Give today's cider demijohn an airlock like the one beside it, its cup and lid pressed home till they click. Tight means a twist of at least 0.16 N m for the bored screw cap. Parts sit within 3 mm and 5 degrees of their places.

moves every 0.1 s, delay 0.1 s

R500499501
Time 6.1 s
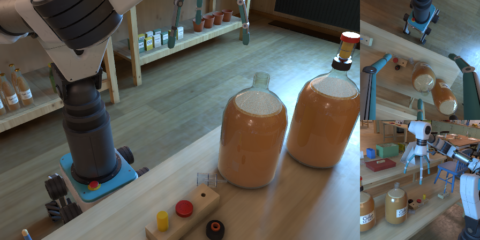C536 R517565424500600500580500560175t500404700i583548700m417548700e466531363

R499504497500504500500t500506500i495497500m505497500e495500494
R497510489500510500500t500512500i490494500m510494500e487497486
R495518482500516500500t500512500i490494500m510494500e478494478
R494522476500521500500t500511500i491495500m509495500e472488475
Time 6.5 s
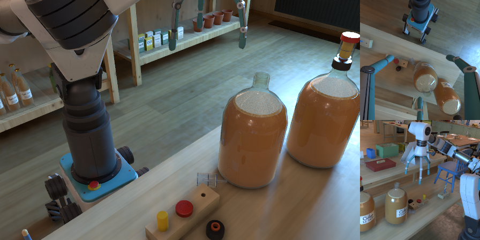C536 R517568421500600500586500552156t500416700i573542700m427542700e463530360

R494525474500523500500t500511500i490495500m510495500e470486476
R495526474500524500500t500511500i491495500m509495500e473492478
R496526474500524500500t500511500i491495500m509495500
R497527475500524500500t500511500i491494500m509494500
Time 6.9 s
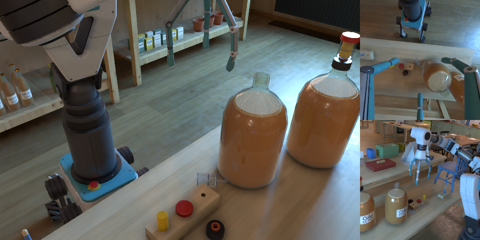C536 R515577412500600500597500526129t500430700i562536700m438536700e453526352

R498528474500523500500t500511500i491494500m509494500
R498528475500523500500t500511500i490494500m510494500
R499528476500524500500t500511500i490495500m510495500
R500528476500524500500t500511500i490495500m510495500
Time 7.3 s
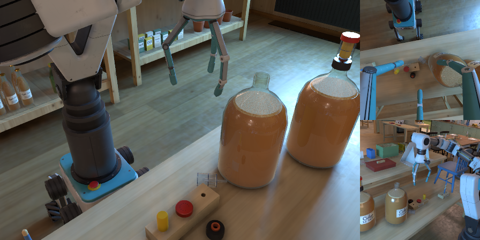C536 R514587403500600500600500498100t500445700i549528700m451528700e448531346

R500528477500524500500t500512500i490494500m510494500
R501528477500523500500t500512500i490494500m510494500
R502529477500523500500t500505500i491494500m509494500
R503530477499524500500t500504500i496497500m504497500
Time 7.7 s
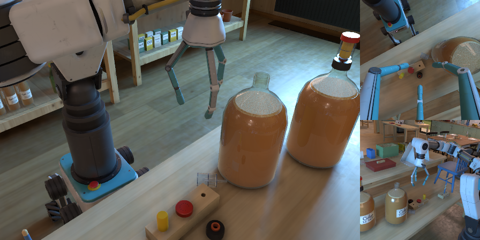C536 R514595395500600501596500473074t500458700i538522700m462522700e445535343

R504530478499524500500t500503499i498499499m502499499
R504530479500524500500t500513498i488493498m512493498
R505530479500524500500t500501500i499500500m501500500
R505531479500524500500i501501501m499501501
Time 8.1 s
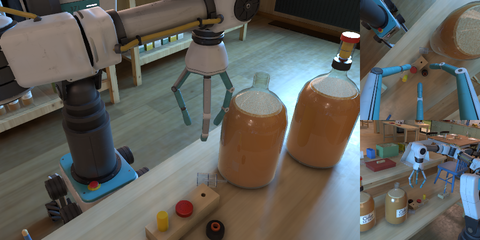C536 R516608386500600501583500444053t500467699i529516699m471516699e441542339

R506531479499524500500t500494501i505503501m495503501e494513495
R506531480500523500500
R507531480500523500500
R507531480500523500500
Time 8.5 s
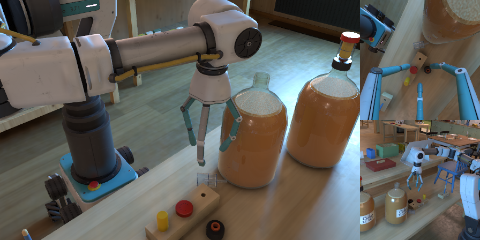C536 R518619379500600501564501423064t500461700i533519700m467519700e439547338

R507532480499524500500
R507531480499524500500e498523499
R507531480499524500500e498525499
R507531480500524500500e498524499
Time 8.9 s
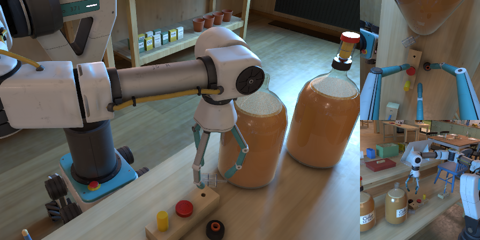C536 R520630371499600500540501408064t500461700i533519700m467519700e439554337

R507532480500523499500
R507532480499523499500
R506532482499524500500
R506533485499524500500
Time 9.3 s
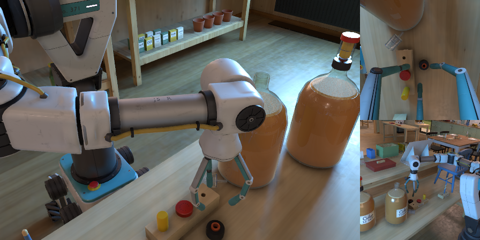C536 R523640365500600500516500401064t500461700i533519700m467519700e438559337

R505532490500523500500
R504529495500521499500
R502522498499516500500
R500514500499509500500
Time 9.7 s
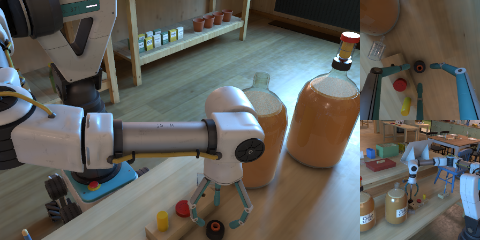C536 R524652361500600501487501401064t500461700i533519700m467519700e439566338

R499507501
hold
hold
hold
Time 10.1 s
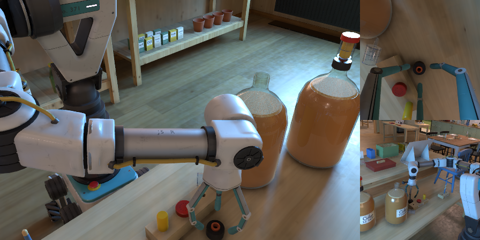C536 R524654361500600500484500401064t500461700i533519700m467519700e439567339

hold
hold
R500498502
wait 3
R500509502t500503500i497498500m503498500
R500518503i496498499m504498499
R500525504500500499500t500510498i487493497m513493497
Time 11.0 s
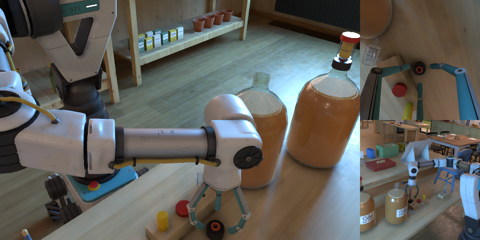C536 R524655361500600500484500401061t500463700i532518700m468518700e439567339

R501523504t500504500i497498500m503498500
R500515503t500504500i498498501m503498501
R500508501t500503501i498499502m502499502
Rt500504500
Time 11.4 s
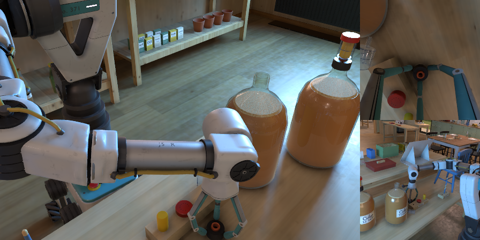C536 R524663362501600500484500401046t500470699i525514699m475514699e439572340

Rt500504500i496498500m504498500
Rt500505500i500500499m500500499
Rt500505499i492496498m508495498
Rt500512496i481489494m518489494
R500497501t500518494i472484490m528484490
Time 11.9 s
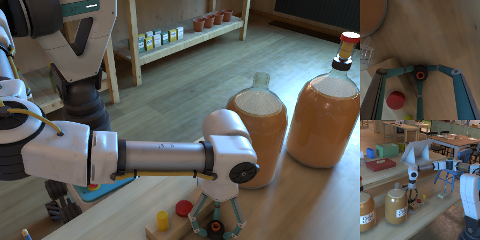C536 R524663362501600500484500401041t500474699i524514699m476514699e439572340

R500489502500497500500t500519494i472484490m528485490
R501477503500493500500
R504463507500487500500
R509452513500483500500m528485490
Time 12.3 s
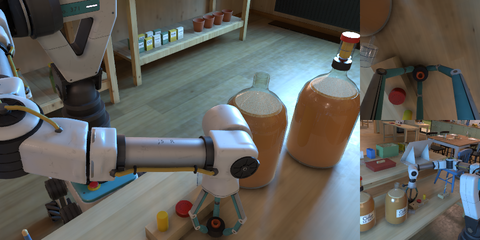C536 R524657363501600500491500400039t500475698i523513699m477513699e439569339

R513445521500480500500
R516442526500479501500
R517441528500478501500
R519440529500478500500
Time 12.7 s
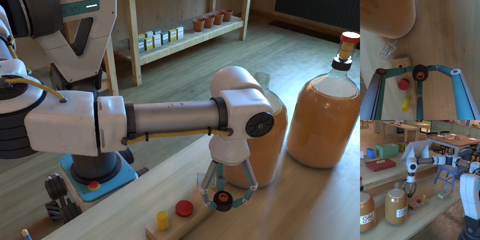C536 R529638370500600500515500401039t500475698i523513699m477513699e445559341

R518440529500477500500
R518440529500477500500
R519441530500477500500i472486490m529486490
R520442531500478500500
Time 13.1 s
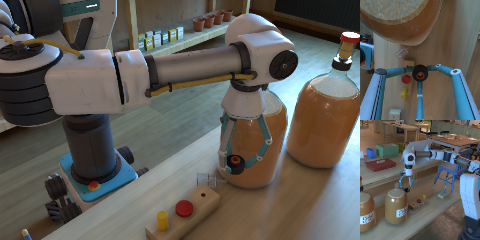C536 R535620379500600501538500408039t500475698i523513699m477513699e451551345

R520443532500478500500
R521443532500478500500
R521444533500478500500
R522445534499478500500
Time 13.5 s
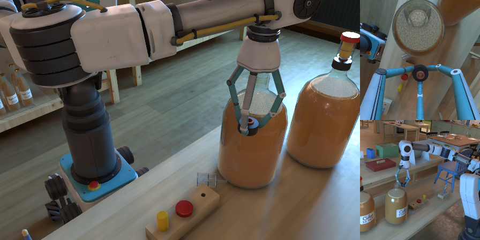C536 R542600389500600501561500421039t500475698i523513699m477513699e459541353

R522448535499478500500
R521451534500479500500
R518457530500482500500e517470536
R514464524500486500500e512473531
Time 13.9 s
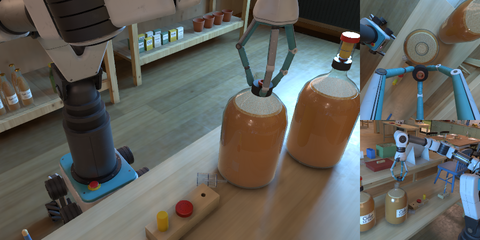C536 R550581402500600501581501441039t500475698i523513699m477513699e470529369

R508478515e506481520
R504491507
R501500501500499499500
Rm529487490
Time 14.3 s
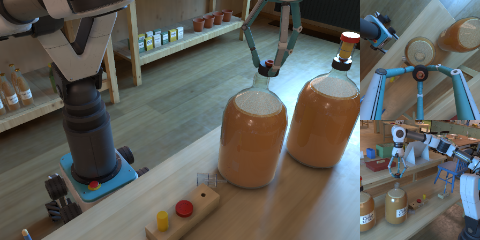C536 R552576405500600500585501447039t500475698i523513699m477513699e471523374

hold
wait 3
R499500501
hold
hold
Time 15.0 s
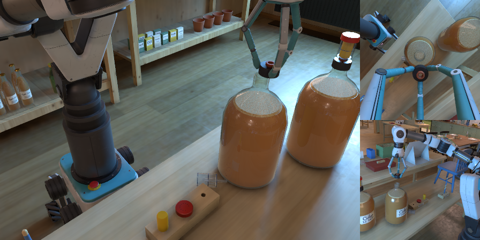C536 R552576405500600500585500448039t500476698i523513699m477514699e471524373

Ri471487490
R499499501
hold
hold
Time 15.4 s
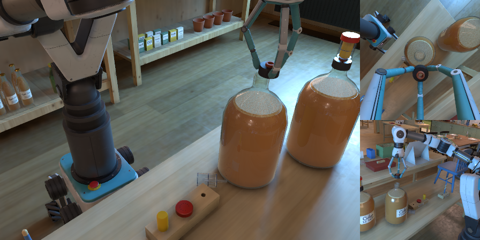C536 R552577405500600500585500447039t500476698i523514699m477514699e471524373

R499502508500493501500
R499504516500486501500
R499506522500481500500
R499506524499480500500
R499508522499481500500
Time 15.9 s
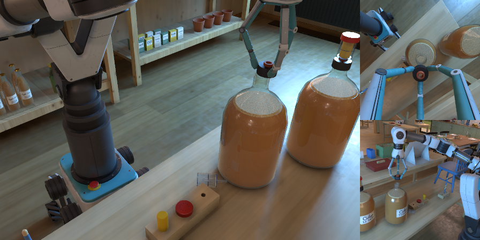C536 R552578409500600500591501459039t500476698i523514699m477514699e472525374

R500511520500483500500
R500512513500488500500
R500513506
R499512502
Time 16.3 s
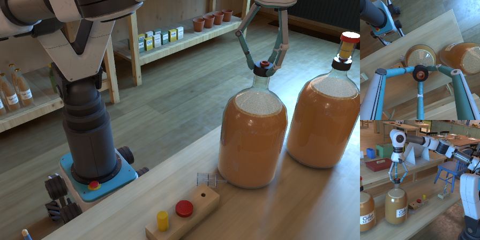C536 R552582416500600500598500479039t500476698i523514699m477514699e474527376

R499512501t500516496m529487490
hold
R499503501
hold
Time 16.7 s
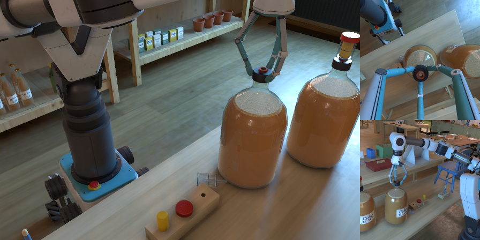C536 R552585416500600500598500480039t500476698i523514699m477514699e474528376

hold
R499501501500523500500
R499501501500545500500
R500501501500563501500
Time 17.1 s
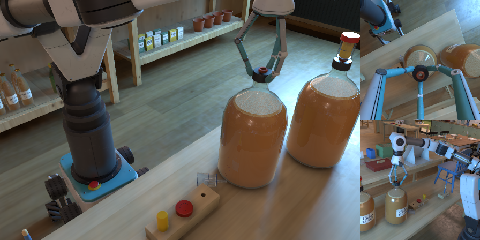C536 R552586416500600500595500468039t500476698i523514699m478514699e474528375

R500501501500568501500
R500501501500570501500i470488490
R500501501500570500500
R500501501500570500500
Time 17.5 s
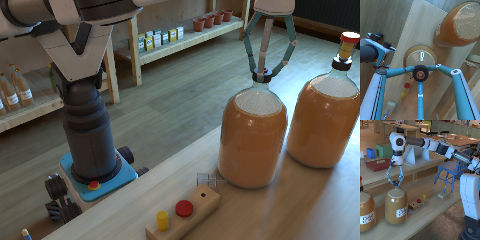C536 R552586416500600500544500410039t500476698i523514699m478514699e474527376

R499501501500570500500
R499501501500570500500
R499501500500570500500
R499501500500570500500m529486489
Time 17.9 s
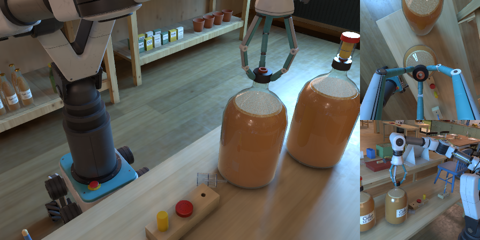C536 R552586416500600500474500403039t500476698i523514699m478514699e473526376

R499501500500570500500
R499501500501570500500
R499501500501570500500e498493500
R499501500500570500500
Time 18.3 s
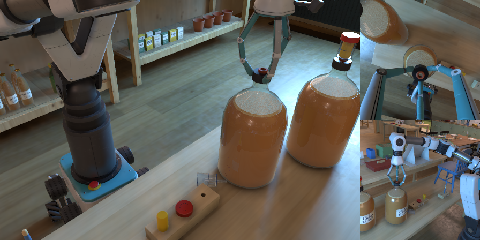C536 R553586416500600500407501462039t500475698i523514699m478514699e473524376

R499501500500570501500
R499501501500570500500
R499501500500570500500
R498501500500570500500
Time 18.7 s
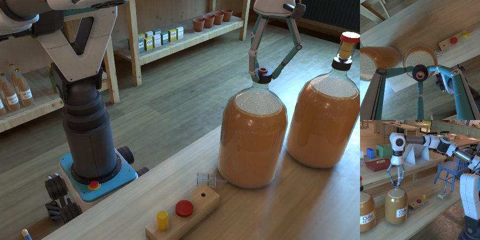C536 R553586416500600500409500542039t500475698i523514699m478514699e472520377

R498501500500570500500
R498501501500570500500
R498501501500570500500
R498501501500570500500
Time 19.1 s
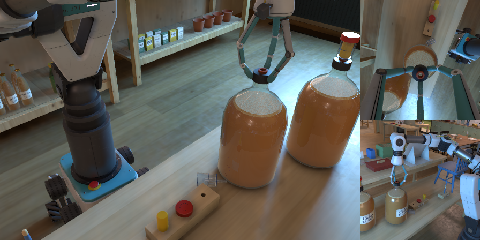C536 R552586416500600500469500595039t500475698i522514699m478514699e471518378

R498501501500570500500
R498501501500570500500
R498501501500567500500
R498500501500549500500
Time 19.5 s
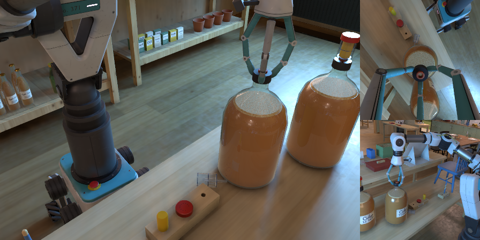C536 R552586415500600500539500592039t500475698i522515699m478514699e471516379

R499500501500529500500t500513497i478490493m522490494
R499500501500514500500t500504499i492496498m508497498
R499500501500507500500t500499500i501500500m499500500
Rt500499500i501501500m499500500
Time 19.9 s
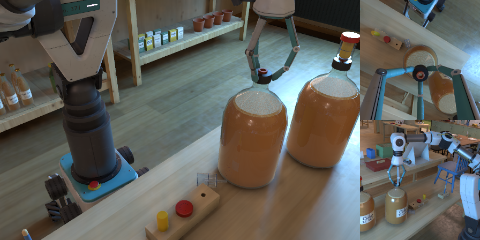C536 R552586415500600500575500566040t500475699i523515699m478514699e470514379

Rt500498500i501501500m499500500
Rt500498500i501501500m499501500
Rt500496500i503502500m497502500
Rt500497500i502502500
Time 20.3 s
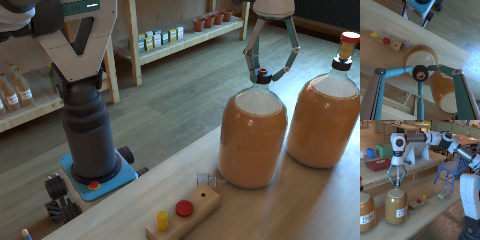C536 R552587415500600500577500564047t500471699i526516700m475516699e470514379

R499499501500497500500t500498500i502501500
R499499501500479500500t500498501m499500500
R499499501500457500500i501499500m499499500
R500499501500441500500
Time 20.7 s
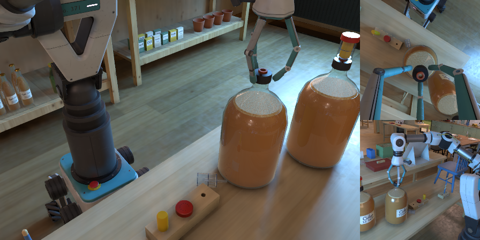C536 R552587416500600500562500579051t500468699i528517700m473517699e470515379

R500499501500435500500t500499500
R500499501500434500500
R499500501500434500500
R499499501499434500500
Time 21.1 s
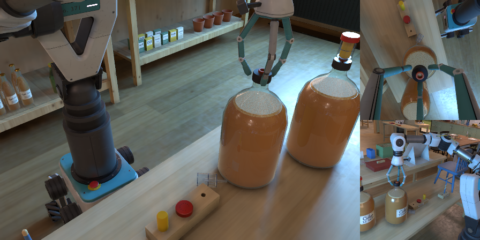C536 R552587416500600500489500599052t500467699i528516700m472516699e471518377

R500500501500434499500
R500499501500433499500
R499499501500433500500
R499499501500433500500
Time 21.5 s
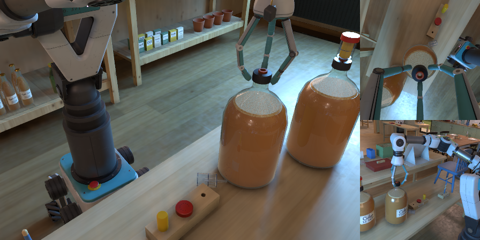C536 R552587416500600501428500570052t500467699i528516700m472516699e472520376

R500499502500434500500
R500499501500434500500
R500500501500434500500
R500499501500433499500
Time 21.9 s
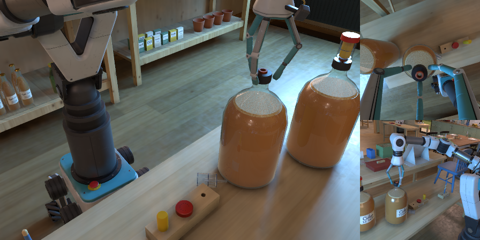C536 R552587416500600501401500489052t500467699i528516700m472516699e473524376

R499499501500433499500
R499499501500433500500e501504500
R499499500500434500500
R500499501500434500500
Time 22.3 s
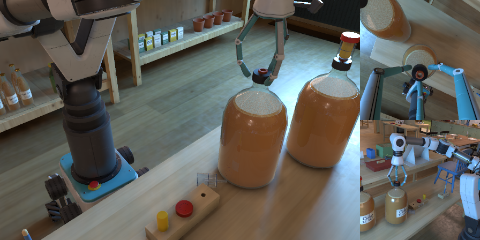C536 R552587416500600501438500421052t500467699i528516700m472516699e473525376

R500499501500434500500
R500499501500433500500
R500499501500433500500
R499499501500433499500
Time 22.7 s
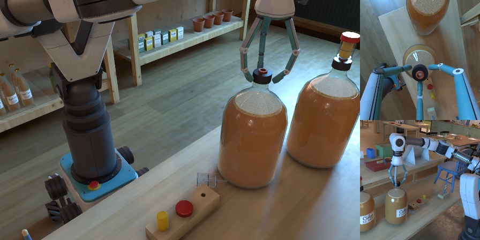C536 R552587416499600500502500400052t500467699i528516700m472516699e474527376

R499500501500434500500
R499499501500434500500
R500499501500434500500
R500499501500433500500
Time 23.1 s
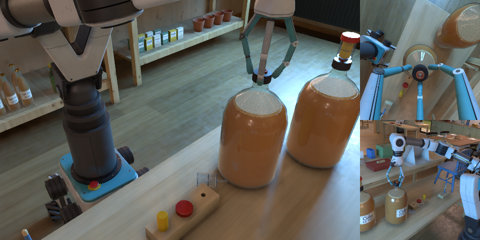C536 R552587416499600500579500439052t500467699i528516700m472516699e474529376

R499499501500436500500t500503500i498498500m502499500
R499499502500450500500t500505500i496497500m504498500
R499499502500468500500t500505500i496497500
R500500501500484500500t500505500i495498500m504497500
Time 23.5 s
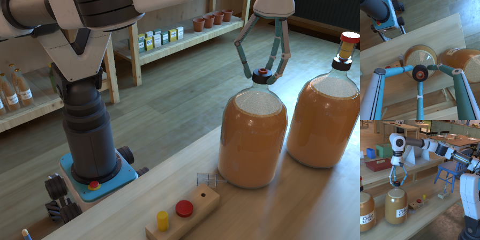C536 R552587416500600500600500497044t500472699i525514700m475515699e474530376

Rt500505500i495498500m500499500
Rt500501500i499499500m501500500
Rt500508498i490493497m512495497
Rt500516495i480488493m522489493
Rt500521493i473484490m528486490
R499499501i474485490
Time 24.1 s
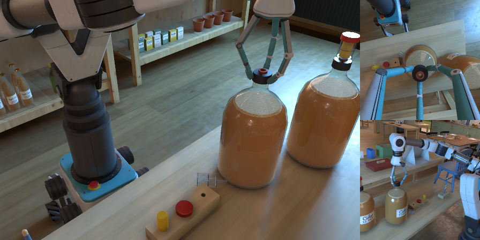C536 R552587416499600500600501502039t500475699i523513699m477513699e474530376

R500499501500512500500
R500499501500533500500
R500499501500553500500
R500499501499564500500
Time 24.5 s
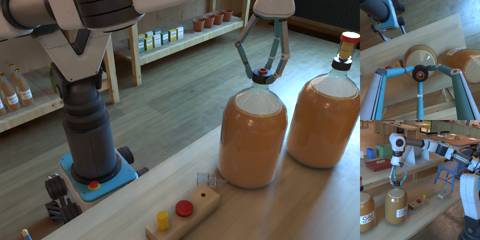C536 R552587416500600500598501481039t500475699i523512699m477513699e474530376

R500499501500567500500
R500499501500568500500i472487490m525485491
R500499501500568500500
R499499500500568500500
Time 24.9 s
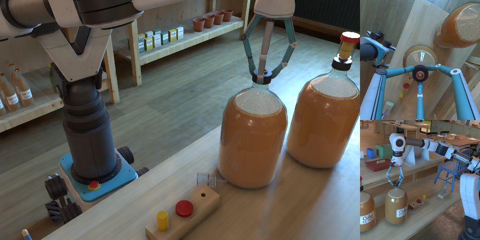C536 R552587416500600500556501417039t500475699i523513699m477513699e474529376

R499499500500568500500
R499499500500568500500
R499499500500568500500
R499499500500568500500e499493501
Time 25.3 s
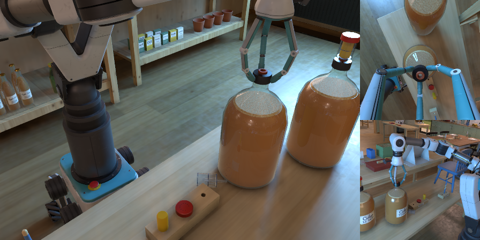C536 R552587416500600501469500405039t500475699i523513699m477513699e473527376

R499499500500568500500
R499499501500568500500
R498499501500568500500
R498499501500568500500
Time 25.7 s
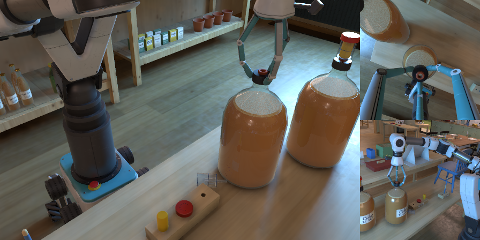C536 R553587416500600500410500456039t500475699i523513699m477513699e473524376

R498499501500568500500
R498499501500568500500
R498499501500568500500
R498499501500567500500
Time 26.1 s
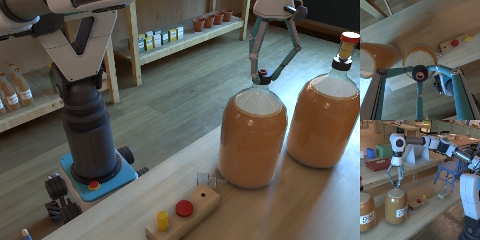C536 R553587416500600500406500535039t500475699i523513699m477513699e472522376

R498499502500567500500
R499499502500568500500
R499499502500568500500
R499499502500568500500
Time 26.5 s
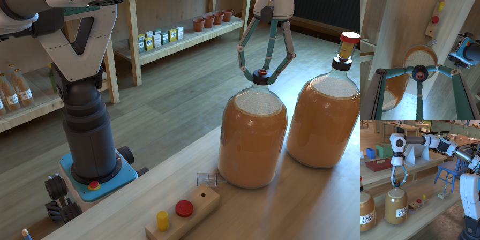C536 R552587416500600500460500592039t500475699i523513699m477513699e472520377

R499500502500568500500e497491504
R499499502500568500500
R499499502500568500500
R499500502500568500500
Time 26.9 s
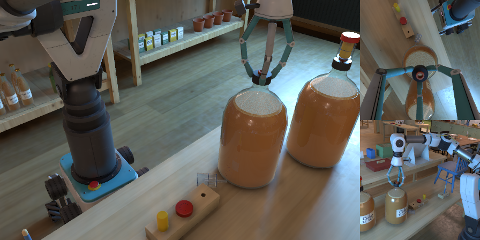C536 R552588416500600500538500592039t500475699i522513699m477513699e471516379

R500499501500557500500m527487490
R500499501500537500500
R500499501500519500500t500510498i486493496m514493496
R500499501500509500500t500499500i499500500m500499500
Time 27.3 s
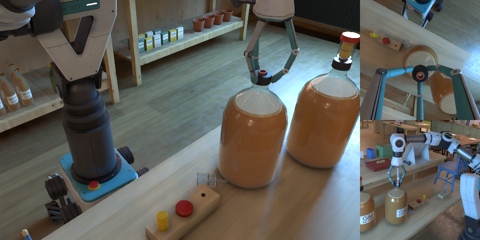C536 R552588416500600500579500561039t500475699i523513699m477513699e470514380

Ri501500500m499500500
Rt500499500i501501500m499500500
Rt500499500i501501500m498501500
Rt500498500i501502500m498501500
Rt500496500i503502500m497502500
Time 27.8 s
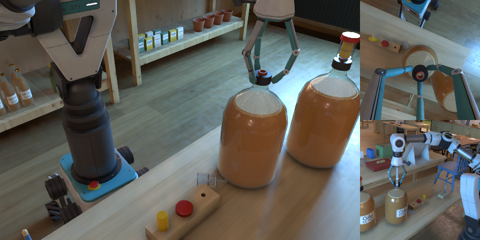C536 R552588416500600500582500558045t500472699i525514700m474514699e470514380

Rt500497500m498501500
Rt500498500i502501500
R499499501500489500500t500499500i501501500m499501500
R499499501500469500500t500499500
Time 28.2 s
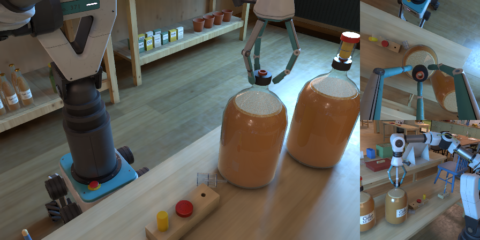C536 R552588416500600500580500560051t500468699i528516700m472516699e471514380

R499499501500450500500
R500499501500440500500
R499499501500437500500
R500499501500437499500
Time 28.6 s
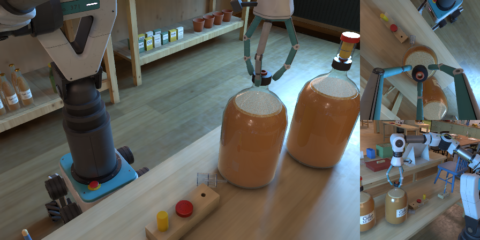C536 R552588416500600500538500593052t500468699i528516700m471516699e471516379

R499499501500436499500
R499499501500436500500
R499499501499436500500
R500499501500436500500
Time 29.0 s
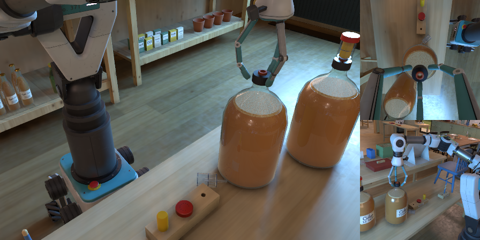C536 R552588416500600500464500593052t500468699i528516700m471516699e471519377

R500500501500436500500
R499499501500436500500
R499500501500436500500
R499499501500436499500
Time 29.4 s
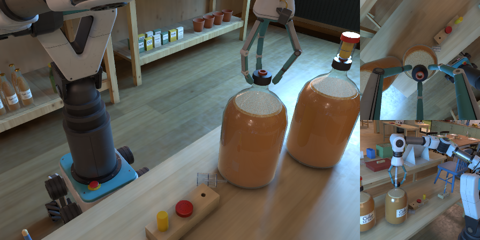C536 R552588416500600500406500534052t500468699i528516700m471516699e472523376

R500499500500437499500
R500499501500437500500
R499499501500445500500t500504500i495497500m504498500
R499499502500460500500
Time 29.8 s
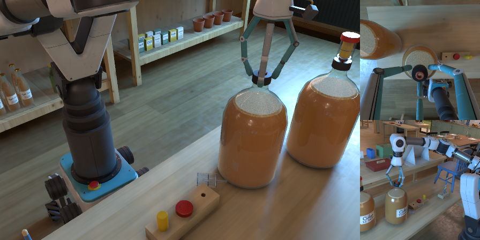C536 R552588416500600501407500462050t500469699i527516700m472516699e473525376

R499499500500477500500t500504500m504498500
Rt500504501i499500500m504498500
R500499501t500499500m504498500
Rt500499500m504498500
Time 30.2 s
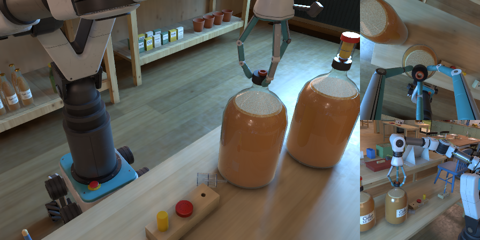C536 R552588416500600501417500444043t500472700i524515700m477514700e473526376

Rt500506498i493495498m505497498
Rt500515497i483489495m515491495
R500499501500510499500t500521494i474484491m525486491
R499499501500528499500t500521494i474483490m526485490
R499499501499544500500i474483490
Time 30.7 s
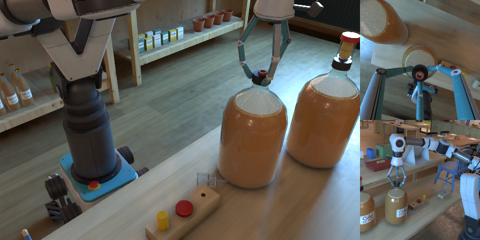C536 R552588416500600501416500446039t500474699i522514699m478513699e473525376

R499499501500553500500
R500499501500556500500i473484490
R499499500500557500500m524484491
R499499500500557500500
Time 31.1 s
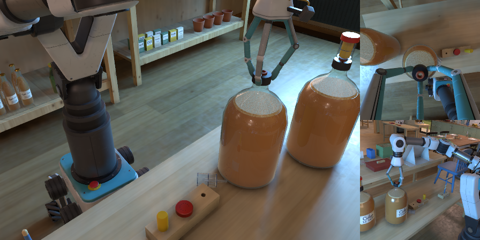C536 R552588416501600501400501508039t500474699i523514699m479513699e472524376

R499499501500556500500e500492503
R499499500500556500500
R499499501500556500500
R499499501500551500500
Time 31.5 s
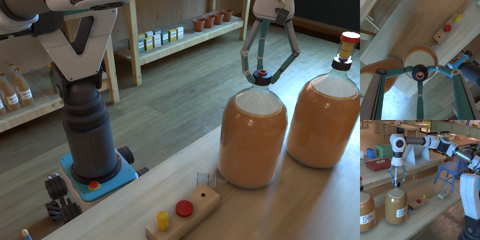C536 R553588416501600500427500568039t500474699i523513699m479514699e472521377

R498499500500542500500i472487490
R498499500500529500500m521482491
R498499500500516500500i470490490m520481491
Ri469491490m519479491
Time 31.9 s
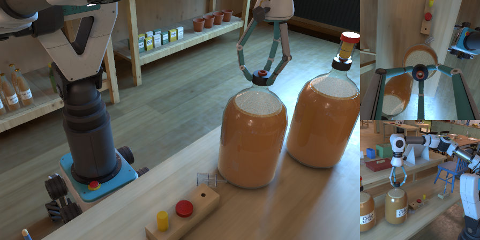C536 R553588416501600500464500593039t500474699i525511699m482516699e471519377

Ri468492489m518477491
hold
Ri467494490m518476491
R498498501t500510497i484496496m510488496
Rt500501500i501500500m501500500
R498497501t500499500m500501500
Rt500499500i501501500m499500500
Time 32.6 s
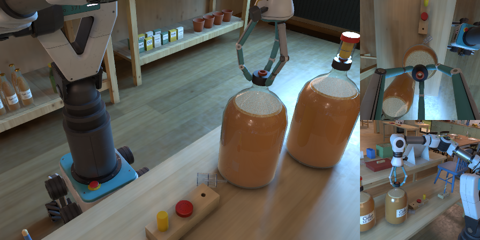C536 R552588416501600500467500594041t500473699i526510699m480518699e471519377

R499497501t500499500i501502500m499500500
R499497501t500498500i502502500m498500500
R499491501t500495500i505503500m494502500
R499482500t500495500i503504500m493501500
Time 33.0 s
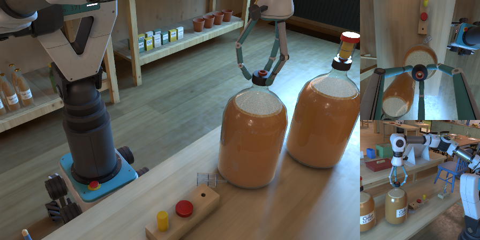C536 R552587416501600500467500595046t500470699i527513699m478518699e471519377

R494478500500498499500m494499500
R483480501499493496500i500502500
R471492502499488493500i500501500
R462507502498483491500i500501500
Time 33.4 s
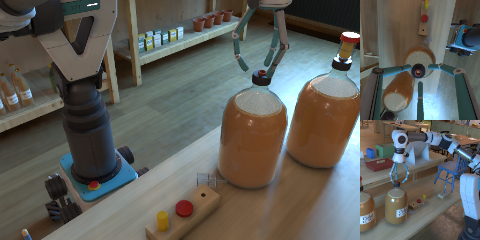C536 R550581416503600499463502593055t500466699i530516699m471518699e469516376

R457520501498481490500m499500500
R456527501497480490500
R457529501497480490500
R460532500496480490500
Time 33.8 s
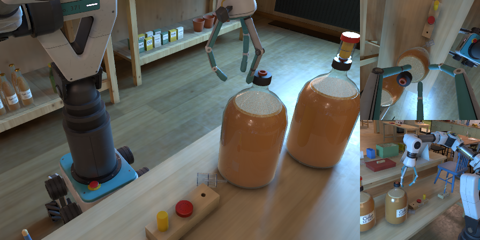C536 R535589416517598498442512581056t500466699i530517699m470518699e455514359

R464535498495480490500
R468537495494480490500
R471538494493480490500
R473540492493481490500
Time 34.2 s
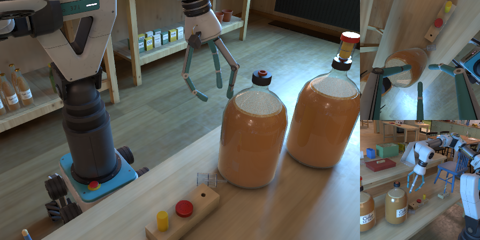C536 R525600414529596498429523566056t500466699i530517699m470518699e447517351

R476542491492481490500e479516480
R478544490492481490500e480516482
R480545490491481490500
R481545489490482490500
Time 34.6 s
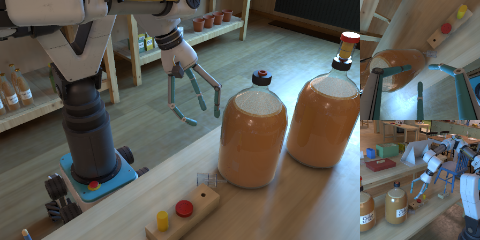C536 R517616410543590497419540543056t500466699i530517699m470518699e438524342

R481546488489483490500
R482547488489483490500e488524486
R484548488489483490500e490528488
R488549489489485491500e494531489
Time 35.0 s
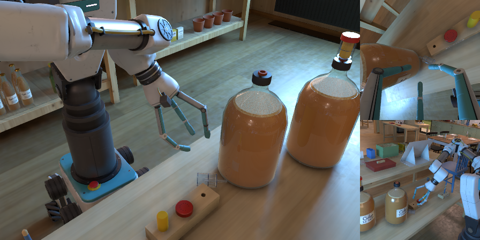C536 R512630406553585496418552523056t500466699i530517699m470518699e435530339

R495545491491488493500e498534493
R502537494494493496500e502530496
R506525497e504521499
R506515500
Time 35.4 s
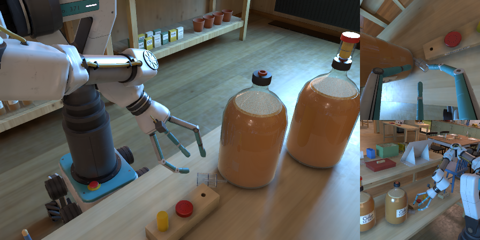C536 R511646403560580496420560507056t500466699i530517699m470518699e435542336

R505507501
hold
R501501502
hold
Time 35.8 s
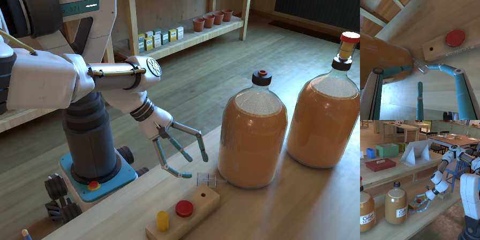C536 R512648402560580496420560506056t500466699i530517699m470518699e436544337

hold
R500499501
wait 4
R501499501
hold
hold
hold
R504506501
R509514500t500504499i494497499m506496499
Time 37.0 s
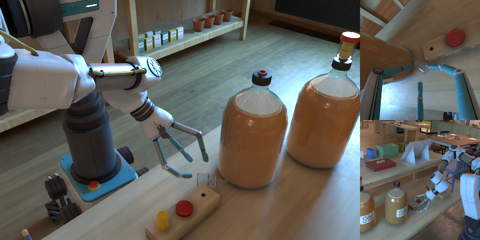C536 R513648403560580496420560506056t500466699i530517699m470518699e436544337

R513522500499499500500t500501500i499500500m501499500e508517503
R515525499t500504500i494497499m506496499e510518504
R514523500t500498501i503501501m498501501e509517504
R512519500t500501501i499499501m501499501e506515503
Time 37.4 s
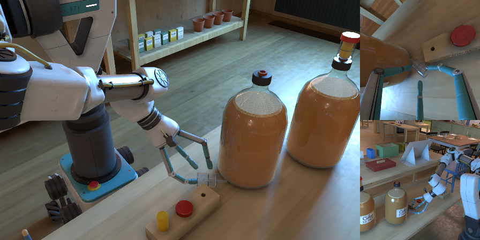C536 R518656402560580496420560505047t500469699i525515699m475515699e440550338

R507511500t500504501i497498501m503498501e503510502
R503505500t500505500e500505500
Rt500506500i495497500m505497500e499502499
Rt500506500i499500500m501500500
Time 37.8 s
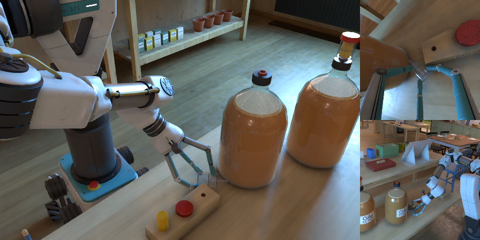C536 R519659402560580496420560505041t500473700i524513700m476513700e441553339

R500499501t500503499i495498499m505498499
Rt500507497i488494496m512494496
Rt500512496i482490494m518490494
Rt500512496i480490493m520490493
Rt500511497
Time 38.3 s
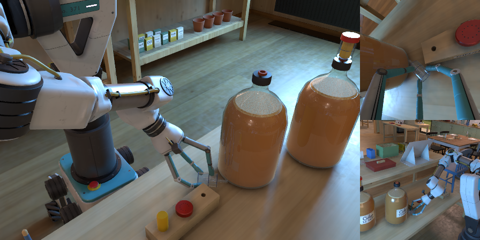C536 R519659402560580496420560505036t500476698i523511699m477511699e441553339

R500498501i480492494m520493494
R498489501t500509498i480493494
R497477501501501500500e494480498
R499462496504503501500t500506499i479494494m521494494e487466496
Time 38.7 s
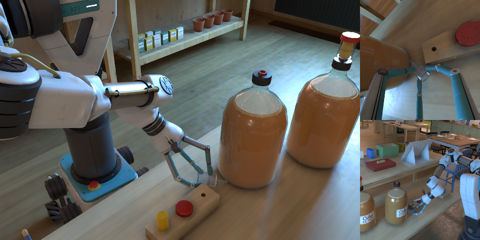C536 R519657402560580496420560506032t500482697i523510699m478510699e440551338

R504452491508506503500e480456494
R510449485513509505500t500503499i482493494m518494494e474455493
R515450481517512507500
R518451479518513508500m518494495
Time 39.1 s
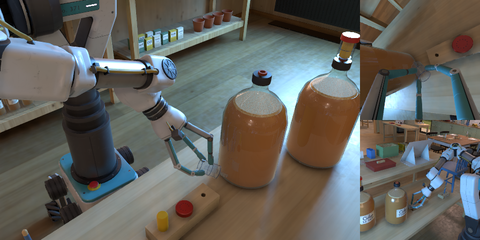C536 R521641398556583501419554521029t500484696i523508699m478508698e433536336

R520451478519514508500i481495495
R520452478518514508500i481496495m518495495
R520453478518514509500e480495494
R519453479518514509500e485500495
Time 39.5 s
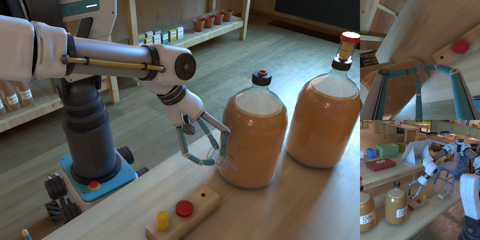C536 R526627391549587509419542542029t500484696i523508699m478508699e426530335

R519454481518514510500
R518455484517515510500
R518456488517515511500
R517457492516515511500i481496495m519496495
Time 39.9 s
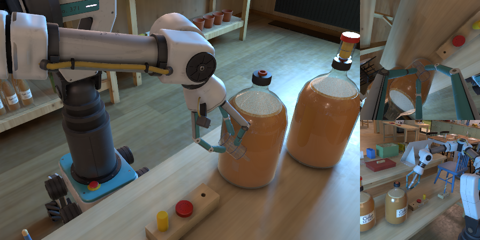C536 R533609384540589520426518564029t500484696i523508699m478508699e424529334

R517458496516515512500
R517459500515515512500
R517460504514515513500
R517461508514514513500
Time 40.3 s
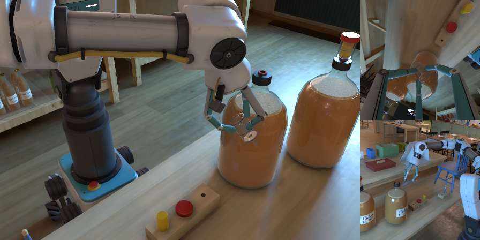C536 R537597383532590530436498577029t500484696i523508699m478508699e428528336

R517463511513514514500
R516464515513515514500
R516465518512515515500i480497495
R515465522512515515500
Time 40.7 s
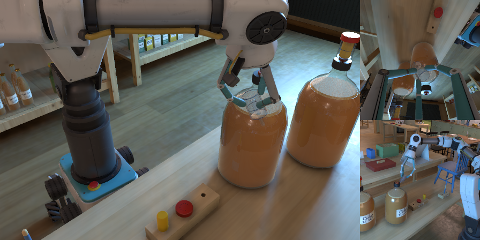C536 R543583389522589540455473585029t500484696i522509699m478508699e439524343

R515467525512515515500
R515468528512514516500i480495495
R515468531511514516500m520496495
R515469534511514517500
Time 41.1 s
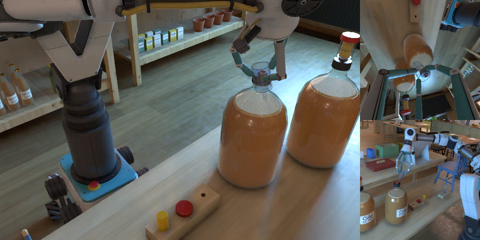C536 R548572398513586550477454586029t500485696i522509699m478508699e450521351

R514470536510514517500
R512472535509512516500m520497494
R510475530507510513500
R506484521505507508500
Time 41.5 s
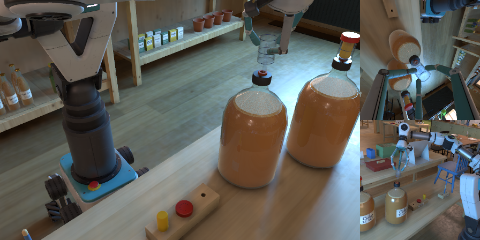C536 R551562410504582557500442582029t500485696i522509699m478509699e460520361

R503494512
R501500505501501501500
Ri480496494
hold
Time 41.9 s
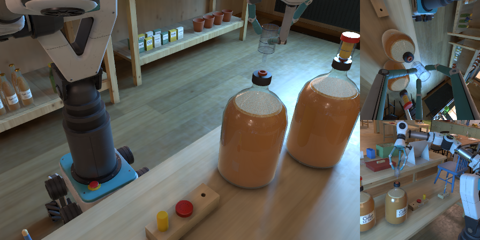C536 R552560413504580559504441580029t500485696i522509699m478509699e461520363

hold
hold
R500507502498500500500e499500501
R500514503496500499500
R499518503
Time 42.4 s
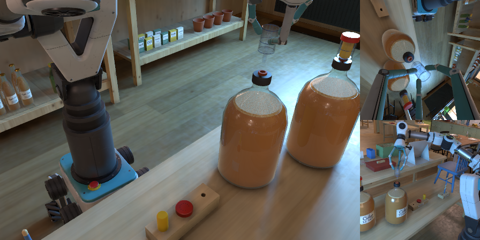C536 R552561413504581559504441581029t500485696i522509699m478509699e461520363

R499518502
R500516501t500502500
R500516502m521497495
R500516502
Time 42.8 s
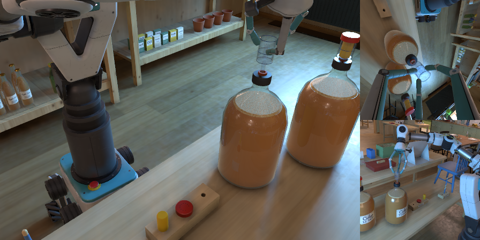C536 R552568413504582557503443582029t500485696i522509699m478509699e460521361

R500515502
R500510502
R500505502m521496494
hold
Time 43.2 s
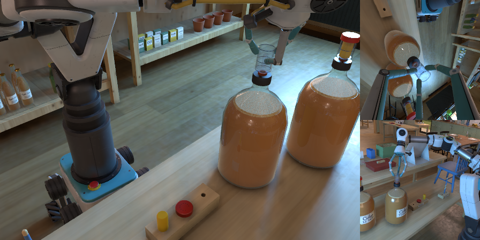C536 R552573413504582556503443582029t500485697i522509699m478510699e460523360

hold
hold
Rt500501500i490498498m510498498
Rt500499500i500500501m500500501
Ri501501500m499501500
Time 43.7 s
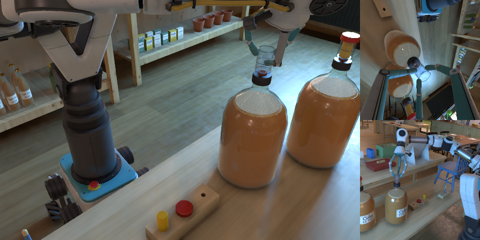C536 R552573413504582556503443582030t500485697i523509699m477510699e460523360

Rt500498500i501501500m499501500
Rt500497500i501501499m499501499
Rt500497500i502501499m498501499
Rt500489502i505505500m495504500
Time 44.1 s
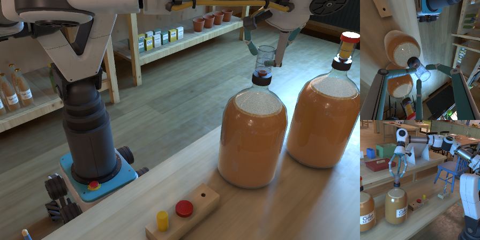C536 R552573413504582556503443582036t500481697i525511699m475511699e460523360

Rt500489502i504505500m496505500
Rt500490502i502504501m498504501
Rm500502500
R500499502496500500500i499501500
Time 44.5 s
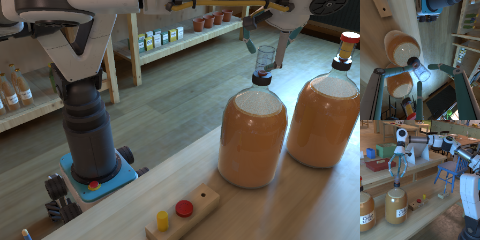C536 R552573413504582556503443582052t500469699i529516700m471516700e460523360

R500497505490500501500
R500496508484500501500t500499500
R500496510480500502500
R500496509479500502500
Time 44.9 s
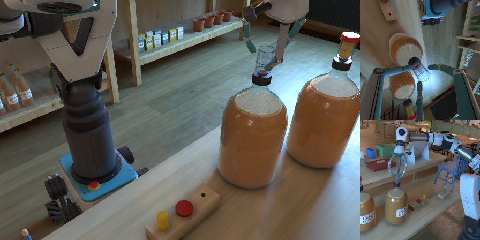C536 R552573414503590544504456590052t500468699i528516699m472516699e462516365

R500497509479500502500
R500497509480500501500
R500496509480500501500
R501497509480500501500t500503499i496498499m504498499
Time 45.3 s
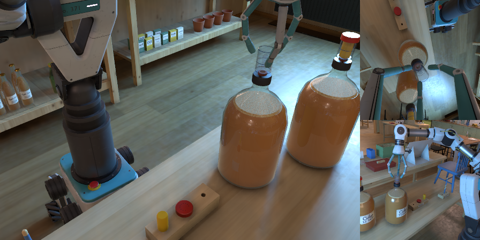C536 R552573415502597524504476597052t500468699i528516699m472516699e464509373

R501497509480500502500t500513497i484490496m517491496
R501498508483500502500t500504500i497498500m504498500
R500499505t500502502i498499502m502499502
Rt500505499i490496498m509495498
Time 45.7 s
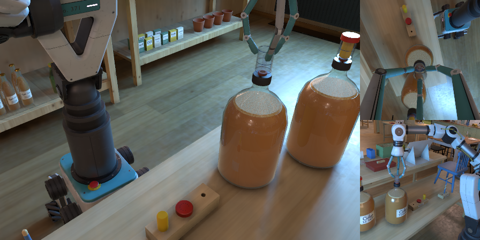C536 R552572416500600501505499600038t500474699i522512699m478512699e467501388

Rt500524492i468482487m531482487
Rt500539483i452472473m548473473
Rt500540483i450471471m551471471
Rt500538484
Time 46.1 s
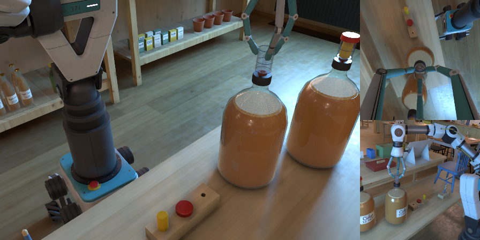C536 R552572416500600500505500600030t500479697i519512698m481511698e467501388

R499499501i449470470
Rm551471471
hold
R498499501
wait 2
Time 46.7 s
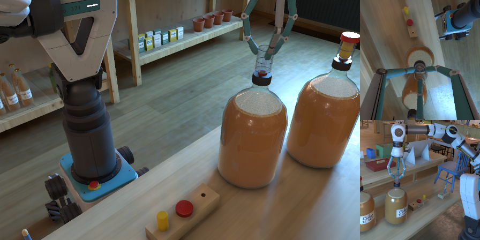C536 R552572416500600500505500600030t500479697i519511698m481511698e467501388

hold
R499500501
R499502501
R499505501
R499507501
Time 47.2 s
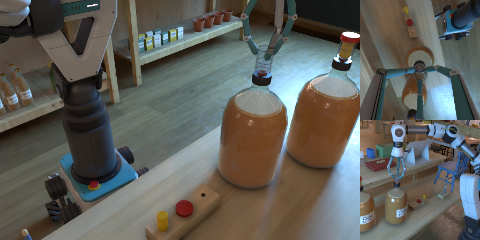C536 R552573416500600500505500600030t500479697i519511698m481511698e467501388

R499510501
R499512501t500536485i449471470m551472470
R500514501
R499515501t500538484i450471471m550471471
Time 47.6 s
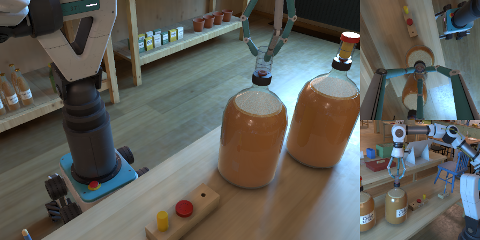C536 R552573416501600501505499600030t500479697i518511698m481511698e467502387

hold
hold
hold
R499509502
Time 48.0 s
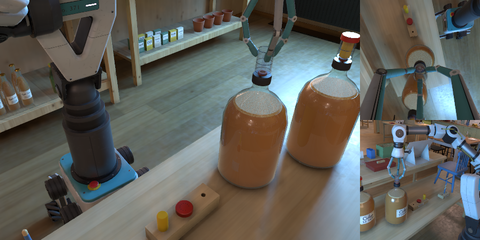C536 R552574416501600501505499600030t500480696i518512698m481511698e467502386

R499505502
R499500502
R499496502
R499496502
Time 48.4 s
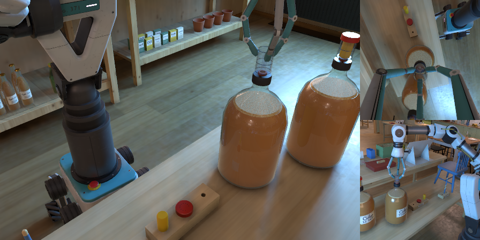C536 R552573416500600501505499600030t500479696i518512698m481511698e467502387

hold
hold
R499496502t500529489i461477481m539478481
Rt500510497i486492496m514492496
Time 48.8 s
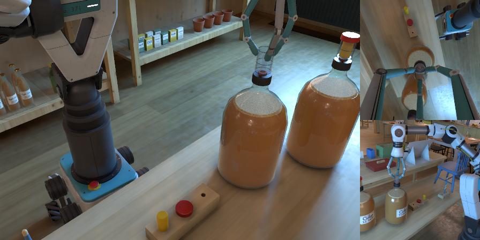C536 R552573416500600500505500600030t500479697i519511698m481511698e467501387

Rt500499500i500501500m499500500
R498495501i501501500m499501500
Rt500500499m499501500
R499494501t500500499i501501499m499501499
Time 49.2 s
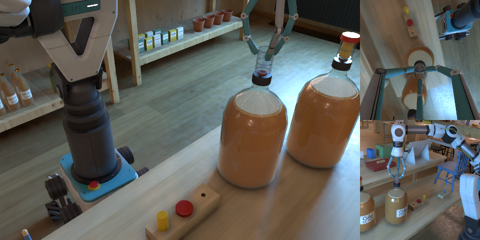C536 R552572416500600500505500600036t500476697i521513699m478512699e467501387

R499488501
R498480499
R492480489
R485488477t500499501i502501501m499501501
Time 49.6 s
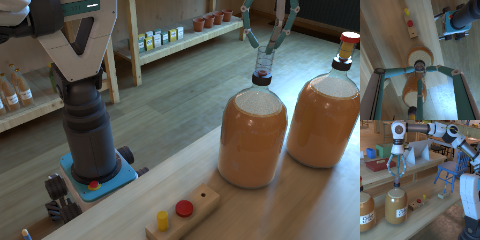C536 R552567415500600500505500600037t500476696i521513698m478513698e466499388

R477505464t500497502i503501501m498501501e477493469
R472521457t500496502i503501501m498501501
R469531454t500497502
R467536455t500498501
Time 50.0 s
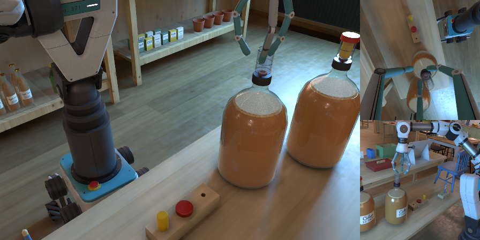C536 R543571402500600500505500600043t500472699i524514699m476514699e457497376

R466538458500500500500i501500501
R464540461m499501500
R463541464i501500500
R462543466
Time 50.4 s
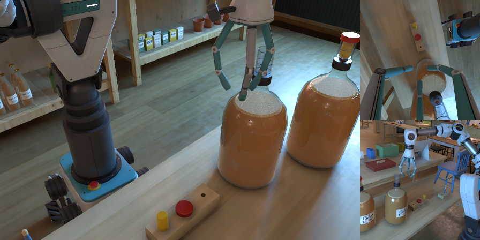C536 R533583389500600500505500600045t500471699i525515700m475514699e449499365

R462544469
R461545471e471514470
R461545473e472514473
R460545474e472516474
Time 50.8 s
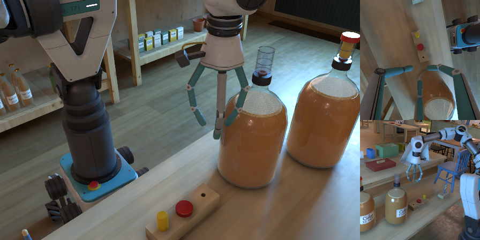C536 R520599377500600500505500600045t500471699i526515699m475515699e438503353

R460545475e471516475
R460546475
R460546475
R461546476
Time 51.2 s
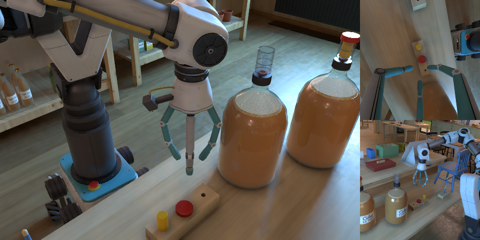C536 R504617367500600500505500600046t500471699i526515699m475515699e425509343

R464547478e475530477
R470546481e479535478
R479541488e486533482
R489532494
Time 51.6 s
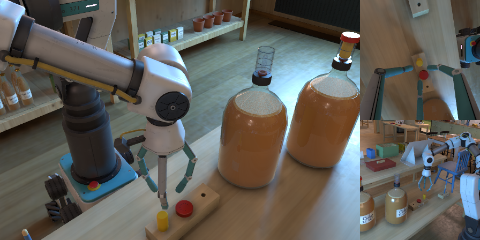C536 R493633359500600500505500600046t500471699i526515699m475515699e418519335

R496520499
R500511501e501516495
Re498514495
R501502501
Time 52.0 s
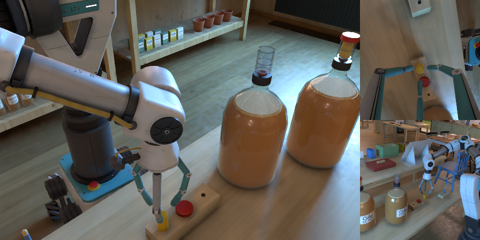C536 R492639359500600500505500600046t500471699i526515699m475515699e418524334

R500500501e497511496
Re497507497
hold
hold
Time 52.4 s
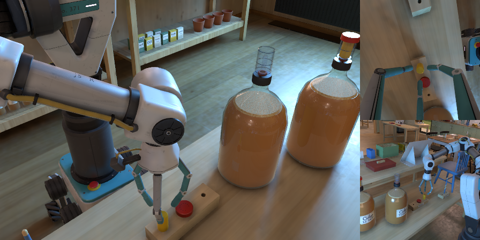C536 R492639359500600500505500600046t500471699i526515699m475515699e417526333

hold
hold
hold
hold
R501499502
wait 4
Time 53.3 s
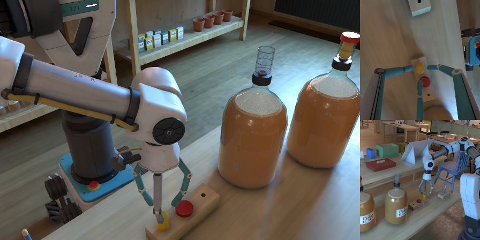C536 R493639359500600500505500600046t500471699i526515699m475515699e417526333

R500506501t500504500i496498500m503498500
R501513501
R501518501t500504500m503498500
R501516501t500503499i496498499m504498499
R500510501t500507499i491495498m509495498
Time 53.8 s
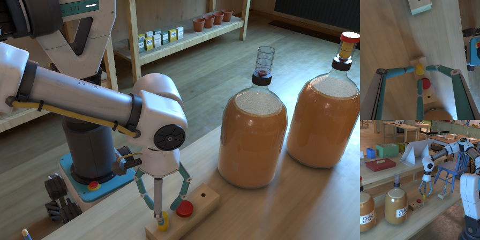C536 R493644359500600500505500600037t500476699i522513699m478513699e419529333

R500505501t500503501i497498501m503498501
Rt500502501i498499501m502499501
Rt500503501i498499501m501499501
Rt500505500i496498500m504498500
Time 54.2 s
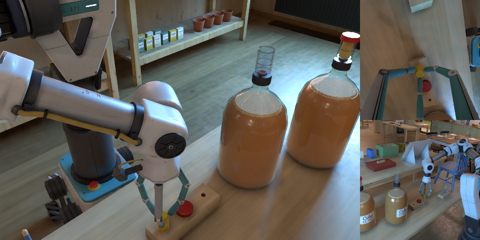C536 R493646359500600500505500600027t500480700i517510699m483510699e419530332

Rt500505500i496498500
Rt500502499i498499499m501499499
R500497501t500505498i493495497m506496498
R500488501t500509496i488492495m512493495
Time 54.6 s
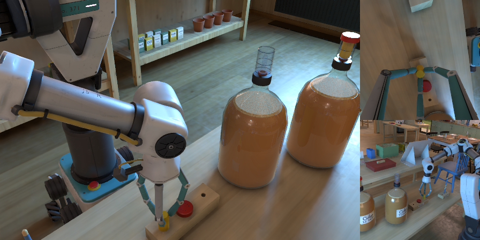C536 R493646359500600500505500600022t500483700i515509700m484509699e419530332

R502476503t500511496i486491495m514492495
R507461508
R513451514
R520443519e509472512
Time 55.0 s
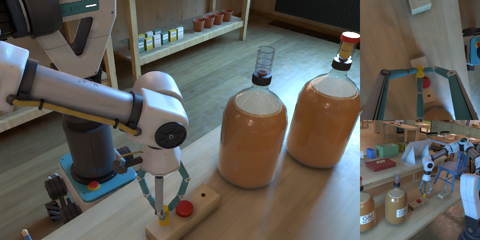C536 R494637360500600500505500600020t500484699i514509699m485509699e418525334

R523440523
R526438525
R526438526
R526438526
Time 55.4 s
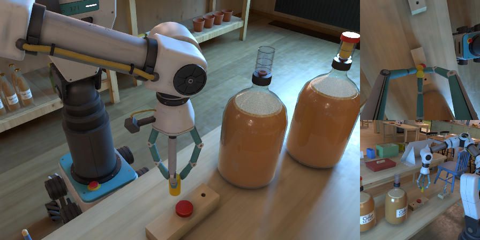C536 R502617367500600500505500600020t500484699i514509699m485509699e423514339

R526438526
R526439526
R526439527e519476523
R528441528e521476526
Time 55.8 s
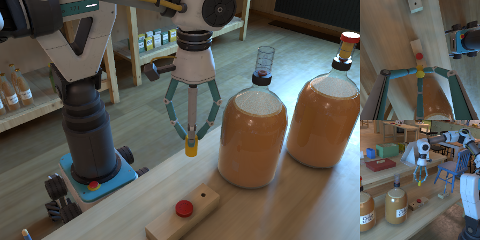C536 R511596376500600500505500600020t500484699i514509699m485509699e430506347

R529442529
R531444531
R533446532
R536449536
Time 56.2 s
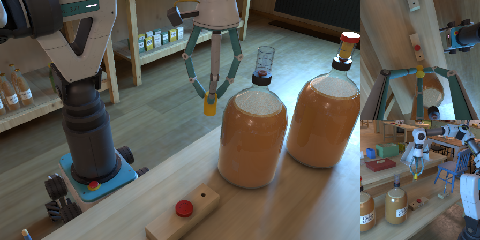C536 R521576386500600500505500600020t500484699i514509699m485509699e438498357

R538453538
R541459541
R543465542
R545473544
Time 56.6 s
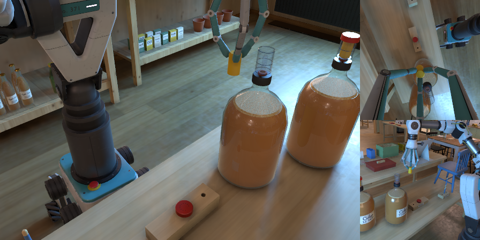C536 R534561398500600500505500600020t500484699i514509699m485509699e452495372

R545480544
R539486539
R530491531
R518496519t500509498i486492495
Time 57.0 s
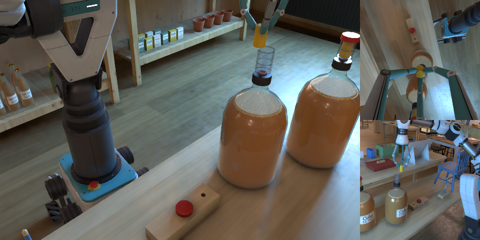C536 R548554411499600500505500600020t500484699i514509699m485509699e463497386

R509501509
hold
hold
hold
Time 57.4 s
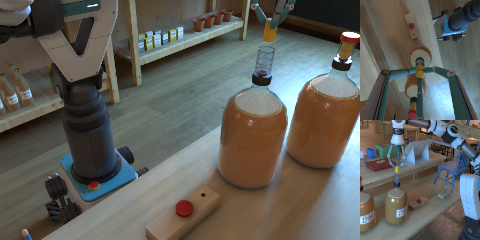C536 R553554416500600500505500600020t500484699i514509699m485509699e468500392

hold
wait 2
R498499501
R498500500
hold
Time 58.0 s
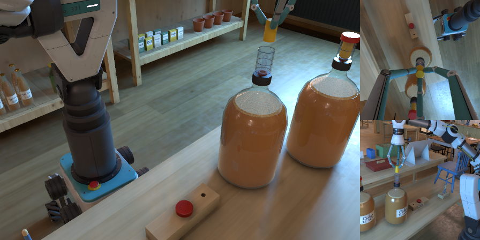C536 R552554416500600500505500600020t500484699i514509699m485509699e468500392

hold
R499499501
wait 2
R499508502
R499518503
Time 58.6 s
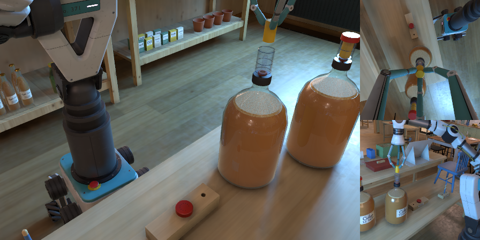C536 R552554415500600500505500600020t500484699i514509699m485509699e467500391

R499527502
R499528502
R499524501
R499518501m514493495
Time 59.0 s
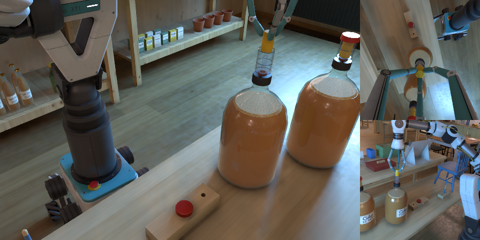C536 R552562416500600500505500600020t500484699i514509699m485509699e467501389

R499510501
hold
hold
hold
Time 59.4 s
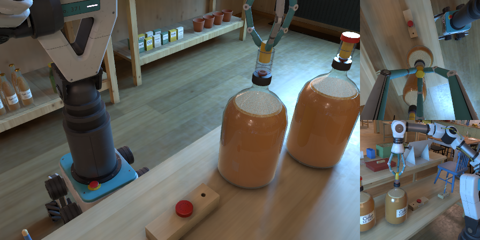C536 R552567416500600500505500600020t500484699i514509699m485509699e467503387

Rt500507498i490493496m511495496
Rt500502499i497498499m504498499
Rt500499500i500501500m499500500
Rt500499500i501501500m499501500
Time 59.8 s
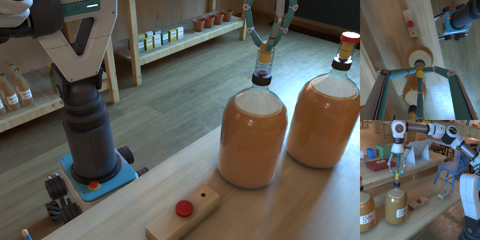C536 R552567416500600500505500600021t500483699i515509699m485509699e467503387

Rt500498500i501501500m498501500
Rt500498500i502501500m498501500
Rt500495500i505502500m496502500
Rt500495500
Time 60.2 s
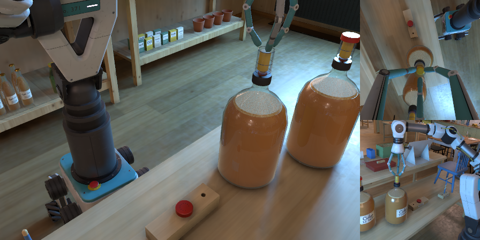C536 R552567416500600500505500600029t500480699i518511699m482511699e467503387

hold
hold
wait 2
R494499500
R489499499e490493492
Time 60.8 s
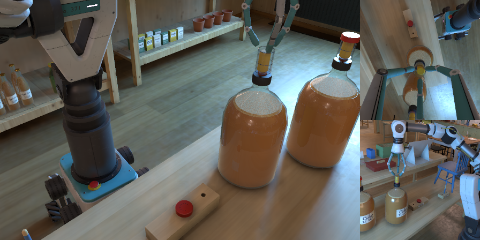C536 R552567416500600500505500600035t500476699i521512699m480512699e467502387

R484499498
R483501498
R489505498
R494509499
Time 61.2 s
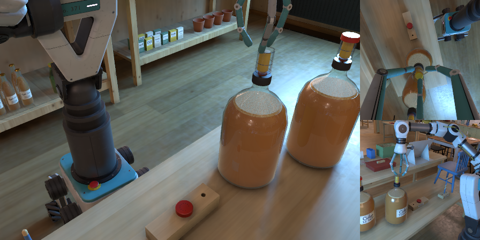C536 R547568415500600500505500600035t500476699i521512699m480512699e463499383

R498508500
R500505500
R500501499m499500501
R501501497
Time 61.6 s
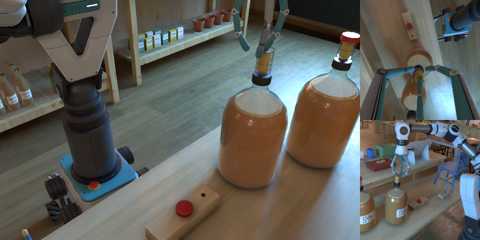C536 R547569415500600500505500600035t500476699i521512699m480512699e463500382

R501501496
R501501496
Rm497500501
R500499499
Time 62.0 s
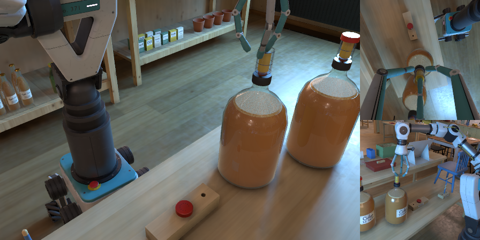C536 R547569413500600500505500600034t500476699i521512699m480512699e463500381

R500494500
R502488502
R511486507
R519487512m501500500
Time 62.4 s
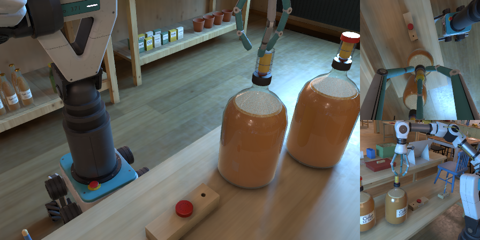C536 R547567413500600500505500600036t500476699i521512699m478512700e463500382

R518491511
R510494506
R502495502
hold
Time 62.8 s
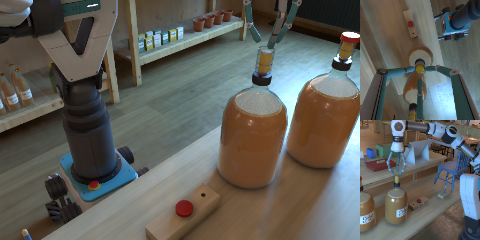C536 R553564416500600500505500600035t500476699i521512699m479512700e467502388

hold
hold
R498490498t500497500i503502500m498501500
R498484494t500491500i508504500m493504500
R496492481t500486500i512507500m488507500
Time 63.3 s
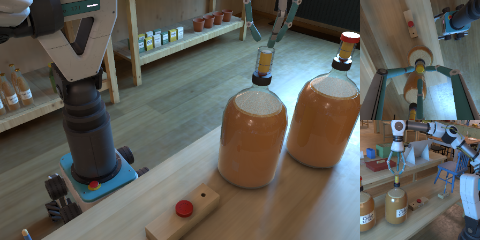C536 R552564416500600500505500600037t500475699i521512699m478513700e467501388

R494510468
R492527455t500495500
R490535451
R486540453
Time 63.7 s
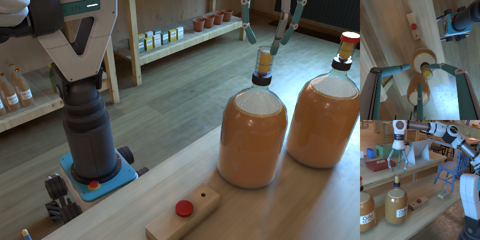C536 R551565406500600500505500600063t500462699i533519699m467519700e465502383

R483543456
R478546461
R475548466
R471549472
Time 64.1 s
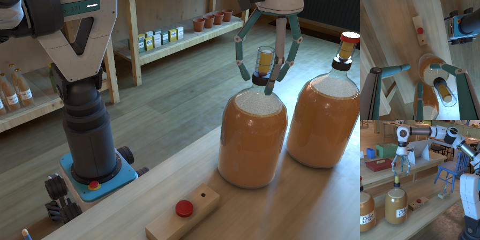C536 R545582389500600500505500600064t500462699i533519699m467519700e456508366

R468550477
R466551481e477512470
R464551484e477514472
R463551487e478515474
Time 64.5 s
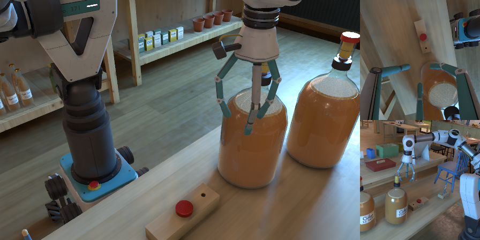C536 R536597381500600500505500600064t500462699i533519699m467519700e450511357

R463551489
R462552490
R462551490
R462550491
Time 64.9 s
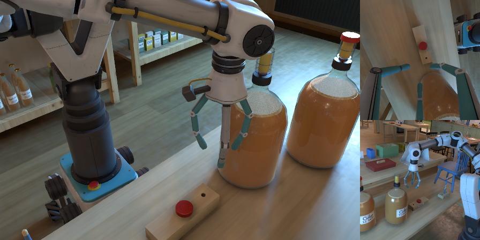C536 R521618375500600500505500600064t500462699i533519699m467519700e440517346

R463550491
R466551492
R472549493
R481542496e497518492
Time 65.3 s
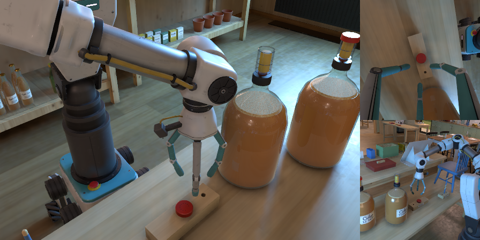C536 R510633372500600500505500600064t500462699i533519699m467519700e435522341

R489532498499500500500e502515496
R496520500e504509499
R500511501
hold
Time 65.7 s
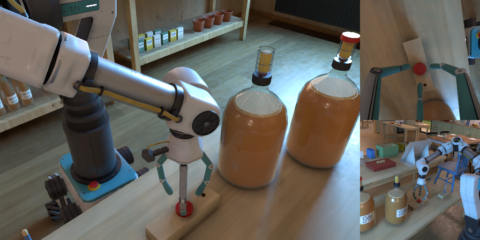C536 R505646371500600500505500600064t500462699i533519699m467519700e435527340

R501502501
hold
hold
hold
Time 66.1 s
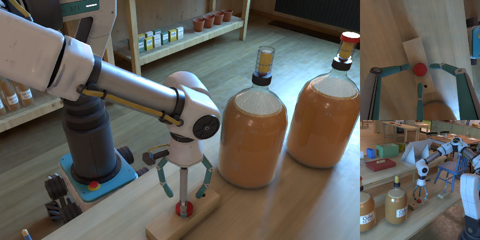C536 R505647371500600499505501600064t500462699i533519699m467519700e436528340

hold
hold
R501499502
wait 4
R500505502t500505500i496498500m504497500
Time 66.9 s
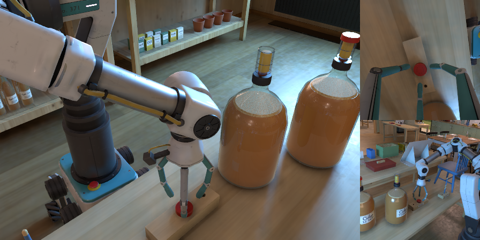C536 R505647371500600499505501600064t500462699i533519699m467519700e436528340

R500512502
R500517502501500500500t500501500i498499500m503499500
R501516501t500506499i492495498m509495498
R501511501t500505500i496497500m505498500
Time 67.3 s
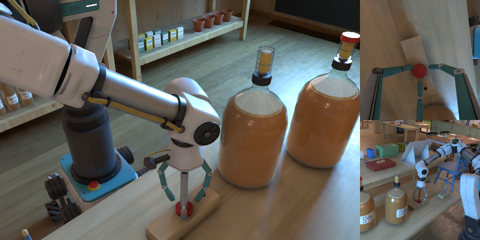C536 R505652371500600500505500600053t500466699i528517699m472516699e437531339

Ri497498500m504498500
Rt500503501i497499501m503498501
R500500501t500504500i496498500m504497500
Rt500505500m504497500
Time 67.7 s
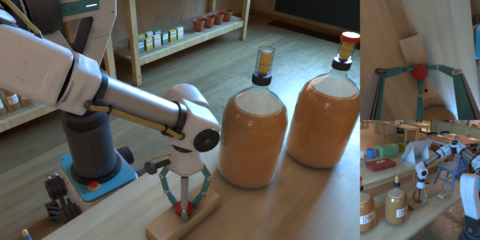C536 R506654371500600500505499600042t500472700i524514699m477513700e438532339

Rt500503499i497498499m504498499
Rt500508498i489493497m511494497
R500497501t500514496i482489494m518490494
R500489501t500515496i480488494m520488493
R501477501
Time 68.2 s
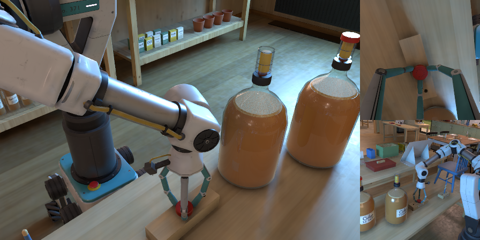C536 R506654371500600500505500600039t500474699i523514699m479513699e438532339

R502461502
R504449505m519490494
R507440508i482488494
R510436511
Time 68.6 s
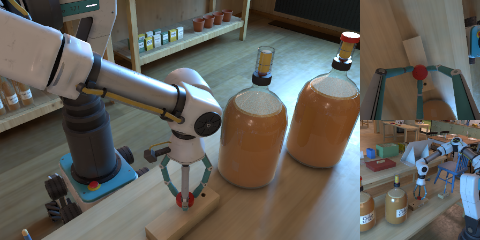C536 R506643371500600500505500600038t500474699i522514699m479512699e435526340

R513434513e499469512
R515434515
R516434516
R516435516
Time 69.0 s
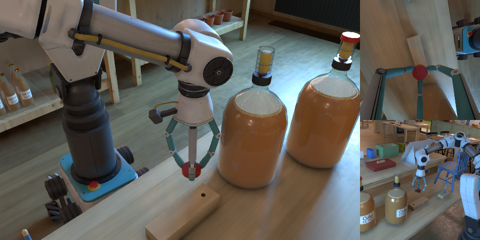C536 R510621375500600500505500600038t500474699i523513699m479512699e433515343

R516435516
R517436517
R519436519
R521438522
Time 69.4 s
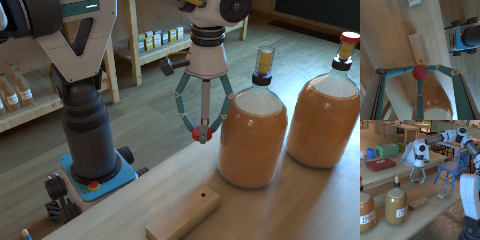C536 R516599380500600500505500600038t500474699i523513699m479512699e434506349

R525441525
R528445528e522480531
R533450533e529484535
R537455536
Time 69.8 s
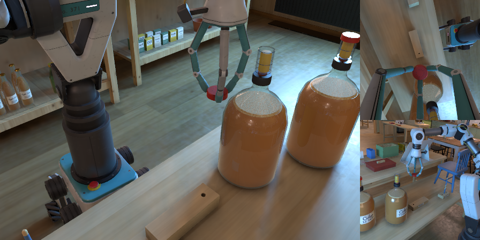C536 R525576389500600501505499600038t500474699i523513699m479512699e442497361

R541463541
R544471542
R545480544
R543486543
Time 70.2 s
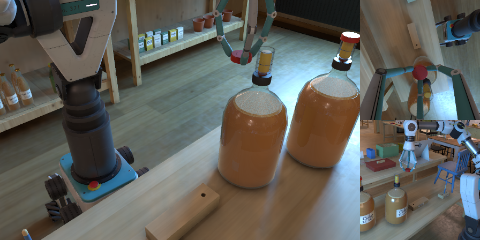C536 R539564403500600501505499600038t500474699i523513699m479512699e456496376

R537491537
R528493529
R517497518
R508500509
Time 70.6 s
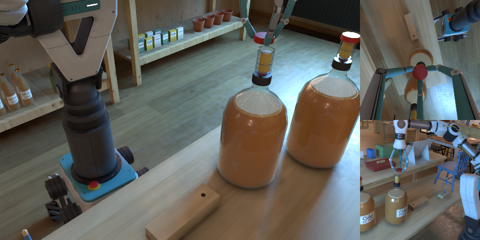C536 R551561415500600500505500600038t500474699i523513699m479512699e467500389

R503502503
hold
hold
hold
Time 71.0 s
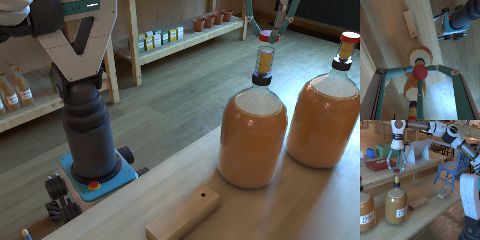C536 R553562416500600500505500600038t500474699i523513699m479512699e467500390

hold
hold
R498499500
hold
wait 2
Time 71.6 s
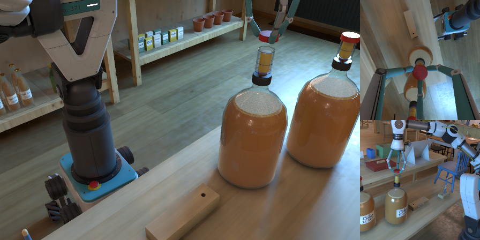C536 R553562416500600500505500600038t500474699i523513699m479512699e467500389

R499500501
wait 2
R499506501
R500512501
R500516501
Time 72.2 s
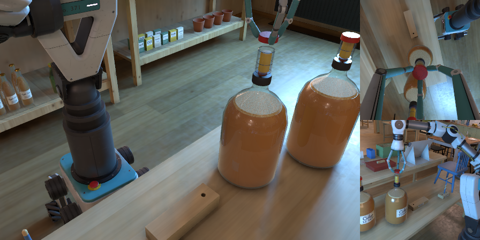C536 R552563416500600500505500600038t500474699i523513699m479512699e467500389

R500514500499500500500
R499512501
R499510501
R499507501
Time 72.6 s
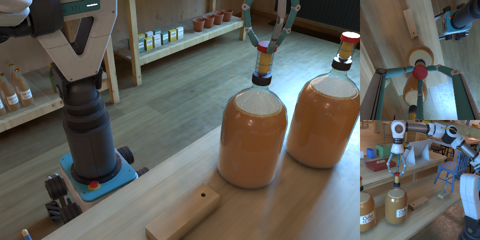C536 R553568416500600500505500600038t500474699i523513699m479513699e467502388

hold
hold
hold
R499501501t500525492i468481486m531481486
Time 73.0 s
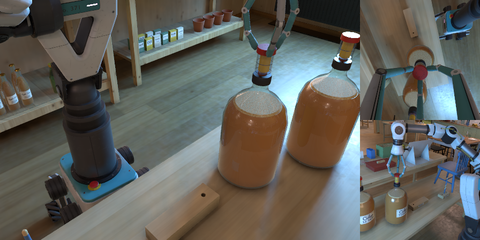C536 R553569416500600500505500600038t500474699i523513699m479513699e467502387

R499503501t500539484i452472474m547472474
R499506501t500541483i449470471m551471471
R499508501i449469471m551471471
R500511501i450467471
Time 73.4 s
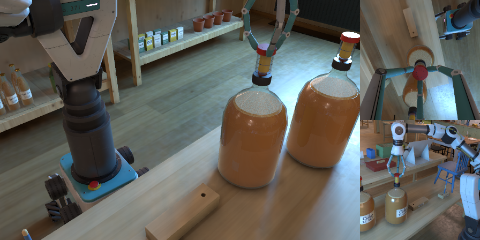C536 R553570416500600500505500600036t500476698i521515698m480512699e467502387

R500514501
R500516501t500541483i450469472
R500517501
hold
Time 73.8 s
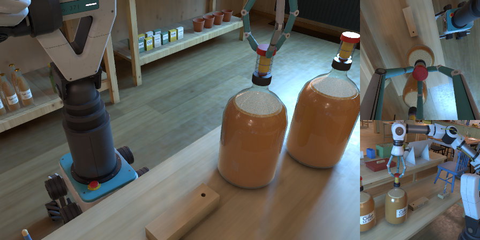C536 R553571416501600500505500600036t500476697i521515698m479512698e468503386

hold
R500510502
R500505502
R500500502
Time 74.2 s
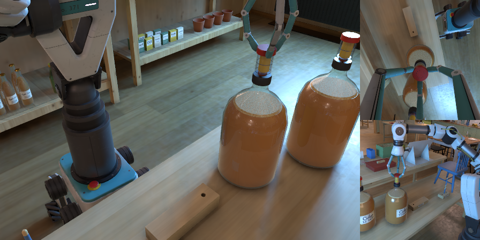C536 R553571416501600500505500600036t500476697i520515698m479512698e468503386

R500496502
R499496502
hold
R499497502
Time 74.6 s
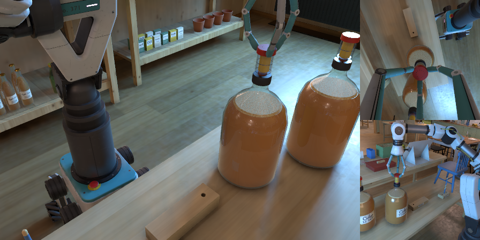C536 R553570416500600500505500600036t500476697i521515698m479512699e468503387

hold
hold
Rt500521493i473483489m528484489
Rt500501500i499500500m500500501
Rt500499500i501501500m499501500
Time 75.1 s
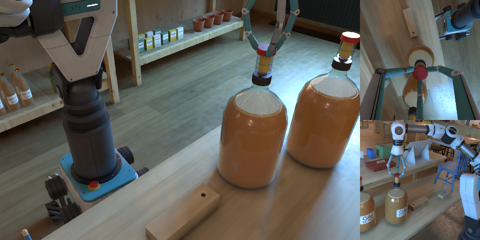C536 R553570416500600500505500600037t500475698i521515698m479512699e467502387

Rt500499500i501501500m499501500
Rt500499499i501501499m499501499
Rt500499500i501501500
Rt500494501i505501501m494504500
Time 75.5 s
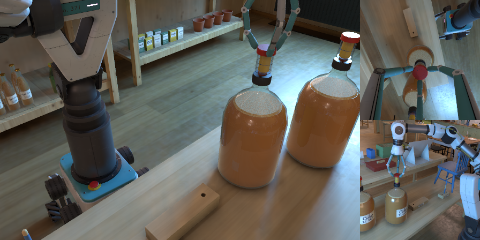C536 R553569416500600500505500600043t500472698i523517698m476513699e467502387

Rt500493502i505501501
Rt500495501i505500500
hold
R499495501t500495500i506502500m495503500
R499486501t500493500i507503500m493504500
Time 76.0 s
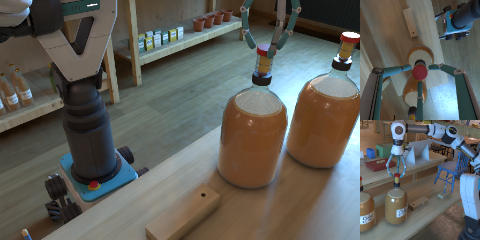C536 R553569416500600500505500600056t500465699i530517699m471517699e467502387

R495475501
R487466501
R479463501
R474465502
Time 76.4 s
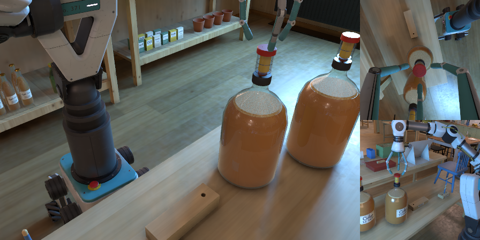C536 R551563416500600500505500600069t500459699i536520699m464521699e466500388

R475471502
R479479502
R486486502e491491498
R492493502e495495500
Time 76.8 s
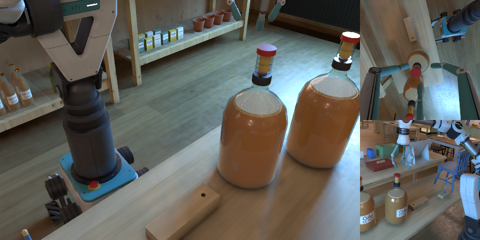C536 R543552416501600499505500600070t500459699i536520699m464521699e459493386

hold
hold
hold
hold
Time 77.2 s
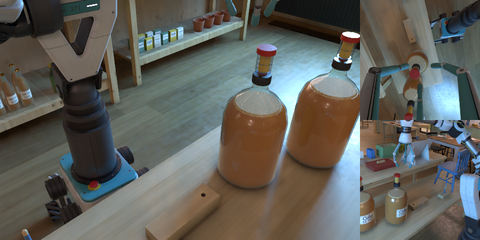C536 R541551416500600500505500600070t500459699i536520699m464521699e458491386

R500499501
hold
hold
hold
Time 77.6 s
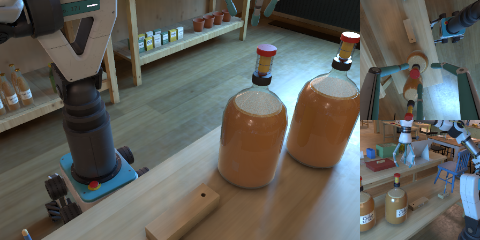C536 R541551416500600500505500600070t500459699i536520699m464521699e458491386

hold
hold
hold
hold
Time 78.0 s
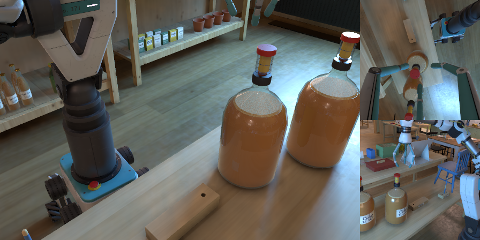C536 R541551416500600500505500600070t500459699i536520699m464521699e458491386

done
